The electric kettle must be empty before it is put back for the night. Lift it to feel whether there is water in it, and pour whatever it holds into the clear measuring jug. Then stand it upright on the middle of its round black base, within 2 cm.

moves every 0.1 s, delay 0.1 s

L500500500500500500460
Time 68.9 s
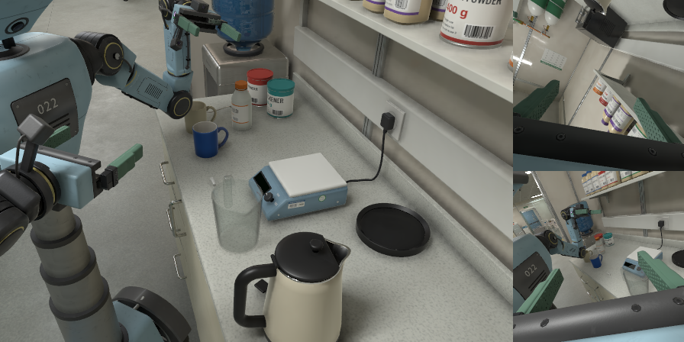C535 R443582387528511595595508471110e379632336 L479579503558512420575529559110e435645556

L503496498501502501460
L508489495502505502460
L514482491502509503467
L519477486503512504500
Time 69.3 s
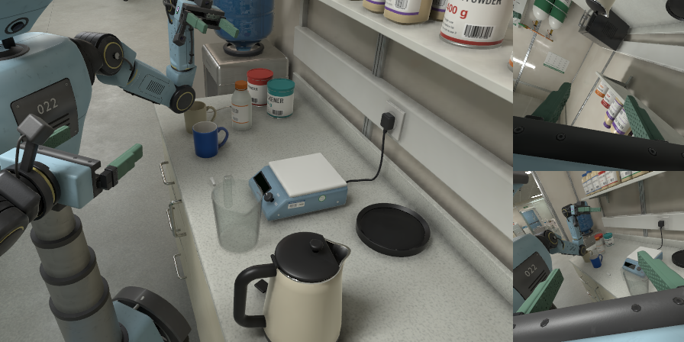C535 R443582387528511595595508471110e379632336 L481576502554514417578529555072e438641559

L523472480503514504500
L525469475501516505500
L526471469498516505500
L525475464495516505500
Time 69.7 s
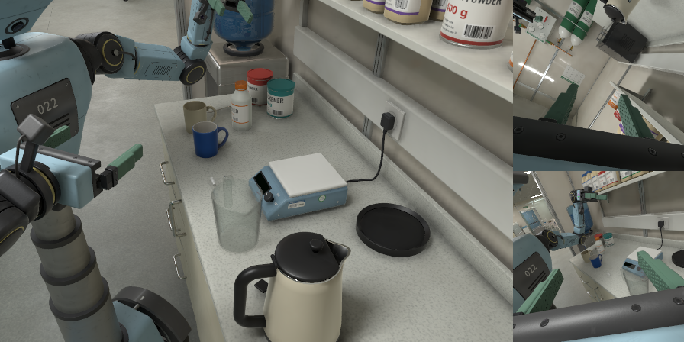C535 R443582387528511595595508471110e379632336 L492562490529520406587535534060e449614569

L522482465493513505500
L518489469492508504500
L515494473491505503500e511488494
L513496471489506504500e524512479
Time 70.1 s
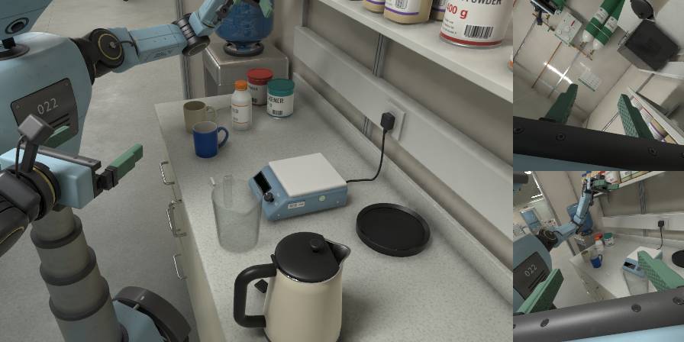C535 R443582387528511595595508471110e379632336 L500557476514511402589543517060e452599570

L512499462486506505500
L511504456484505506500
L508508456483504507500
L506510459483502507500
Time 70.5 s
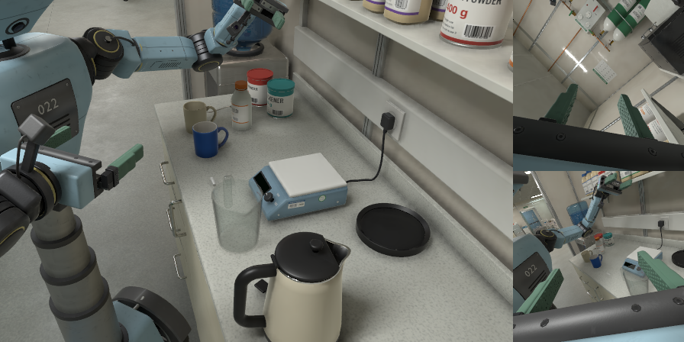C535 R443582387528511595595508471110e379632336 L505558458505489401585553499060e464611556

L505512463483500508500
L503514464483500509500
L502516465483500509500
L502517467484499509500
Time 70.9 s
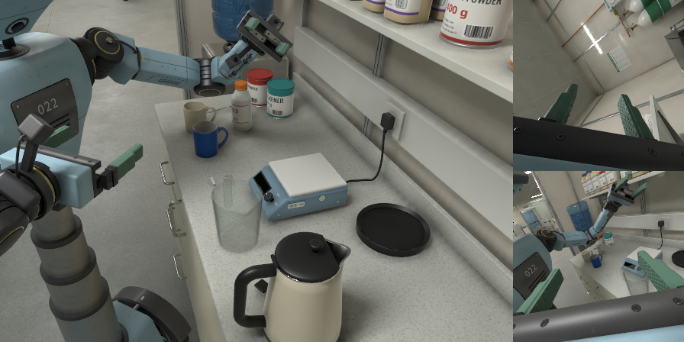C535 R443582387528511595595508471110e379632336 L506564442508465406577561484060e466626542

L501518468485498510500
L499519469485498511500
L498521470486498512500
L499522471487497512500
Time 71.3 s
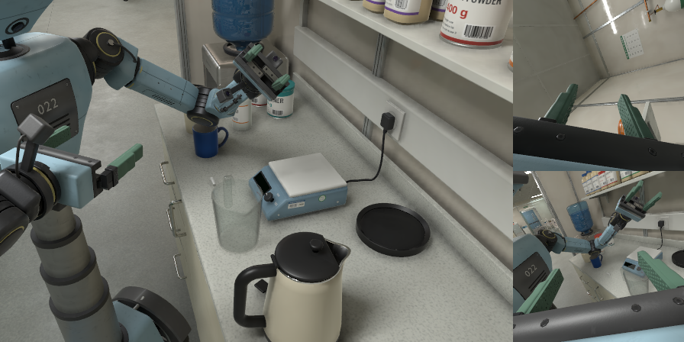C535 R443582387528512595595508471110e379632336 L506571430516449415568568472060e464638531

L498524472488497513500
L497526473489497515500
L496528473490497516500
L496530474491496516500
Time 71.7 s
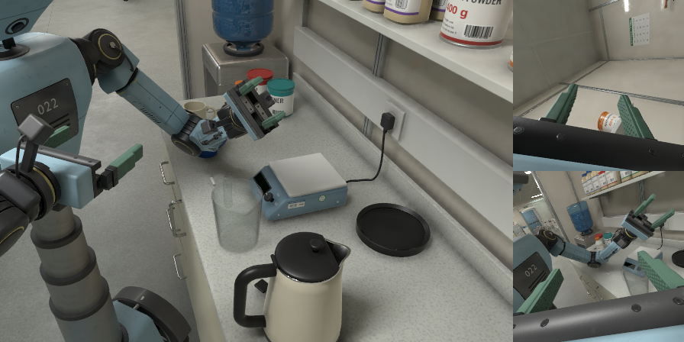C535 R443582387528512595595508471110e379632336 L504582416534440428552576461060e452655510

L494533474494496516500
L493536474497496517500
L492539476499495518500
L491543477502495518500
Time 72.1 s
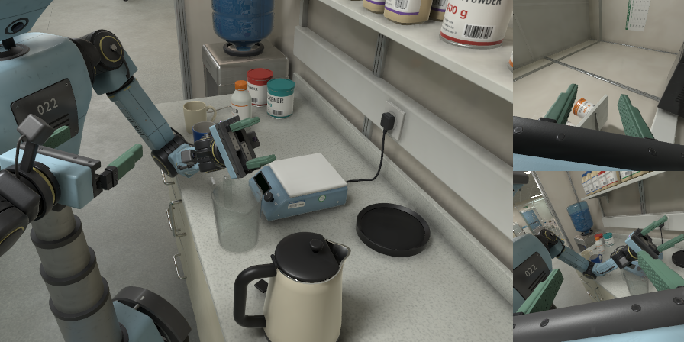C535 R443582387528511595595508471110e379632336 L502595406551445433537584459060e443661501

L489547477505496517500
L488551478508496516500
L486552479511497514500
L485553480513498513500
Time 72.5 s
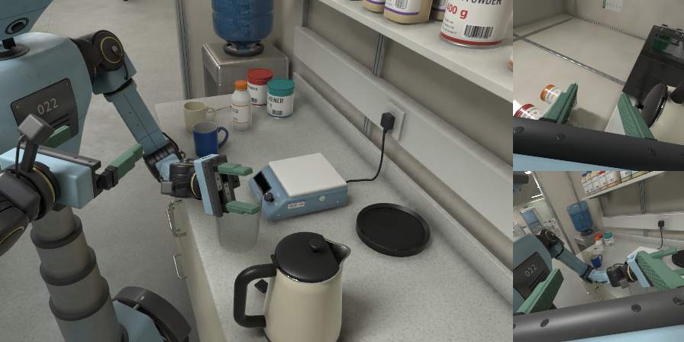C535 R443582387528511595595508471110e379632336 L496616396566466434517593469060e437664498

L485553482514498511500
L485551484514498508500
L486546486513499506500e495501496
L489538488511499504500
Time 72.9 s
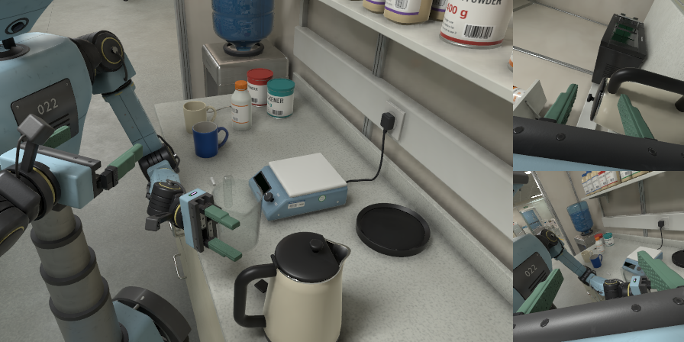C535 R443582387528511595595508471110e379632336 L490638389572490431504599489060e433665497

L492527491508500503500
L494519494505500502500
L497509498503500501500
hold
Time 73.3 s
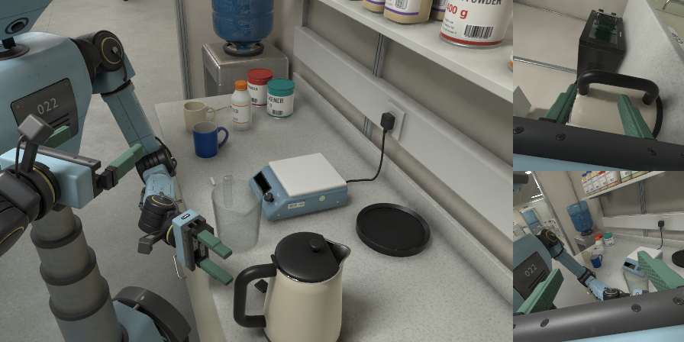C535 R443582387528511595595508471110e379632336 L486649385572500431500600500060e431666495

hold
L508507498500502500500
L515514495500503500500
L521519492500504500500
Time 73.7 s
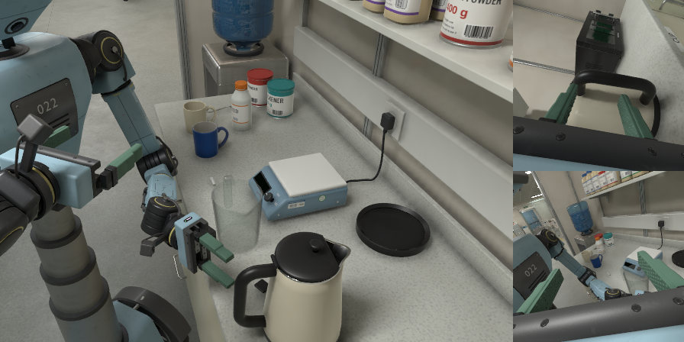C535 R443582387528511595595508471110e379632336 L488651384571500429500600500060e432666495

L523519489499505500500
L522513486500505500500
L519508483500505500500
L516503482500504500500
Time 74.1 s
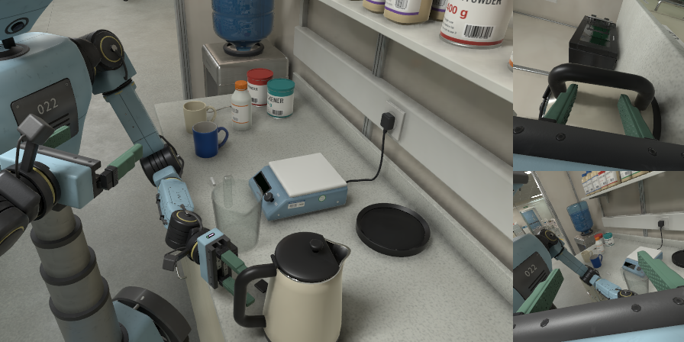C535 R443582387528511595595508471110e379632336 L498658379566500425501600500060e436663492

L513501484500503500540
L507499491500502500540
L502499498500501501540
L499496500500500500533
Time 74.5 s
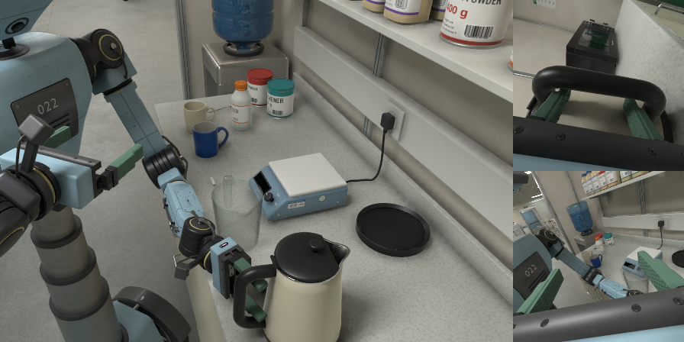C535 R443582387528511595595508471110e379632336 L502659373562500422500600500084e439660486

hold
L500494499
L500493500
L499490500
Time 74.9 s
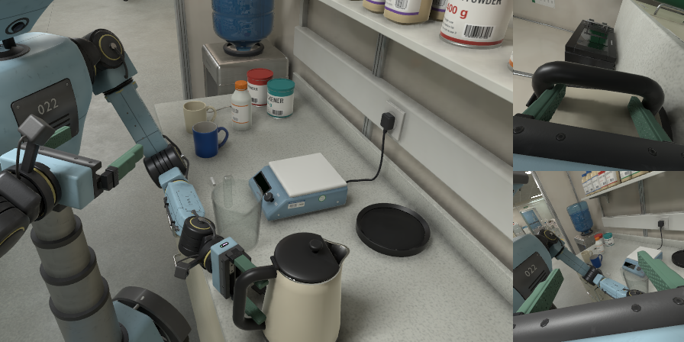C535 R443582387528511595595508471110e379632336 L502659373563501422498600500091e441660487

L499488500500501497500
L499485500
L500485500500500495500
L500486500
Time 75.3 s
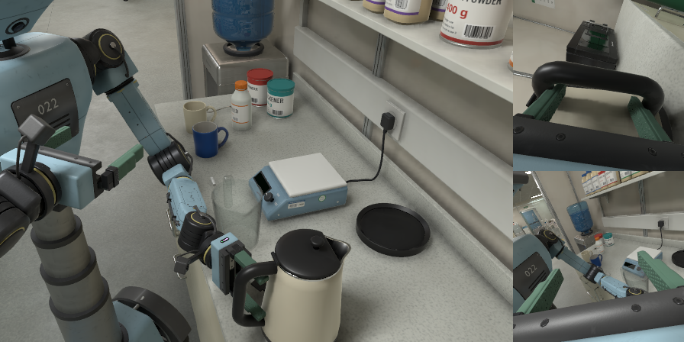C535 R443582387528511595595508471110e379632336 L502656373562502422498600500091e443659488

L499486500501500495500
L499486501
L499487501500500495500
L499490500
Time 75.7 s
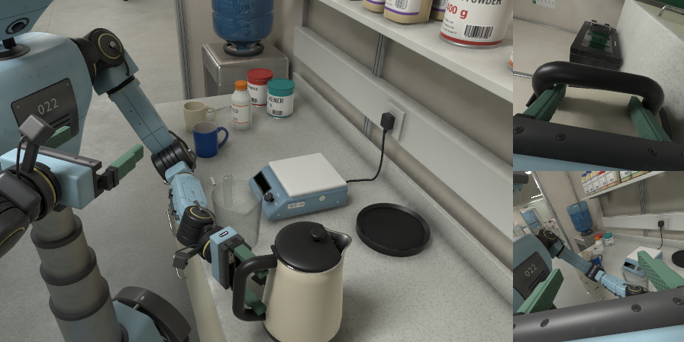C535 R443582387528511595595508471110e379632336 L502652373562501422499600501091e445657488

hold
hold
hold
hold
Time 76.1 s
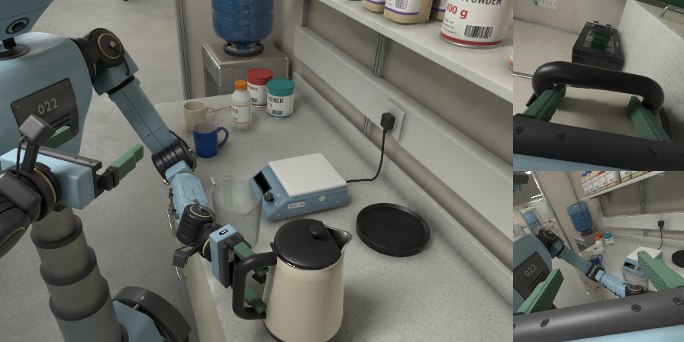C535 R443582387528511595595508471110e379632336 L502651373562500422500600501091e446657488

hold
hold
hold
hold
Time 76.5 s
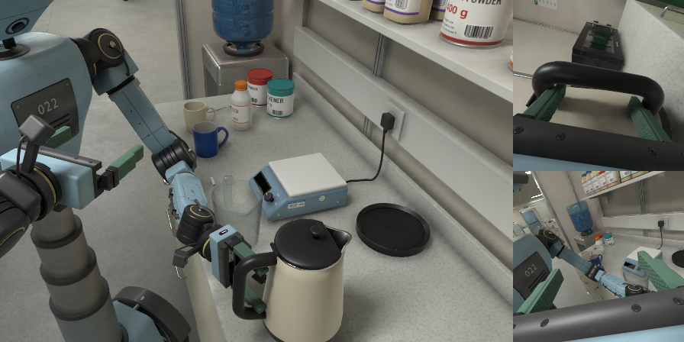C535 R443582387528511595595508471110e379632336 L502651373562500422500600501091e446657488

hold
hold
hold
hold
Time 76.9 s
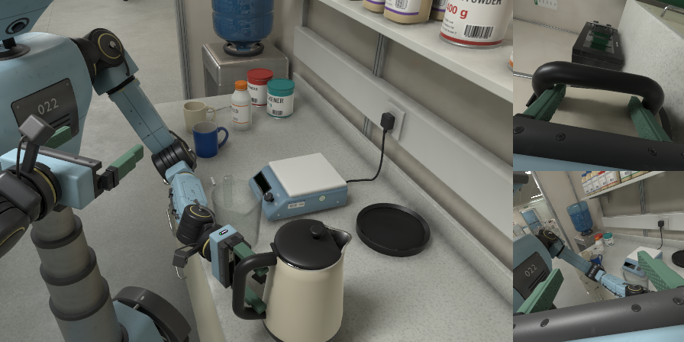C535 R443582387528511595595508471110e379632336 L502651373562501422500600501091e446657488

hold
hold
hold
hold
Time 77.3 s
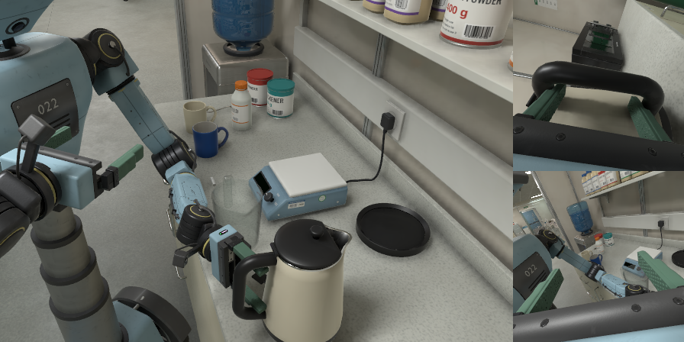C535 R443582387528511595595508471110e379632336 L502651373562501422500600501091e446657488

hold
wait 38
L495488498500501496500
L489478495500502496500
L484465494500505496500
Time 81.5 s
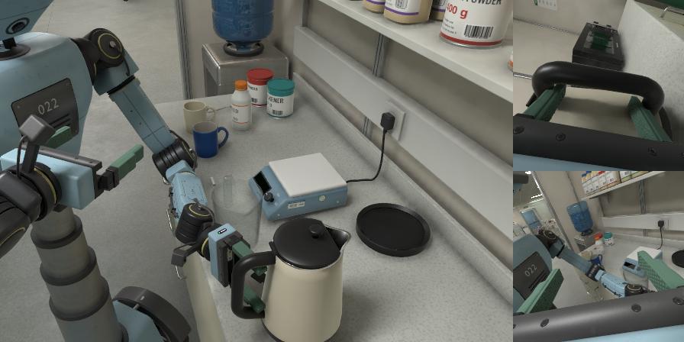C535 R443582387528511595595508471110e379632336 L500647372561501421500600501091e447656488

L482459498500508496500
L483454508499512496500
L485455520499516496500
L490461532499518496500
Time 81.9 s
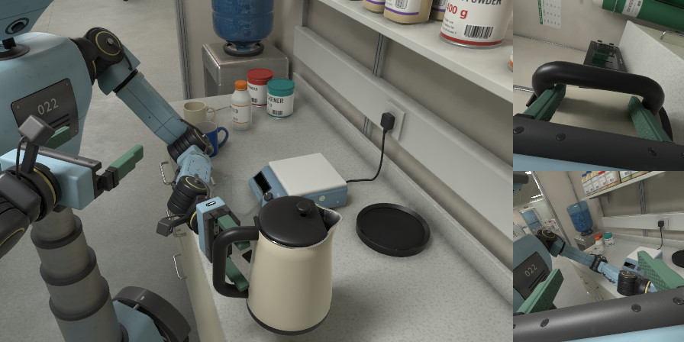C535 R443582387528511595595508471110e379632336 L493633374550501413499600501091e456650493

L493467540499518496500
L494471546499518497500
L492472548498518497500
L491475550498517497500
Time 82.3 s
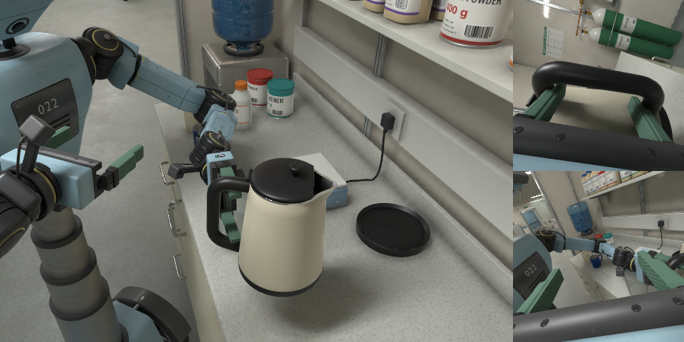C535 R443582387528511595595508471110e379632336 L489621391524501403498600501091e472633517

L490476550498516497500
L489476550499515498500
L488476550499514499500
L486476549499514499500
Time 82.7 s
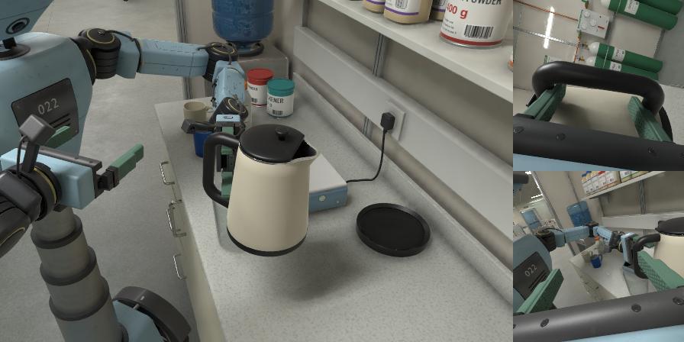C535 R443582387528511595595508471110e379632336 L483613416496502400496600503091e473603545

L485476550499514500500
L483477549499513501500
L481479549499512501500
L479480549499512502500
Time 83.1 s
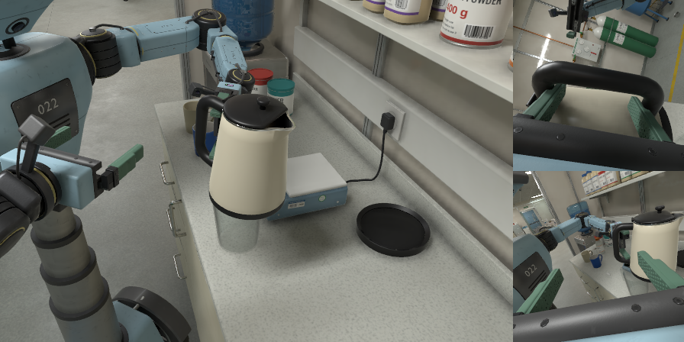C535 R443582387528511595595508471110e379632336 L476605437475505403491599508091e463590560

L479481549500512503500
L477483549502512504500
L476486549503511504500
L475490549503509505500
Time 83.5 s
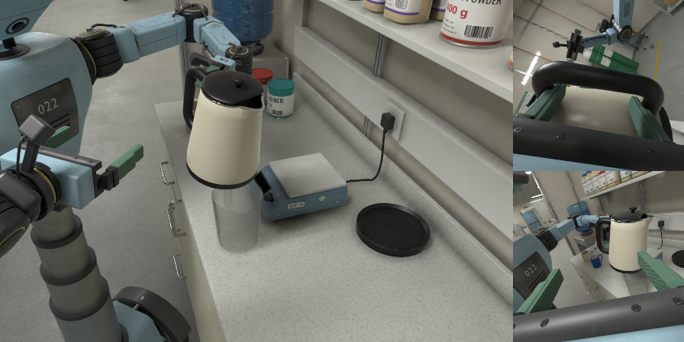C535 R443582387528511595595508471110e379632336 L467600456459510409486598517091e453589570

L475494548505508507500
L477502546507507509500
L480509543508506509500
L486517534509503509500
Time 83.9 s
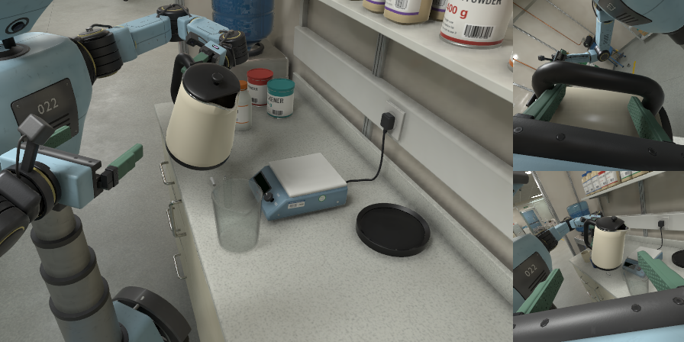C535 R443582387528511595595508471110e379632336 L456602479446518418476590536091e435593580

L493522525508501509500
L498523515506500508500
L502519507505499506500
L503510502
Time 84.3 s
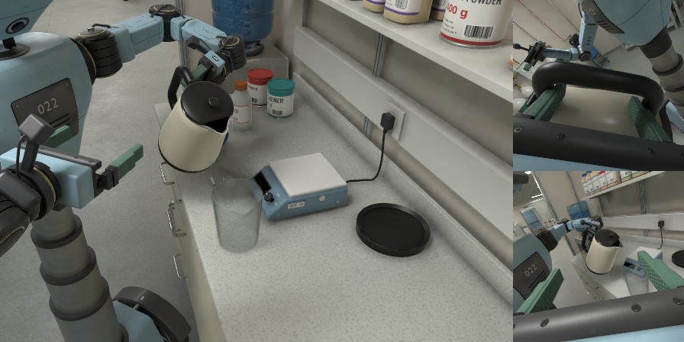C535 R443582387528511595595508471110e379632336 L454613486443523421466580549091e431593582

hold
hold
hold
hold
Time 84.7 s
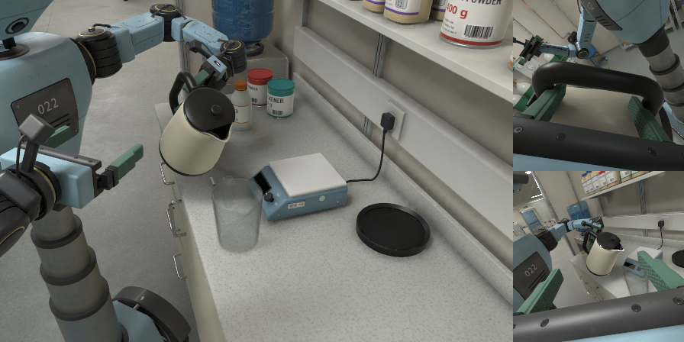C535 R443582387528511595595508471110e379632336 L454614486443523421465580549091e431593582

hold
hold
hold
hold
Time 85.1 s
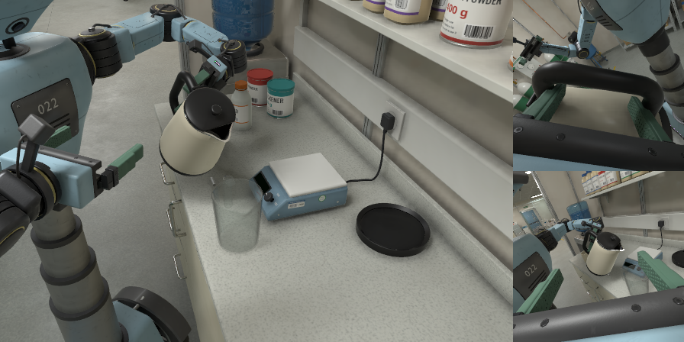C535 R443582387528511595595508471110e379632336 L454614486443523421465580549091e431593582

hold
hold
hold
hold
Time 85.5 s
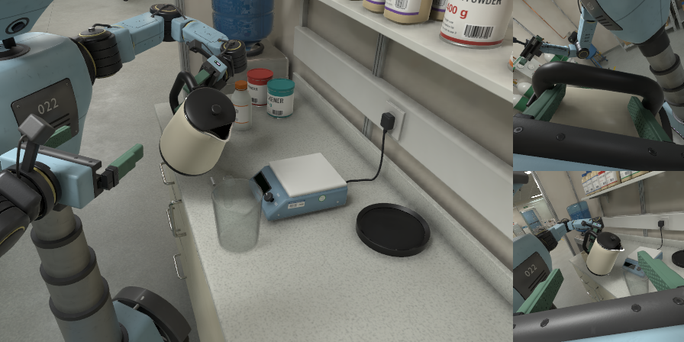C535 R443582387528511595595508471110e379632336 L454614486443523421465580549091e431593582

hold
hold
hold
hold
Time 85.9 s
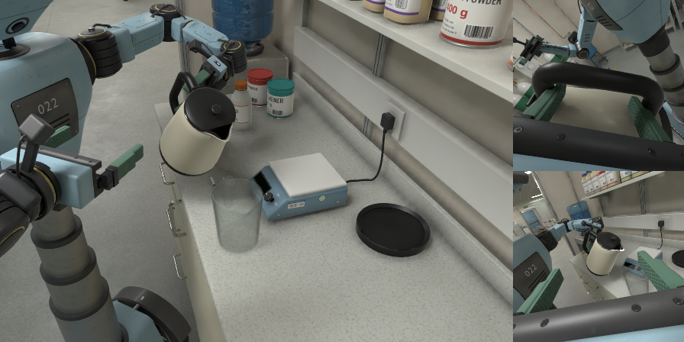C535 R443582387528511595595508471110e379632336 L454614486443523421465580549091e431593582

hold
hold
hold
hold
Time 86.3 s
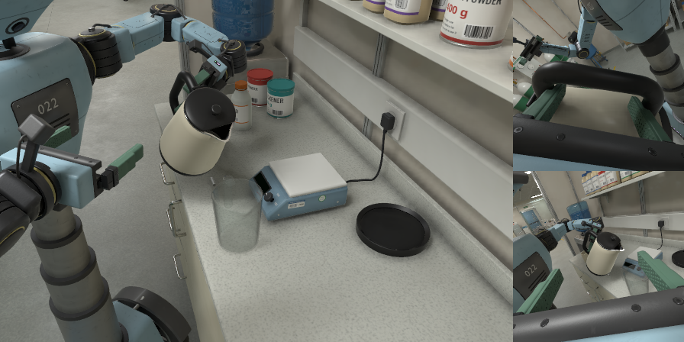C535 R443582387528511595595508471110e379632336 L454614486443523421465580549091e431593582

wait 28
L501504498501500502500
L503511495504500504500
L504515493507500506500
L505515493509500508500
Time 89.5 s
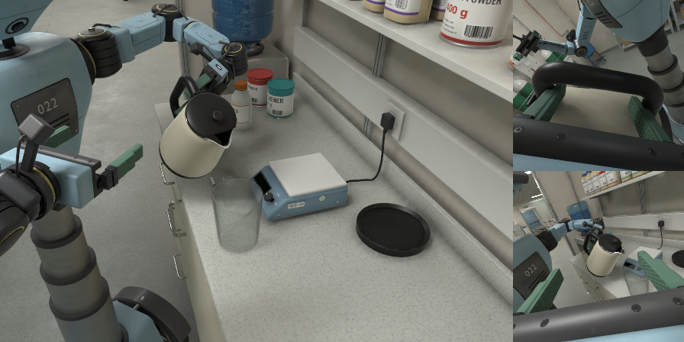C535 R443582387528511595595508471110e379632336 L455617485442525422463577552091e433593581

L505510492510500509500
L506503491510500509500
L507495490509500508500
L507490490509500508500
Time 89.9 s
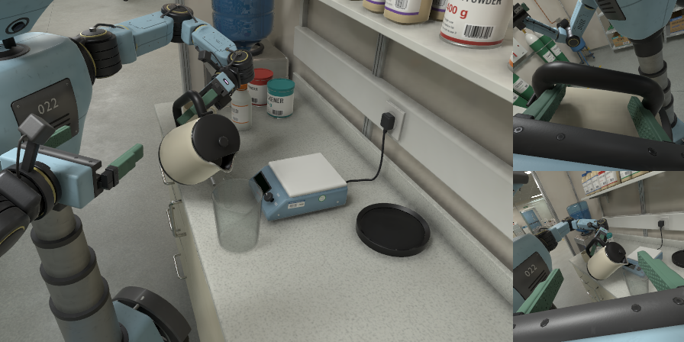C535 R443582387528512595595508471110e379632336 L458622481438531428453559566091e443592576

L506489491507500507500
L505490492506500506500
L505490493505500505500
L505491494504500504500
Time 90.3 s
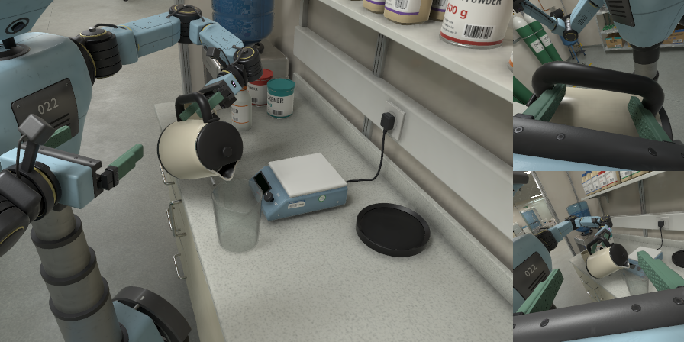C535 R443582387528511595595508471110e379632336 L460619478435534432448546572091e448591573

L503492495503500504500
L503493496503500503500
L503493496503500503500
L503494496503499503500
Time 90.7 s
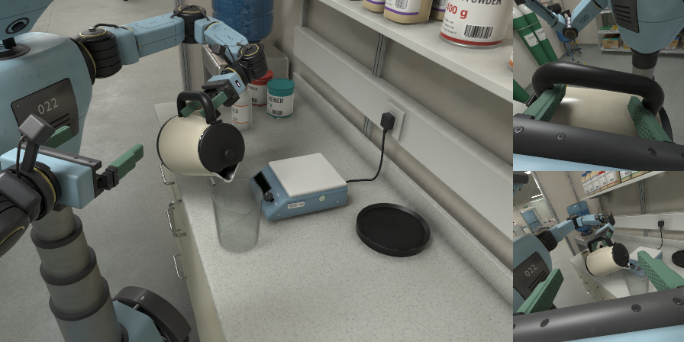C535 R443582387528511595595508471110e379632336 L462617475433536435446537575091e452591570

L502494496502500503500
L502494497502500503500
L502493497502500503500
L502493497502500503500
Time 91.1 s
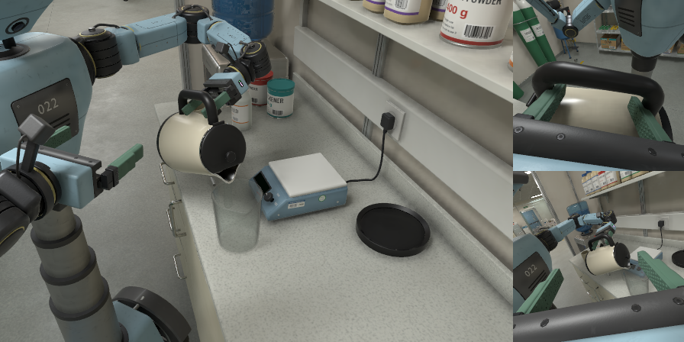C535 R443582387528511595595508471110e379632336 L463615473432536436444532577091e455590569

L502494497503500503500
L503494497503500503500
L503494496503500503500
L502494496502500503500
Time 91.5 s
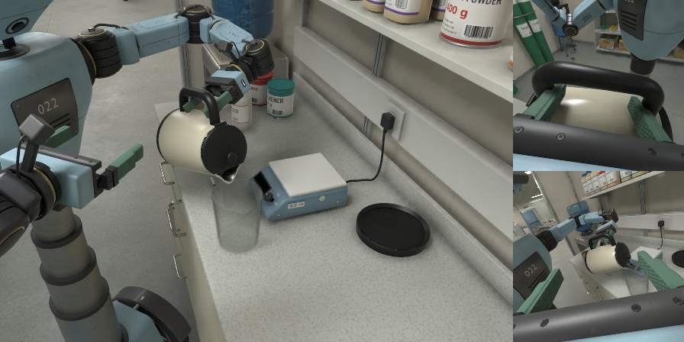C535 R443582387528511595595508471110e379632336 L464614472431537438444527578091e456590567

L502494496502500503500
L503494497503500503500e505495495
L503494497503500503500e505494494
L502494496503500503500
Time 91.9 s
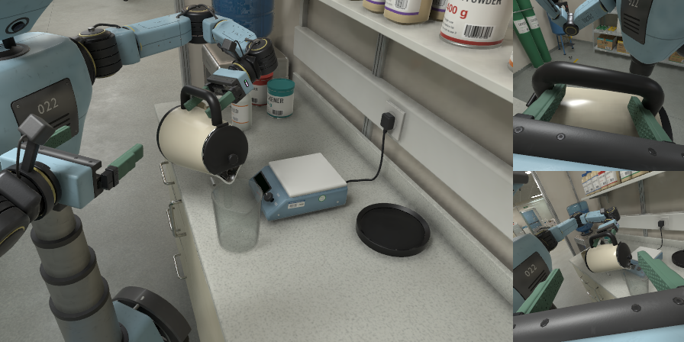C535 R443582387528511595595508471110e379632336 L466612470430538439443521579091e459588564

L502494496503500504500
L503493496503500504500
L503494496503499503500
L503494496503499503500
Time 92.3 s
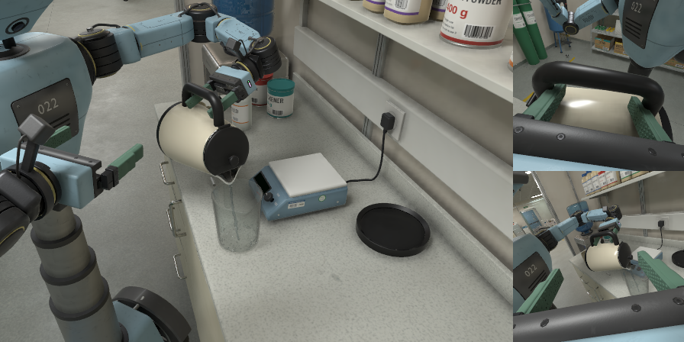C535 R443582387528511595595508471110e379632336 L467610469428538441442515580091e462587562

L502494496503500503500
L503494496503500503500
L503494496503500504500
L502494497503500504500
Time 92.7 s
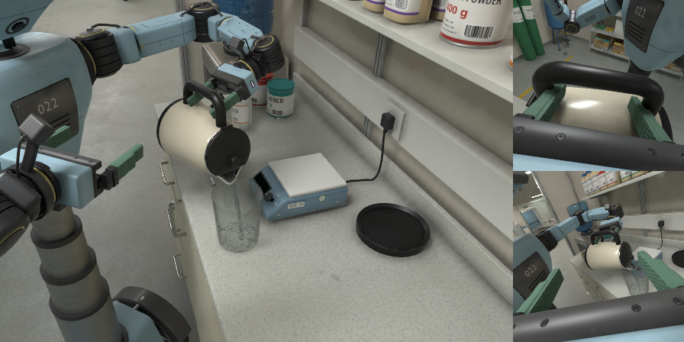C535 R443582387528511595595508471110e379632336 L468609467428538442441510580091e463586560

L502495496503500503500
L503495496503500503500
L504495496503500504500
L503495496503500504500
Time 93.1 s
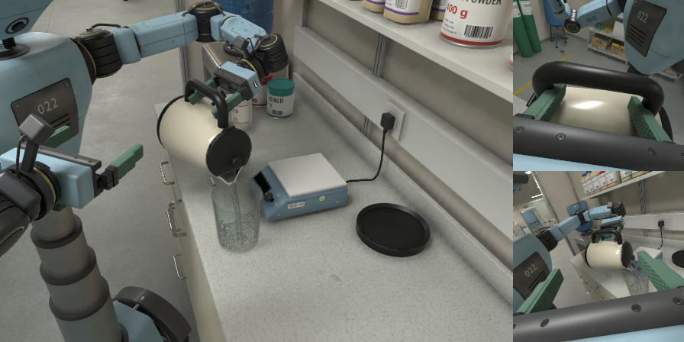C535 R443582387528511595595508471110e379632336 L469608465426538444441504581091e466585557

L503495496503500503500
L503494496503500503500
L503494495504500504500
L503495495504500504500
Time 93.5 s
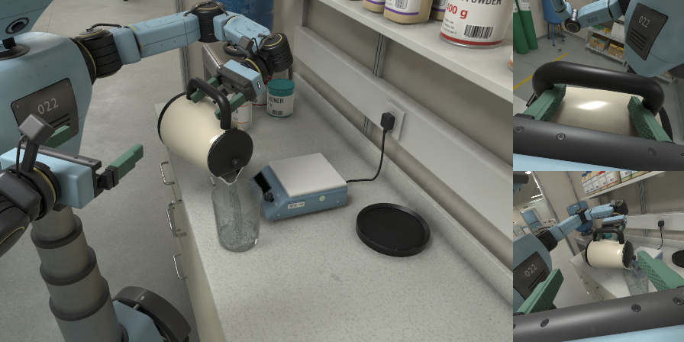C535 R443582387528511595595508471110e379632336 L471607463425538446441500581091e468585555

L503495495503500504500
L504495496503500504500
L504495495504500504500
L504495494505500504500
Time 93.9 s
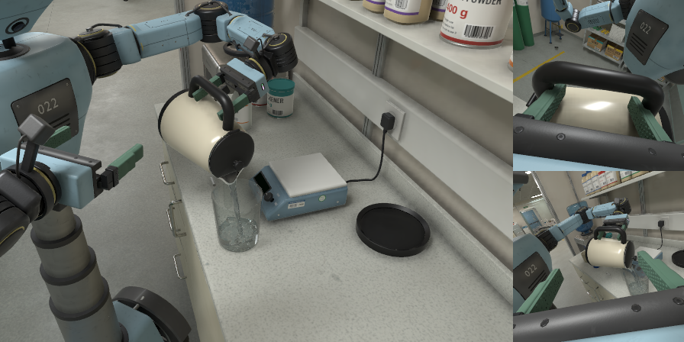C535 R443582387528511595595508471110e379632336 L473605461423537448442492581091e471583550

L505494493505500504500
L505494492505500505500
L505495492505499505500
L506495492506499505500
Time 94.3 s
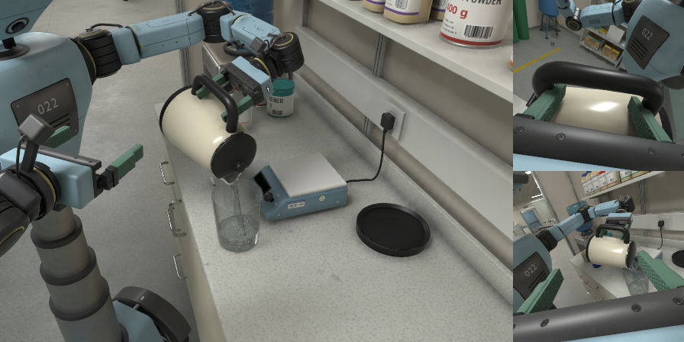C535 R443582387528511595595508471110e379632336 L475604458421537451442484580091e473582546

L506495492506500505500
L505495493505500505500
L505496493504500504500
L504496494504500504500
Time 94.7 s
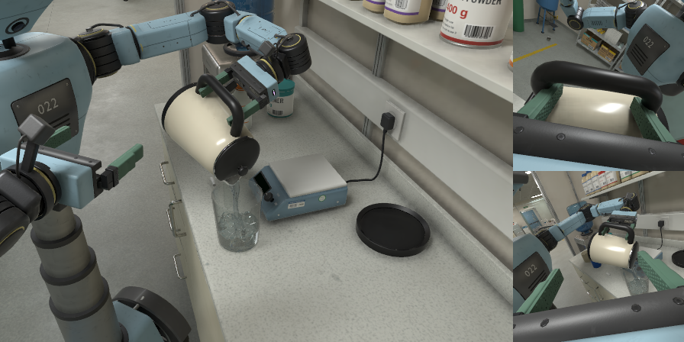C535 R443582387528511595595508471110e379632336 L477602454420537453443475578100e476581540

L502496496503500503500
hold
L500498501
hold
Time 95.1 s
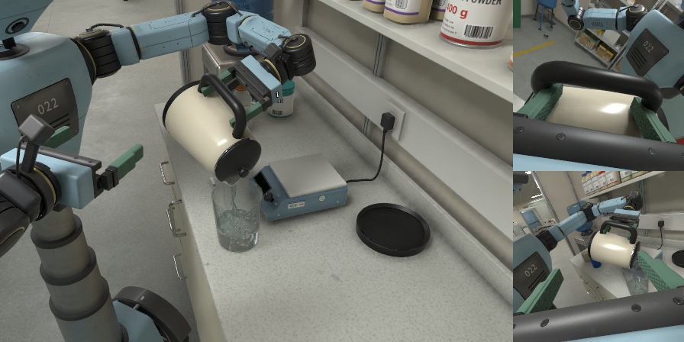C535 R443582387528511595595508471110e379632336 L478602453419536454444472578100e477581538

hold
hold
hold
hold
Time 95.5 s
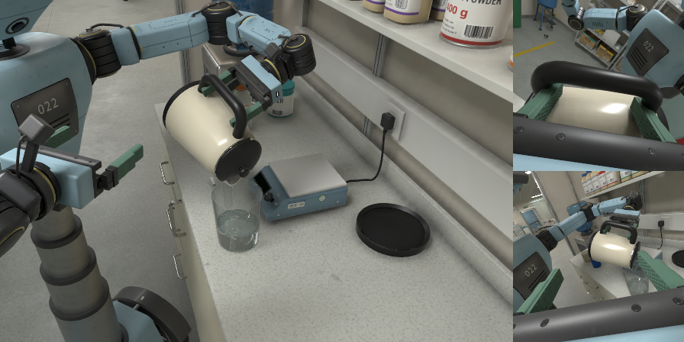C535 R443582387528511595595508471110e379632336 L478602453419536454443472578100e477581539

hold
hold
hold
hold
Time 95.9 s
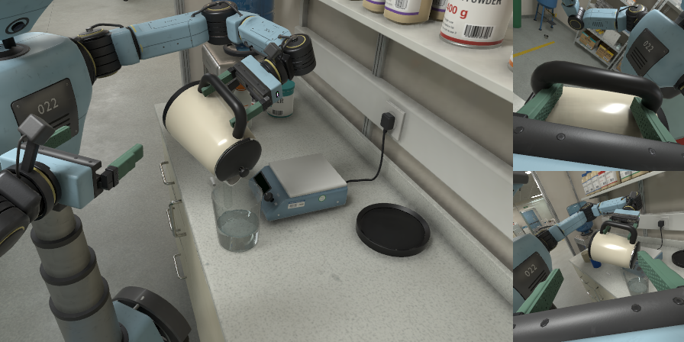C535 R443582387528511595595508471110e379632336 L478602453419536454443472578100e477581539

hold
hold
hold
hold
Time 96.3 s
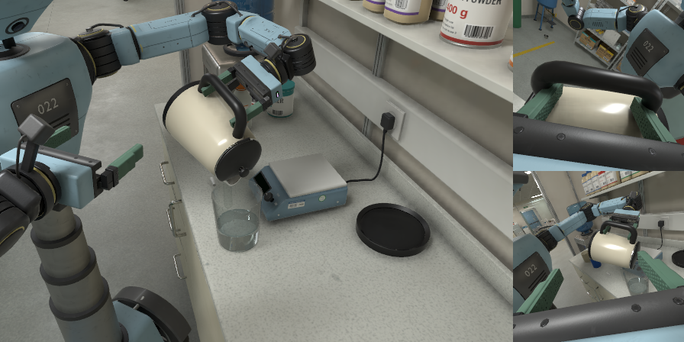C535 R443582387528511595595508471110e379632336 L478602453419536454443472578100e477581539

hold
hold
hold
hold
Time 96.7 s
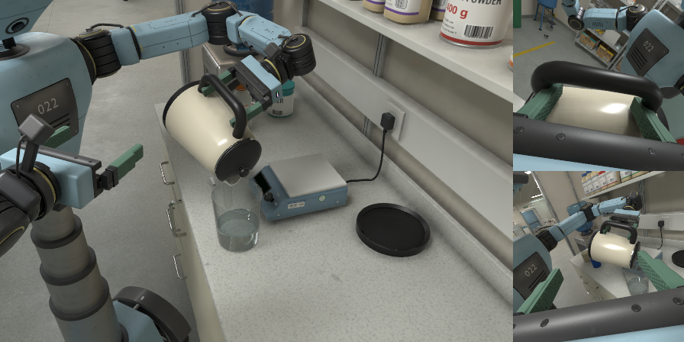C535 R443582387528511595595508471110e379632336 L478602453419536454443472578100e477581539

hold
hold
hold
hold
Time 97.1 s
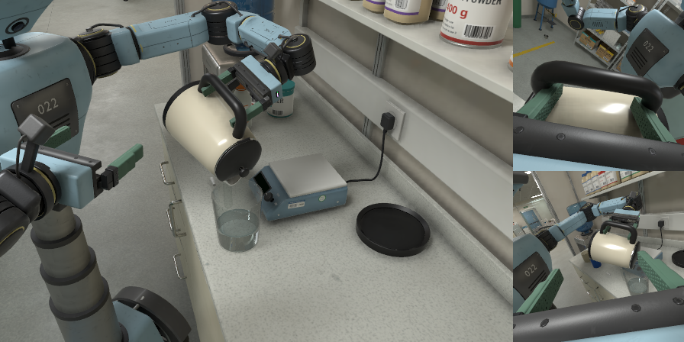C535 R443582387528511595595508471110e379632336 L478602453419536454443472578100e477581539

hold
hold
hold
hold
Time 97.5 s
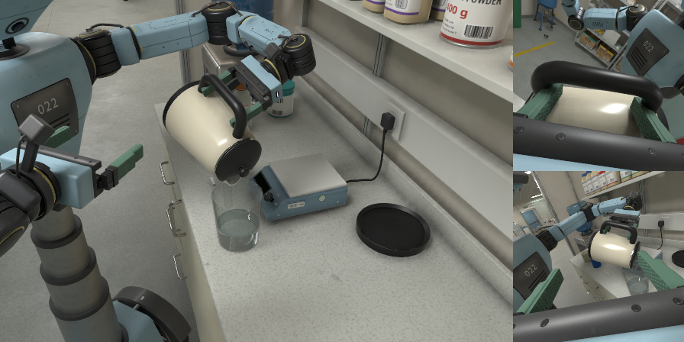C535 R443582387528511595595508471110e379632336 L478602453419536454443472578100e477581539

hold
hold
hold
hold
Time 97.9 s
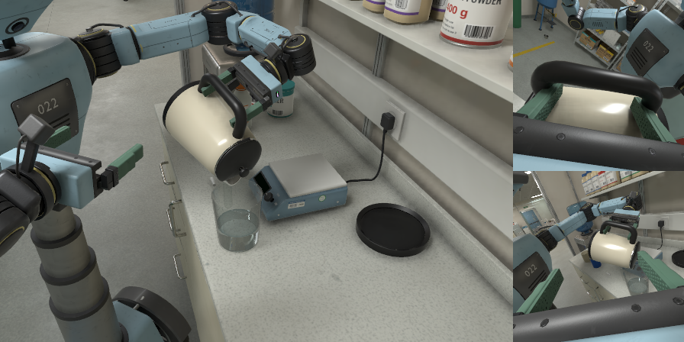C535 R443582387528511595595508471110e379632336 L478602453419536454443472578100e477581539

hold
hold
hold
hold
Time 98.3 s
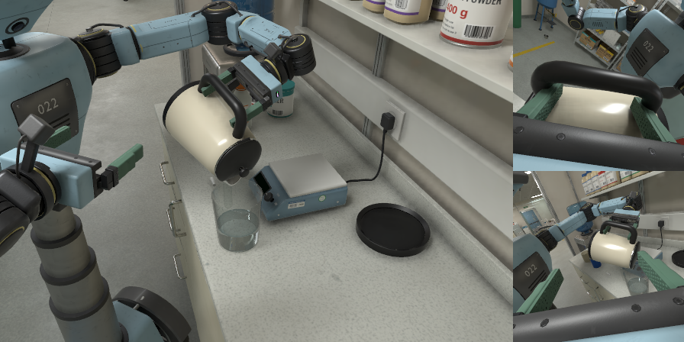C535 R443582387528511595595508471110e379632336 L478602453419536454443472578100e477581539

hold
hold
hold
hold
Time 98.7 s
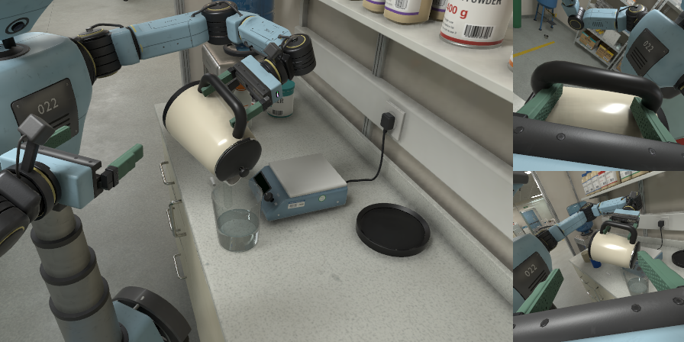C535 R443582387528511595595508471110e379632336 L478602453419536454443472578100e477581539

hold
hold
hold
hold
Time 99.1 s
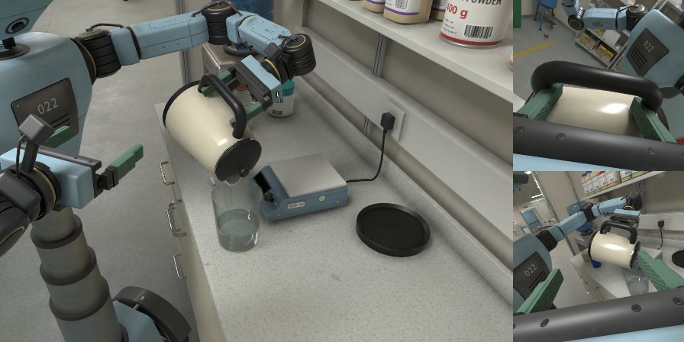C535 R443582387528511595595508471110e379632336 L478602453419536454443472578100e477581539

hold
hold
hold
hold
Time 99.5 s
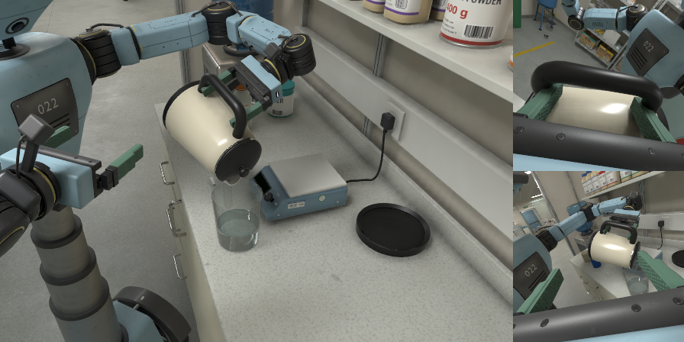C535 R443582387528511595595508471110e379632336 L478602453419536454443472578100e477581539

hold
hold
hold
hold
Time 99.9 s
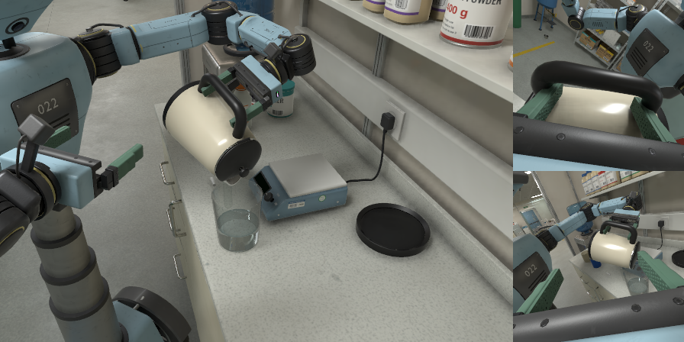C535 R443582387528511595595508471110e379632336 L478602453419536454443472578100e477581539

hold
hold
hold
hold
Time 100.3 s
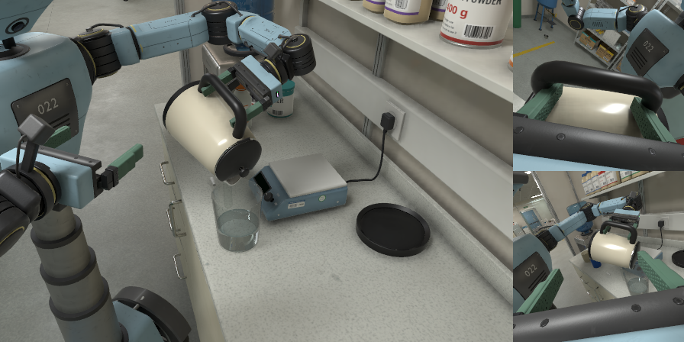C535 R443582387528511595595508471110e379632336 L478602453419536454443472578100e477581539

hold
hold
hold
hold
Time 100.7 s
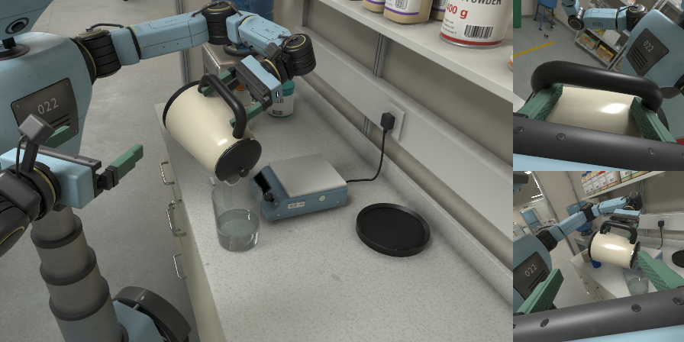C535 R443582387528511595595508471110e379632336 L478602453419536454443472578100e477581539

hold
hold
hold
hold
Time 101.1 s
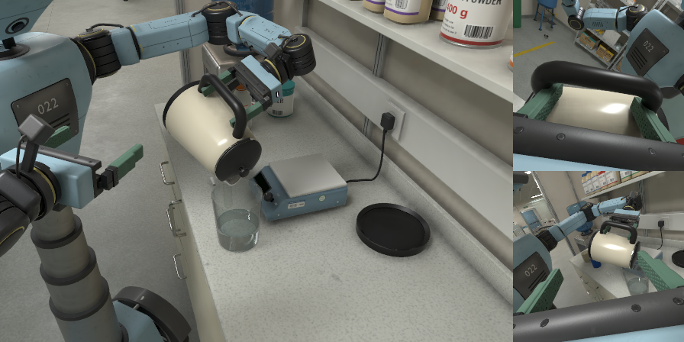C535 R443582387528511595595508471110e379632336 L478602453419536454443472578100e477581539

hold
hold
hold
hold
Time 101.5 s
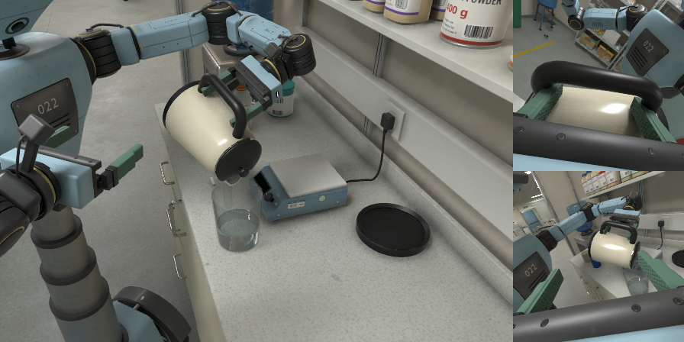C535 R443582387528511595595508471110e379632336 L478602453419536454443472578100e477581539

hold
hold
hold
hold
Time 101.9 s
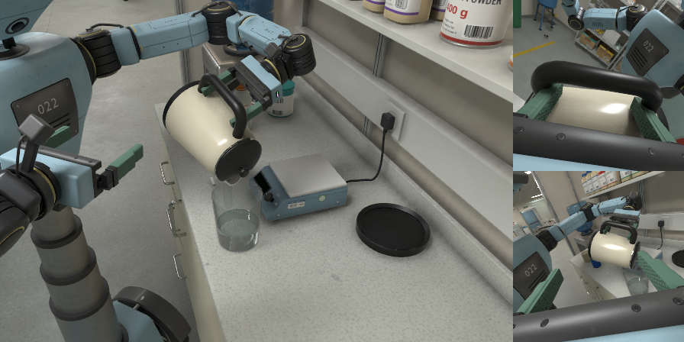C535 R443582387528511595595508471110e379632336 L478602453419536454443472578100e477581539

hold
hold
hold
hold
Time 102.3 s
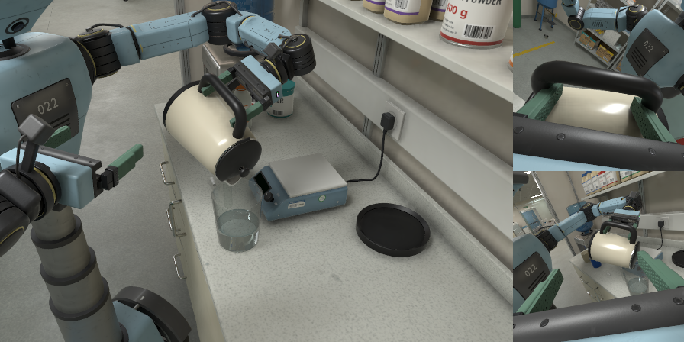C535 R443582387528511595595508471110e379632336 L478602453419536454443472578100e477581539

hold
hold
hold
hold
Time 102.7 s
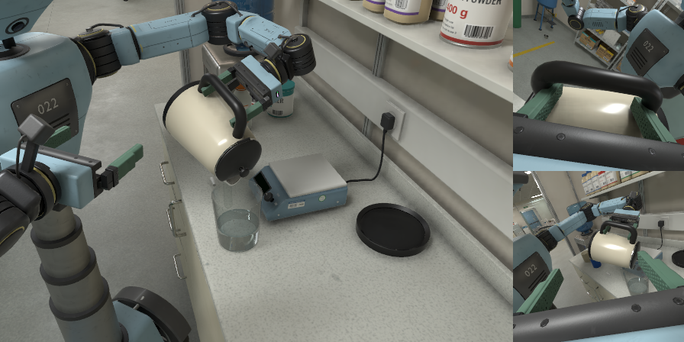C535 R443582387528511595595508471110e379632336 L478602453419536454443472578100e477581539

hold
hold
hold
hold
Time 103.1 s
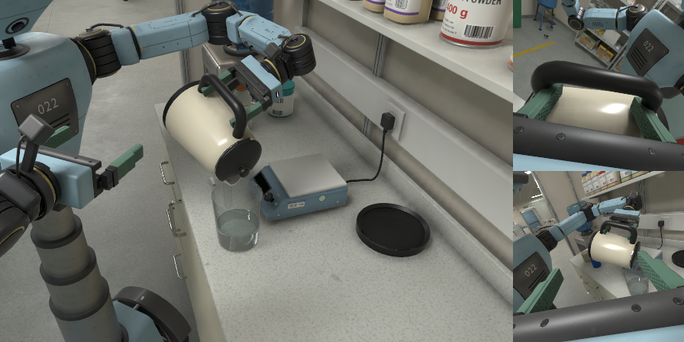C535 R443582387528511595595508471110e379632336 L478602453419536454443472578100e477581539

hold
L497495503498500499500
L494491505495500497500
L492486503492499495500
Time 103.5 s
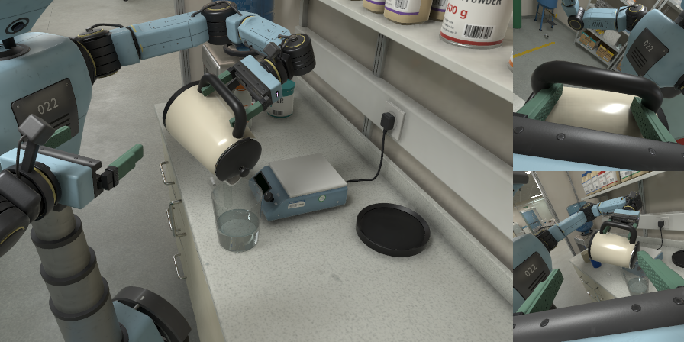C535 R443582387528511595595508471110e379632336 L478601454420537453443476578100e476581541

L493483498490498493500
L497480487489497491500e496492505
L502479477488496490500
L508482469488495490500
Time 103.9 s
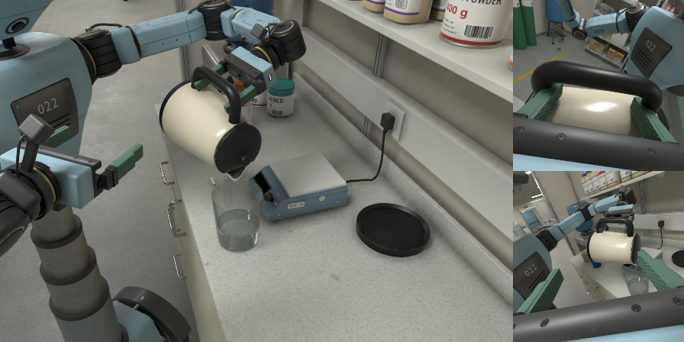C535 R443582387528511595595508471110e379632336 L476594450427538443438497578100e474578544

L514486465488494490500
L519490463489492490500
L523494462489491490500
L526498463490490490500
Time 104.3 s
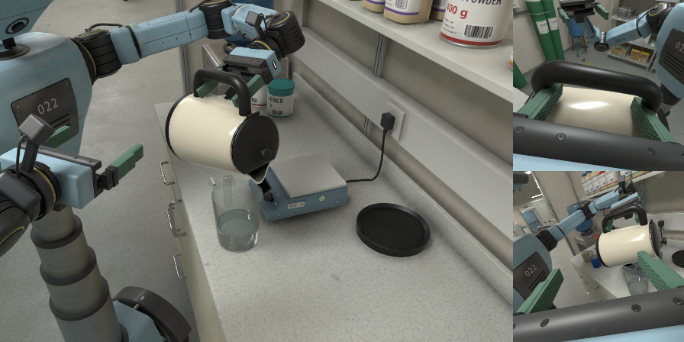C535 R443582387528511595595508471110e379632336 L482589435440537429432523570100e477578537

L529503464491490490500
L531505468491489490500
L532508471491488489500
L533510474492488489500
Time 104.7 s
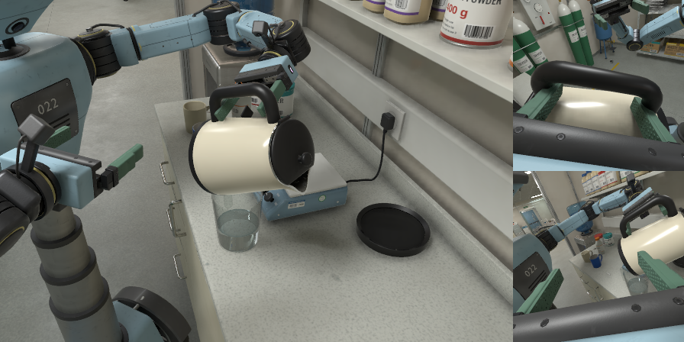C535 R443582387528511595595508471110e379632336 L494591419458534416428544554100e480581530

L534512477493487489500
L535514480494487488500e504507489
L535515484495487488500e503507491
L534516487495487488500e502509493
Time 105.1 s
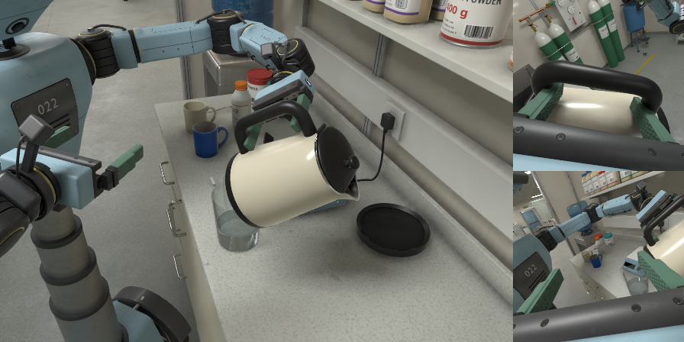C535 R443582387528511595595508471110e379632336 L507597410477530407429560537098e481584526

L535517490495486488500e502512494
L534518493497486488500e501513496
L534517497497486488500e501512496
Re499500500 L533518500498486488500e501513496
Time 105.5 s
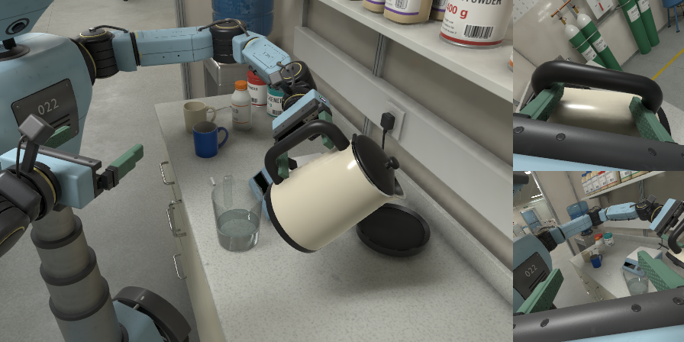C535 R443582387528511595595508471110e379632336 L522605404501526403436574519094e483589523

L533518502498485488500
L532518504499485487500
L531518507500485487500
L530518509500485488500
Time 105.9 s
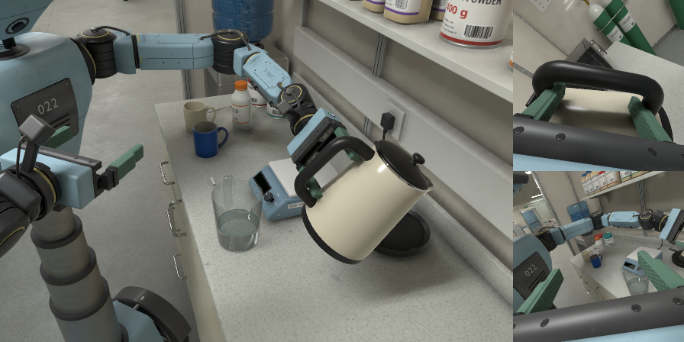C535 R443582387528511595595508471110e379632336 L536614404526520406447585503093e483595521

L529518512501485488500
L528518514502485488500
L527516516502485488500
L525518517503485489500
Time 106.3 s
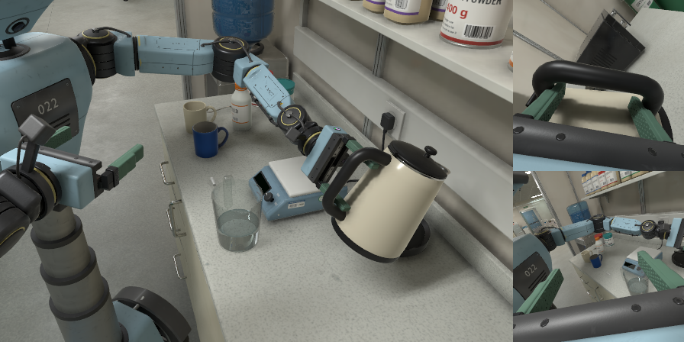C535 R443582387528511595595508471110e379632336 L550624409552514416465593494093e483600518

L526517520503485489500
L524516521504485489500
L522516523505484490500
L520515525505484490500
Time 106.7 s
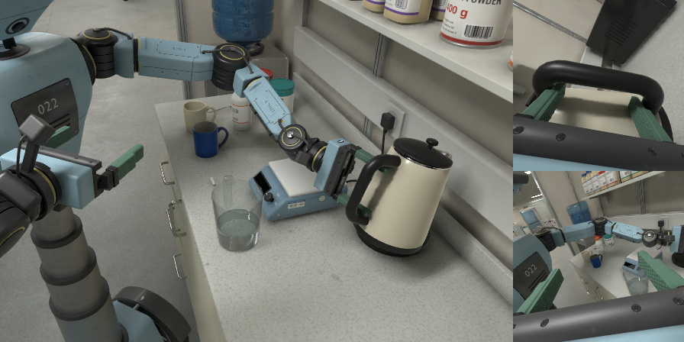C535 R443582387528511595595508471110e379632336 L561631416570509429479597492093e483603516

L519515525505484491500e499508492
L517516527505484492500e500508490
L516515526505484492500
L512515523506486493500
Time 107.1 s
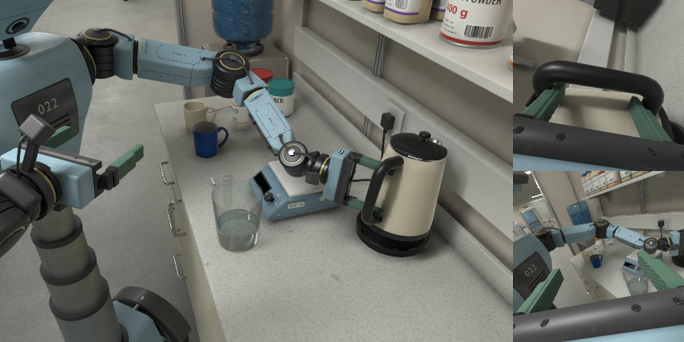C535 R443582387528511595595508471110e379632336 L570640429588504452493600496093e482608511

L509515518505488494500
L506514510503491496500
L503513504502494497500
L500506500502497498500
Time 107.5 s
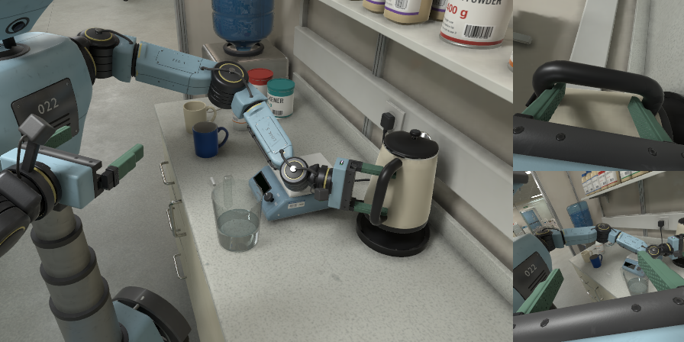C535 R443582387528512595595508471110e379632336 L574648435594501467499600500093e481613506

hold
hold
L500497500501500498500
hold
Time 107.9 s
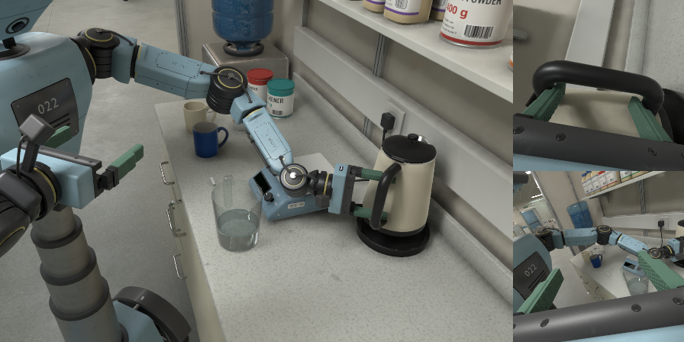C535 R443582387528511595595508471110e379632336 L575649435595501469499600500093e481614505

hold
hold
hold
hold
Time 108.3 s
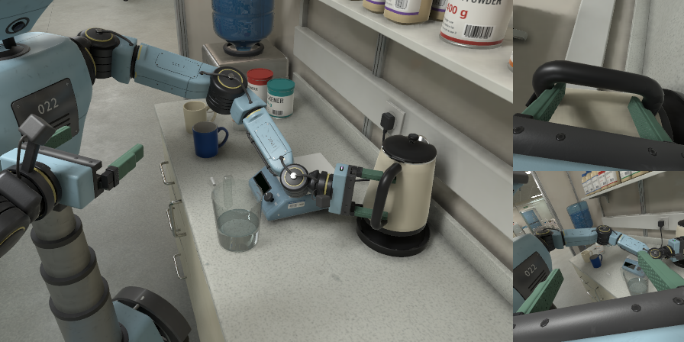C535 R443582387528511595595508471110e379632336 L575649435595501469499600500093e481614505

hold
hold
hold
hold
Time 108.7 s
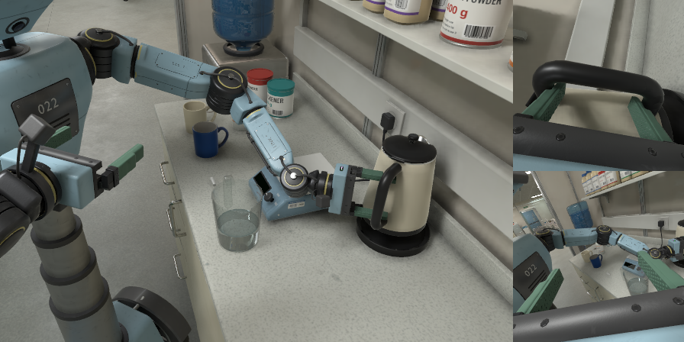C535 R443582387528511595595508471110e379632336 L575649435595501469499600500093e481614505

hold
hold
hold
hold
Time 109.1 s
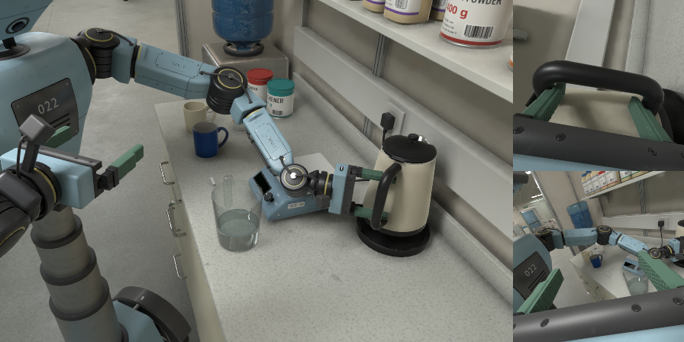C535 R443582387528511595595508471110e379632336 L575649435595501469499600500093e481614505

hold
hold
hold
hold
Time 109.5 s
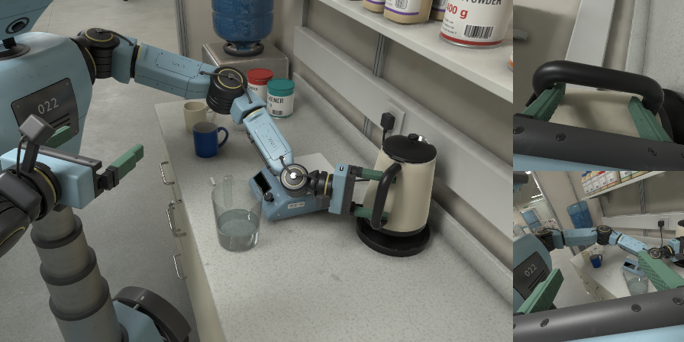C535 R443582387528511595595508471110e379632336 L575649435595501469499600500093e481614505

hold
hold
hold
hold
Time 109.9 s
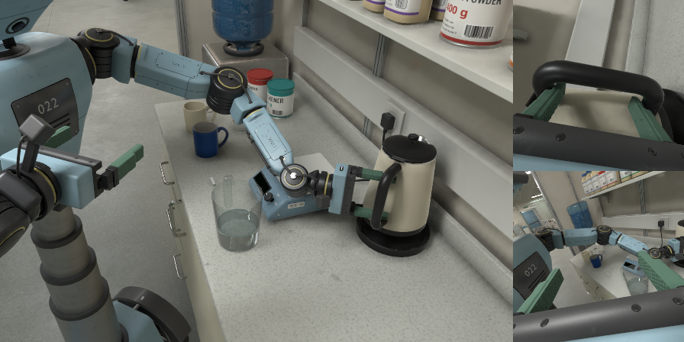C535 R443582387528511595595508471110e379632336 L575649435595501469499600500093e481614505

hold
hold
hold
hold
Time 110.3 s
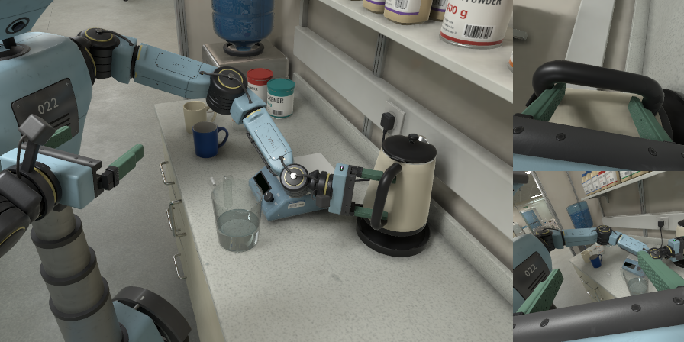C535 R443582387528511595595508471110e379632336 L575649435595501469499600500093e481614505

hold
hold
hold
hold
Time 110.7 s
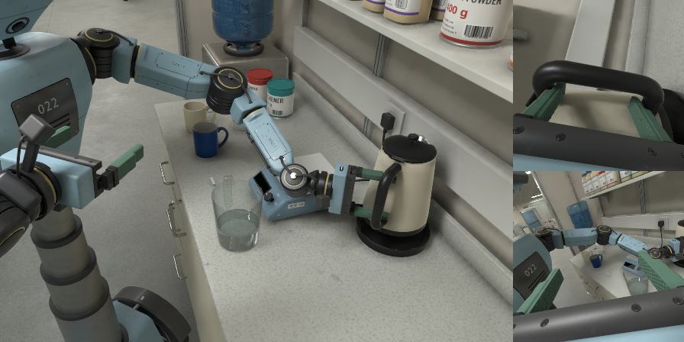C535 R443582387528511595595508471110e379632336 L575649435595501469499600500093e481614505

hold
hold
hold
hold
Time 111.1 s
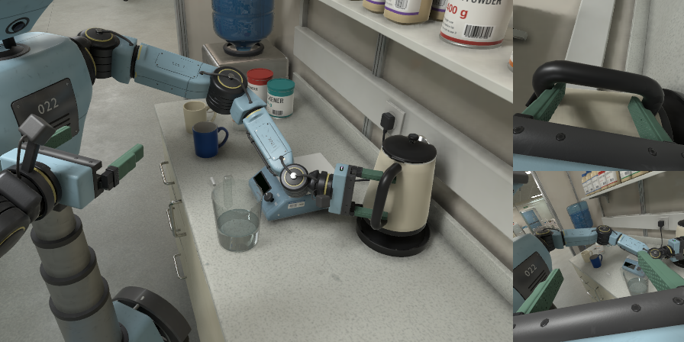C535 R443582387528511595595508471110e379632336 L575649435595501469499600500093e481614505

hold
hold
hold
hold
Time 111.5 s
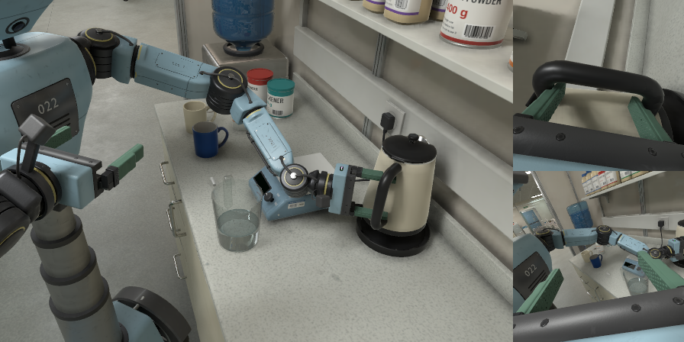C535 R443582387528511595595508471110e379632336 L575649435595501469499600500093e481614505

hold
hold
hold
hold
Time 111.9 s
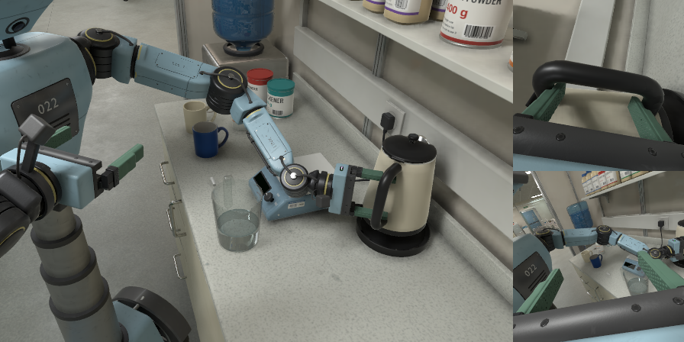C535 R443582387528511595595508471110e379632336 L575649435595501469499600500093e481614505

hold
hold
hold
hold
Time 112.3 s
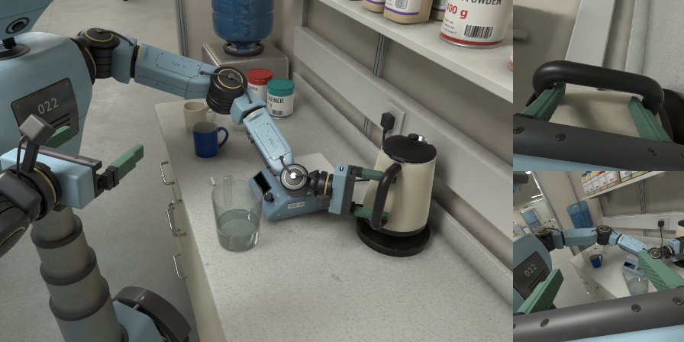C535 R443582387528511595595508471110e379632336 L575649435595501469499600500093e481614505

hold
hold
hold
hold
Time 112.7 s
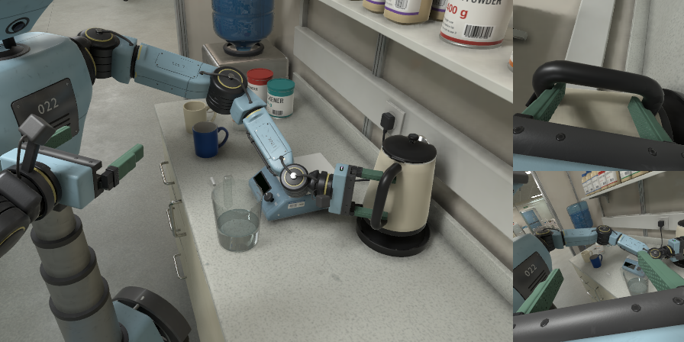C535 R443582387528511595595508471110e379632336 L575649435595501469499600500093e481614505

hold
hold
hold
hold
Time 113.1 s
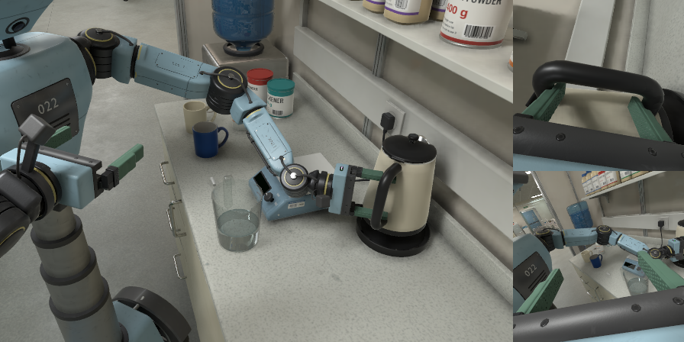C535 R443582387528511595595508471110e379632336 L575649435595501469499600500093e481614505

hold
hold
hold
hold
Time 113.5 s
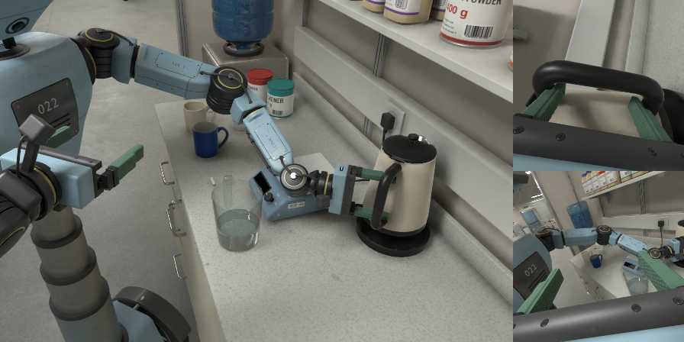C535 R443582387528511595595508471110e379632336 L575649435595501469499600500093e481614505

hold
hold
hold
hold
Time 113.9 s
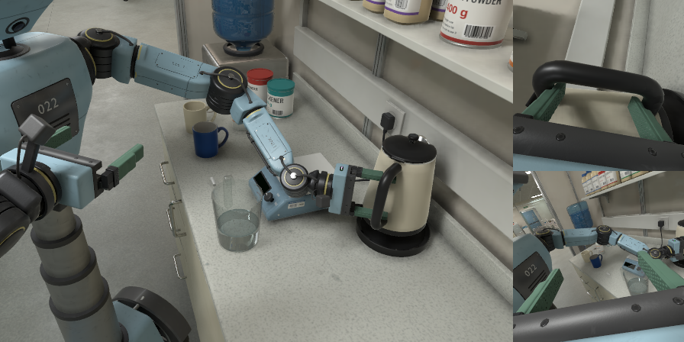C535 R443582387528511595595508471110e379632336 L575649435595501469499600500093e481614505

hold
hold
hold
hold
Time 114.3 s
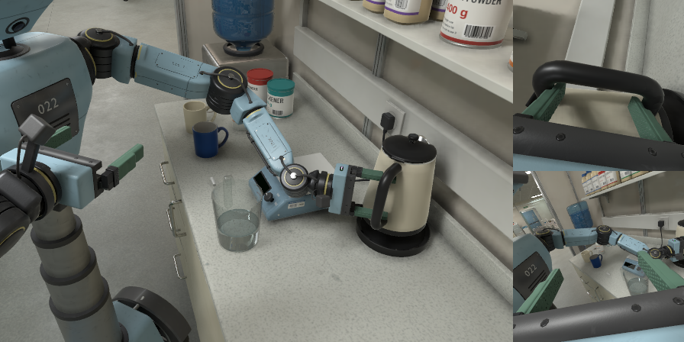C535 R443582387528511595595508471110e379632336 L575649435595501469499600500093e481614505

L499499500
L499501499
L500503498
L500503498
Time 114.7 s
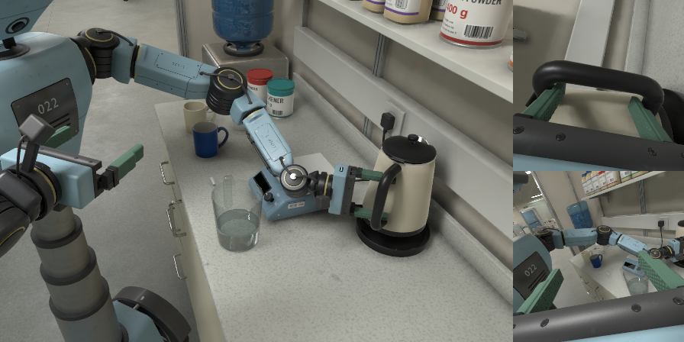C535 R443582387528511595595508471110e379632336 L575650435595501469499600500093e481615504

L500502499
L499502499
L500502500
L499503499501500499500
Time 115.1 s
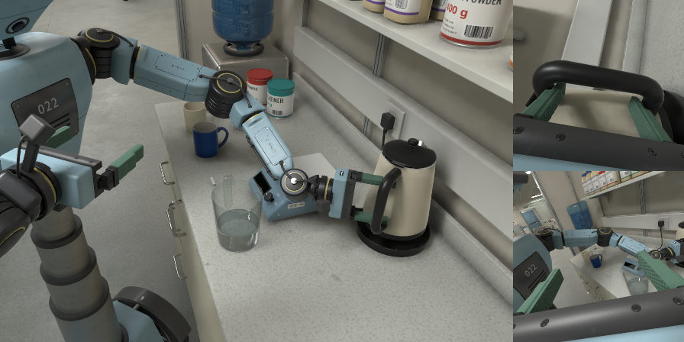C535 R443582387528511595595508471110e379632336 L575652434595501469499600500093e480616503

L500502499
L499503499
L499503500
L499503499
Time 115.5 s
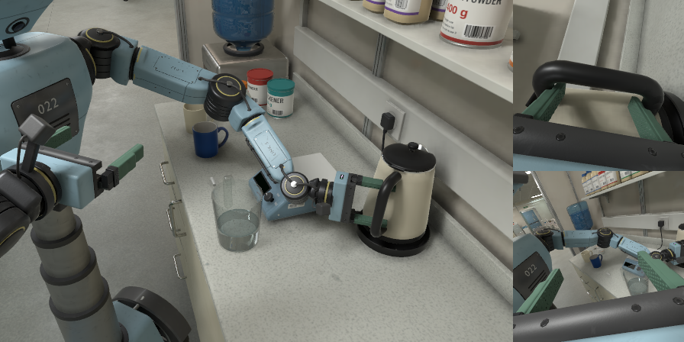C535 R443582387528511595595508471110e379632336 L575655434595502469498600500093e479618501

L500502500
L500502500
L499503500
L499505500
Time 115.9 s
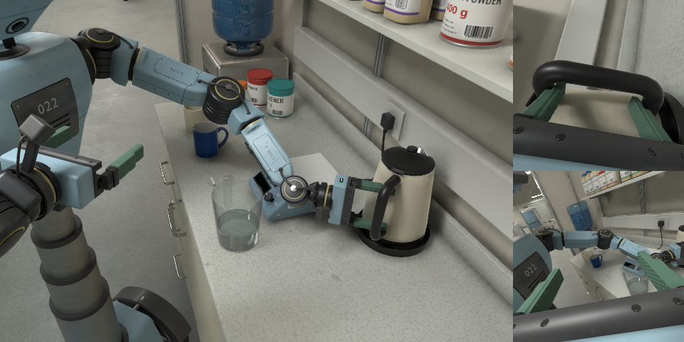C535 R443582387528511595595508471110e379632336 L575657434595501469499600500093e479619500

L499506501
L499509501
L500501500500500500500
L500500501
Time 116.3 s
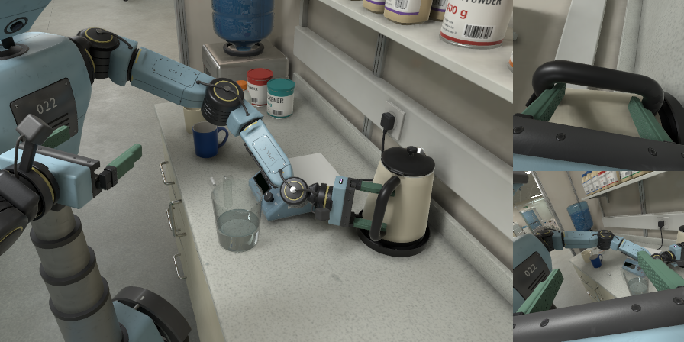C535 R443582387528511595595508471110e379632336 L575657433595501469499600501093e479619499

hold
hold
hold
hold
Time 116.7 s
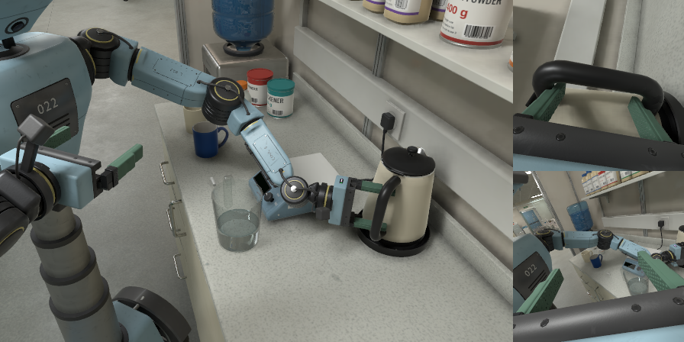C535 R443582387528511595595508471110e379632336 L575657434595502469499600501093e479619500

hold
hold
hold
hold
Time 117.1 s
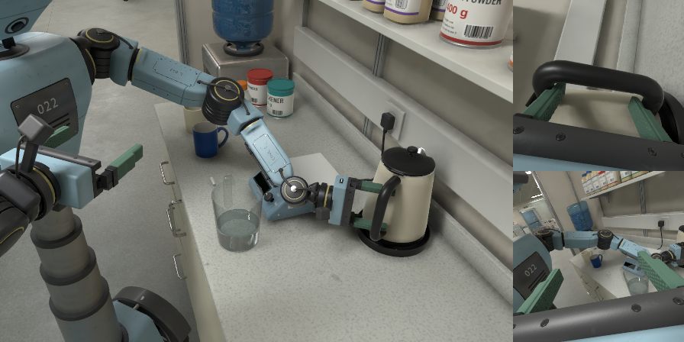C535 R443582387528511595595508471110e379632336 L575657434595502469499600501093e479619500

hold
hold
hold
hold
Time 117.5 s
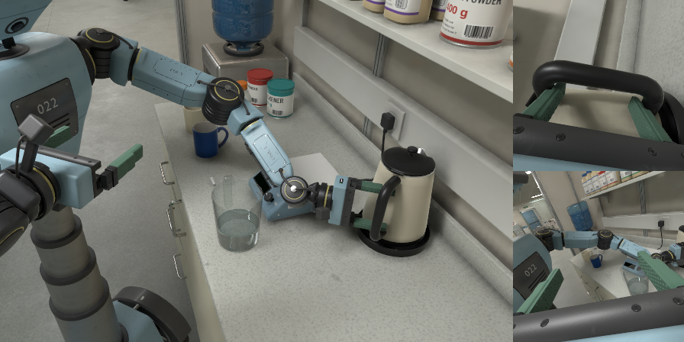C535 R443582387528511595595508471110e379632336 L575657434595502469499600501093e479619500

hold
hold
hold
hold
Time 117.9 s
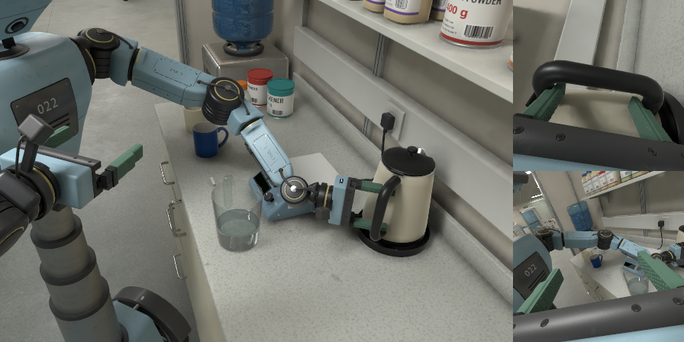C535 R443582387528511595595508471110e379632336 L575657434595502469499600501093e479619500

hold
hold
hold
hold
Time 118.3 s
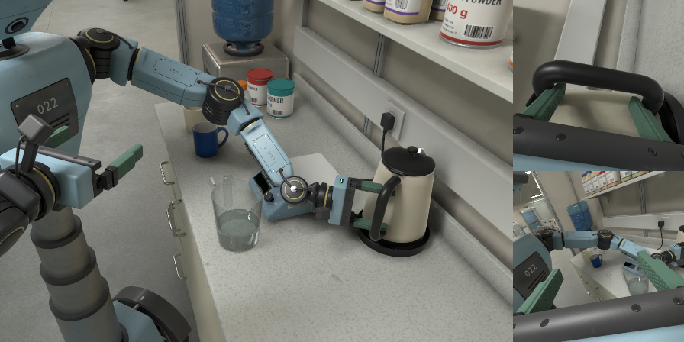C535 R443582387528511595595508471110e379632336 L575657434595502469499600501093e479619500

hold
hold
hold
hold
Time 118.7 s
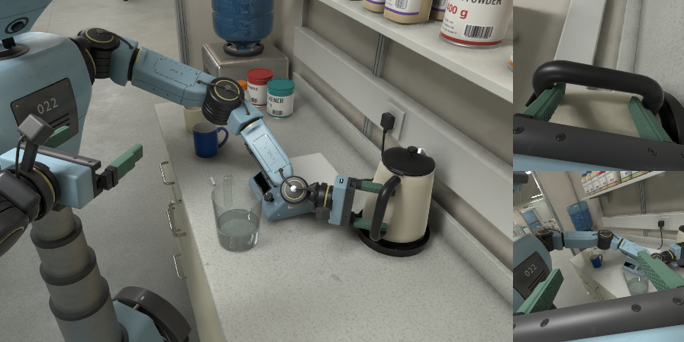C535 R443582387528511595595508471110e379632336 L575657434595502469499600501093e479619500

hold
hold
hold
hold
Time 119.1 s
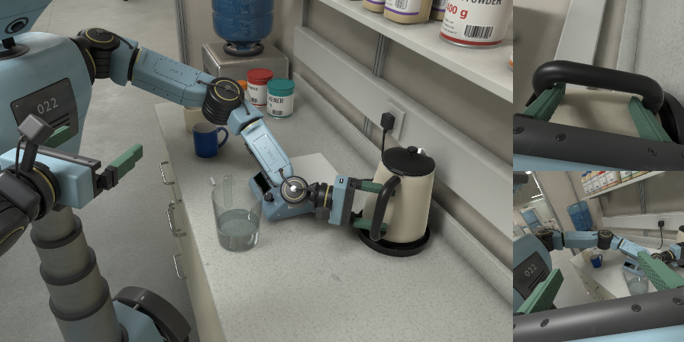C535 R443582387528511595595508471110e379632336 L575657434595502469499600501093e479619500

hold
hold
hold
hold
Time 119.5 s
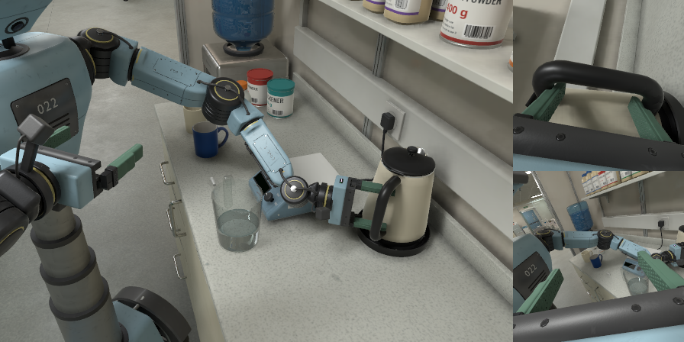C535 R443582387528511595595508471110e379632336 L575657434595502469499600501093e479619500

hold
hold
hold
hold
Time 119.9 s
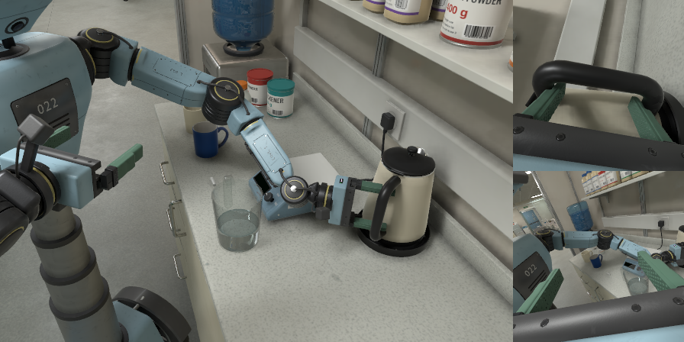C535 R443582387528511595595508471110e379632336 L575657434595502469499600501093e479619500

hold
hold
hold
hold
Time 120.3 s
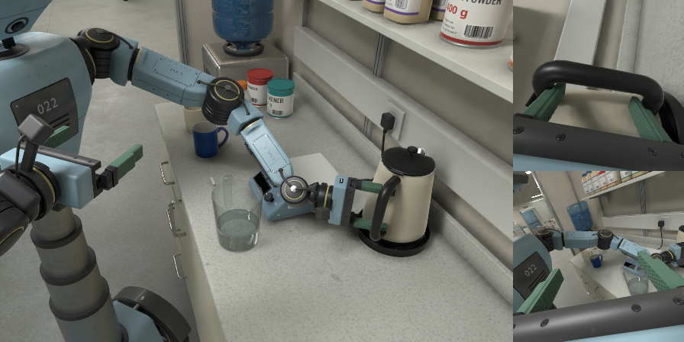C535 R443582387528511595595508471110e379632336 L575657434595502469499600501093e479619500

hold
hold
hold
hold
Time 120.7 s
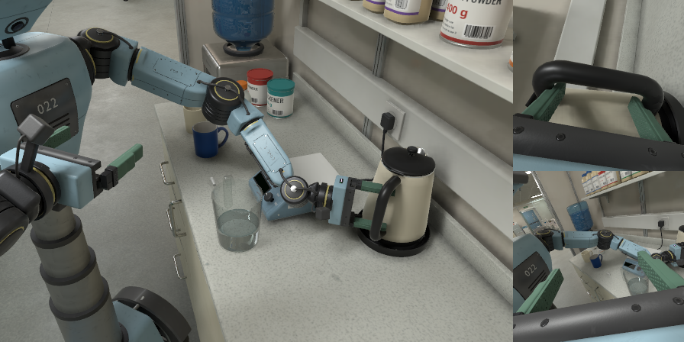C535 R443582387528511595595508471110e379632336 L575657434595502469499600501093e479619500

hold
hold
hold
hold
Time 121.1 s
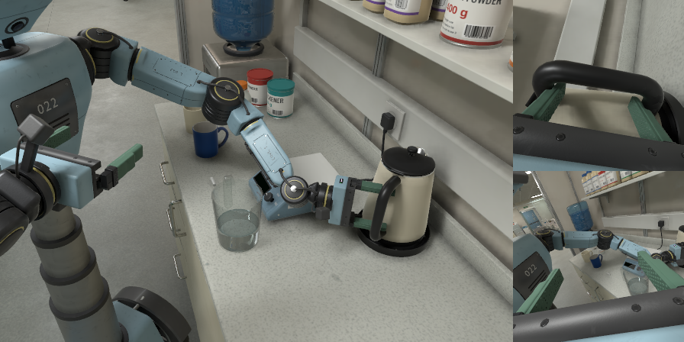C535 R443582387528511595595508471110e379632336 L575657434595502469499600501093e479619500

hold
hold
hold
hold
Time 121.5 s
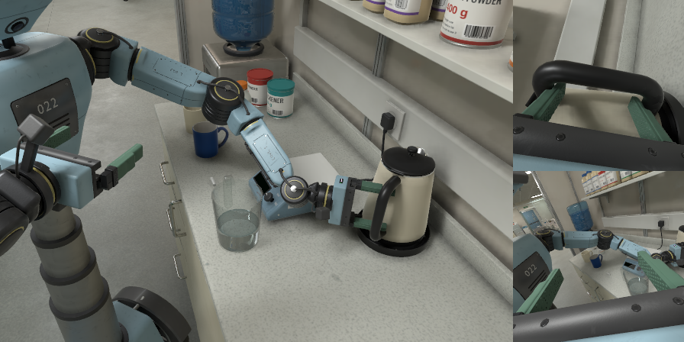C535 R443582387528511595595508471110e379632336 L575657434595502469499600501093e479619500

hold
hold
hold
hold
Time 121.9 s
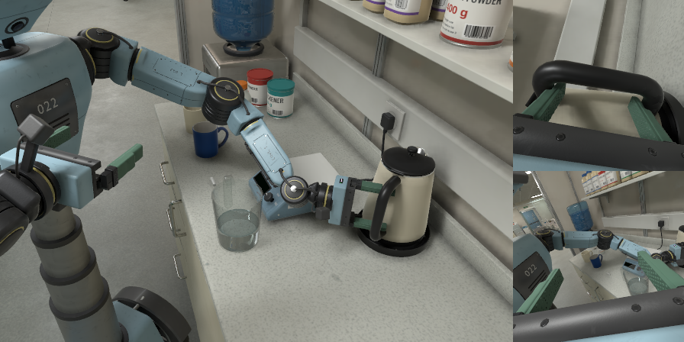C535 R443582387528511595595508471110e379632336 L575657434595502469499600501093e479619500

hold
hold
L500500500500500499490
L499500501500500499490
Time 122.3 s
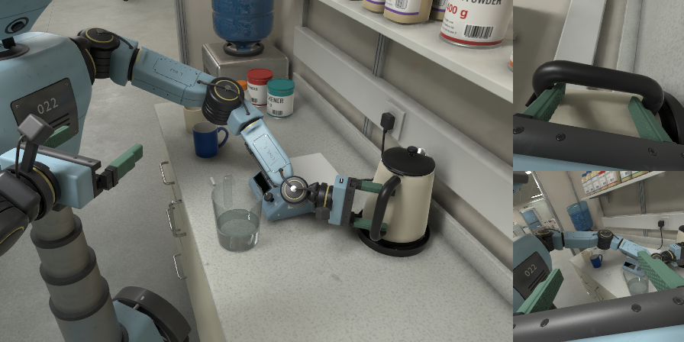C535 R443582387528511595595508471110e379632336 L575657434595502469499600501093e479619500

L499500500500500499474
L500500500
hold
hold
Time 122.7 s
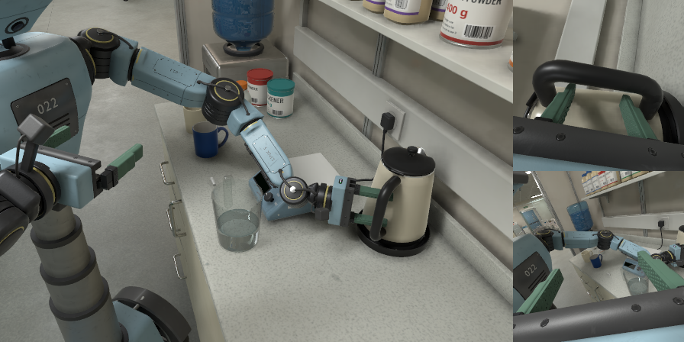C535 R443582387528511595595508471110e379632336 L575657434595501469500600501060e479619500

hold
L496499501501501502500
L490498503502502505500
L485496506503504508500
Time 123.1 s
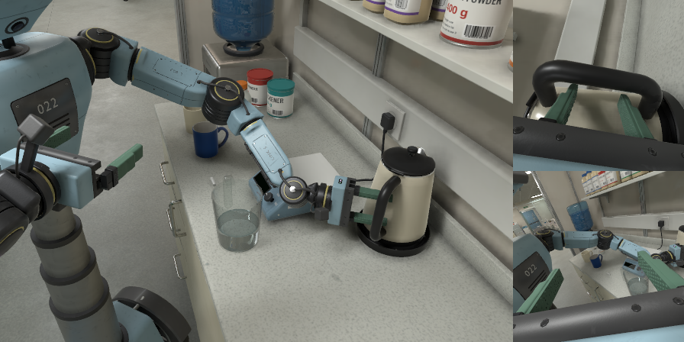C535 R443582387528511595595508471110e379632336 L574657434595503468497600502060e480618504

L481495506504505510512
L477489507504505510500
L474481507503504510526
L473473508503504508500e501467533
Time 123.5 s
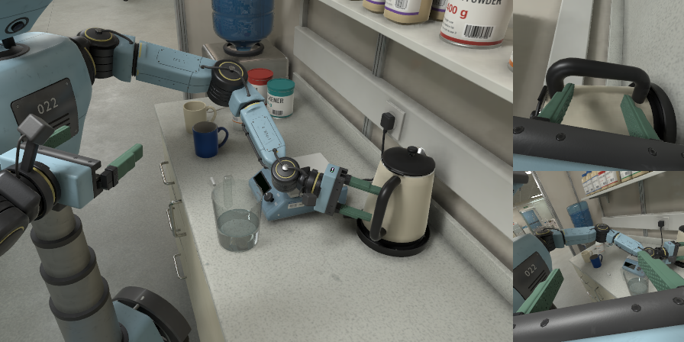C535 R443582387528511595595508471110e379632336 L565653437591518462484598508079e481608519

L474468508502503506517e500468527
L476466507502502505500
L478468506502502505508
L482473506502502504500
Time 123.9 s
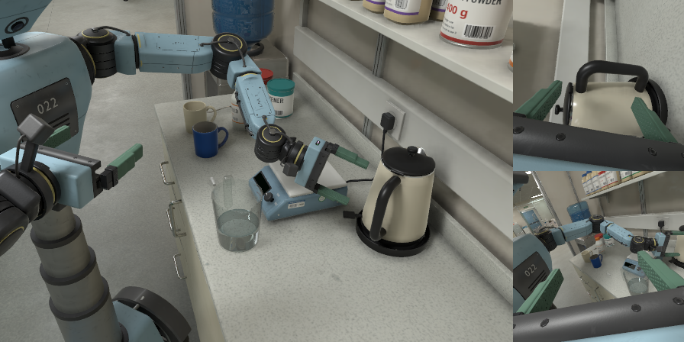C535 R443582387528511595595508471110e379632336 L553639440587528460476596513109e480595530

L486480504501501503500
L493489502
L498495500
hold
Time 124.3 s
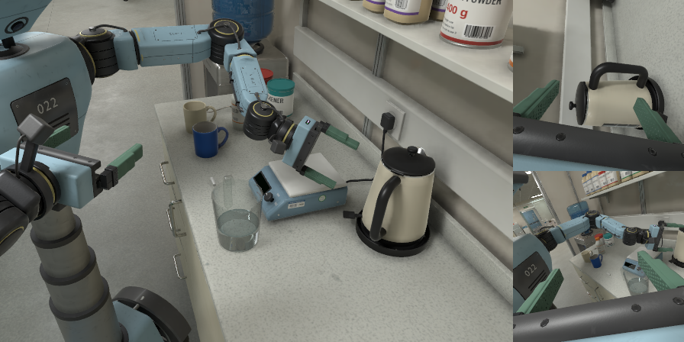C535 R443582387528511595595508471110e379632336 L548632442586531459472595514110e479592534

hold
hold
hold
hold
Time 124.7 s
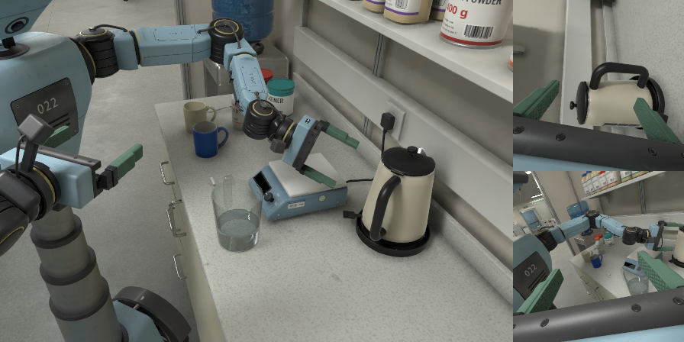C535 R443582387528511595595508471110e379632336 L548632442586531459472595514110e479592534

hold
hold
hold
hold
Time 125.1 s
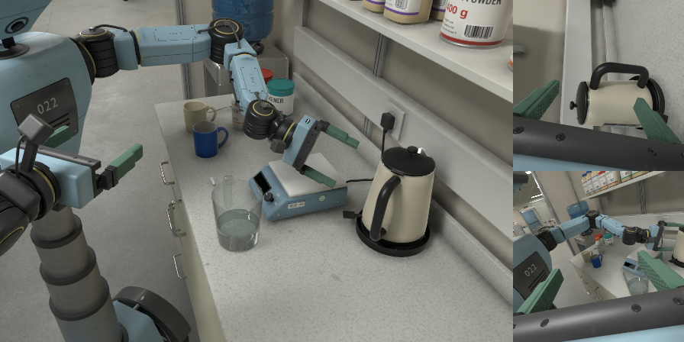C535 R443582387528511595595508471110e379632336 L548632442586531459472595514110e479592534

hold
hold
hold
hold
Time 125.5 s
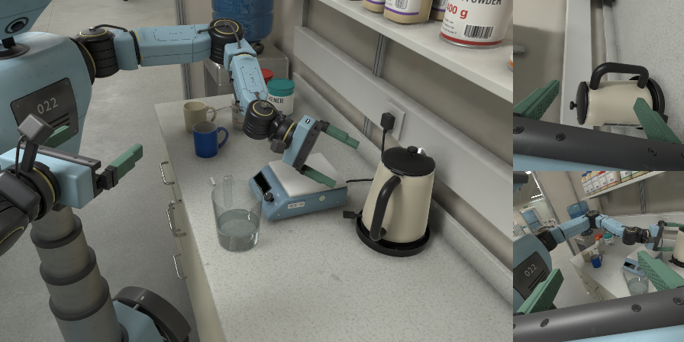C535 R443582387528511595595508471110e379632336 L548632442586531459472595514110e479592534

hold
hold
hold
hold
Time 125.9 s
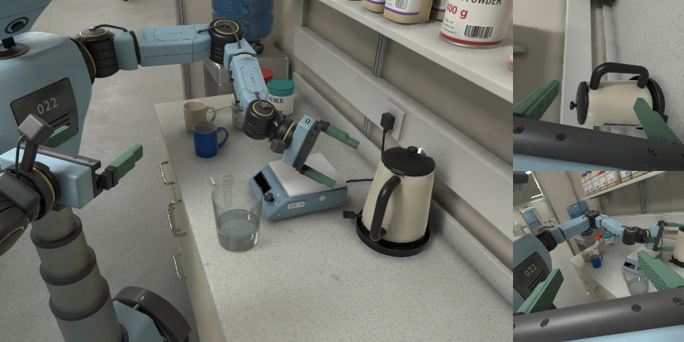C535 R443582387528511595595508471110e379632336 L548632442586531459472595514110e479592534

done
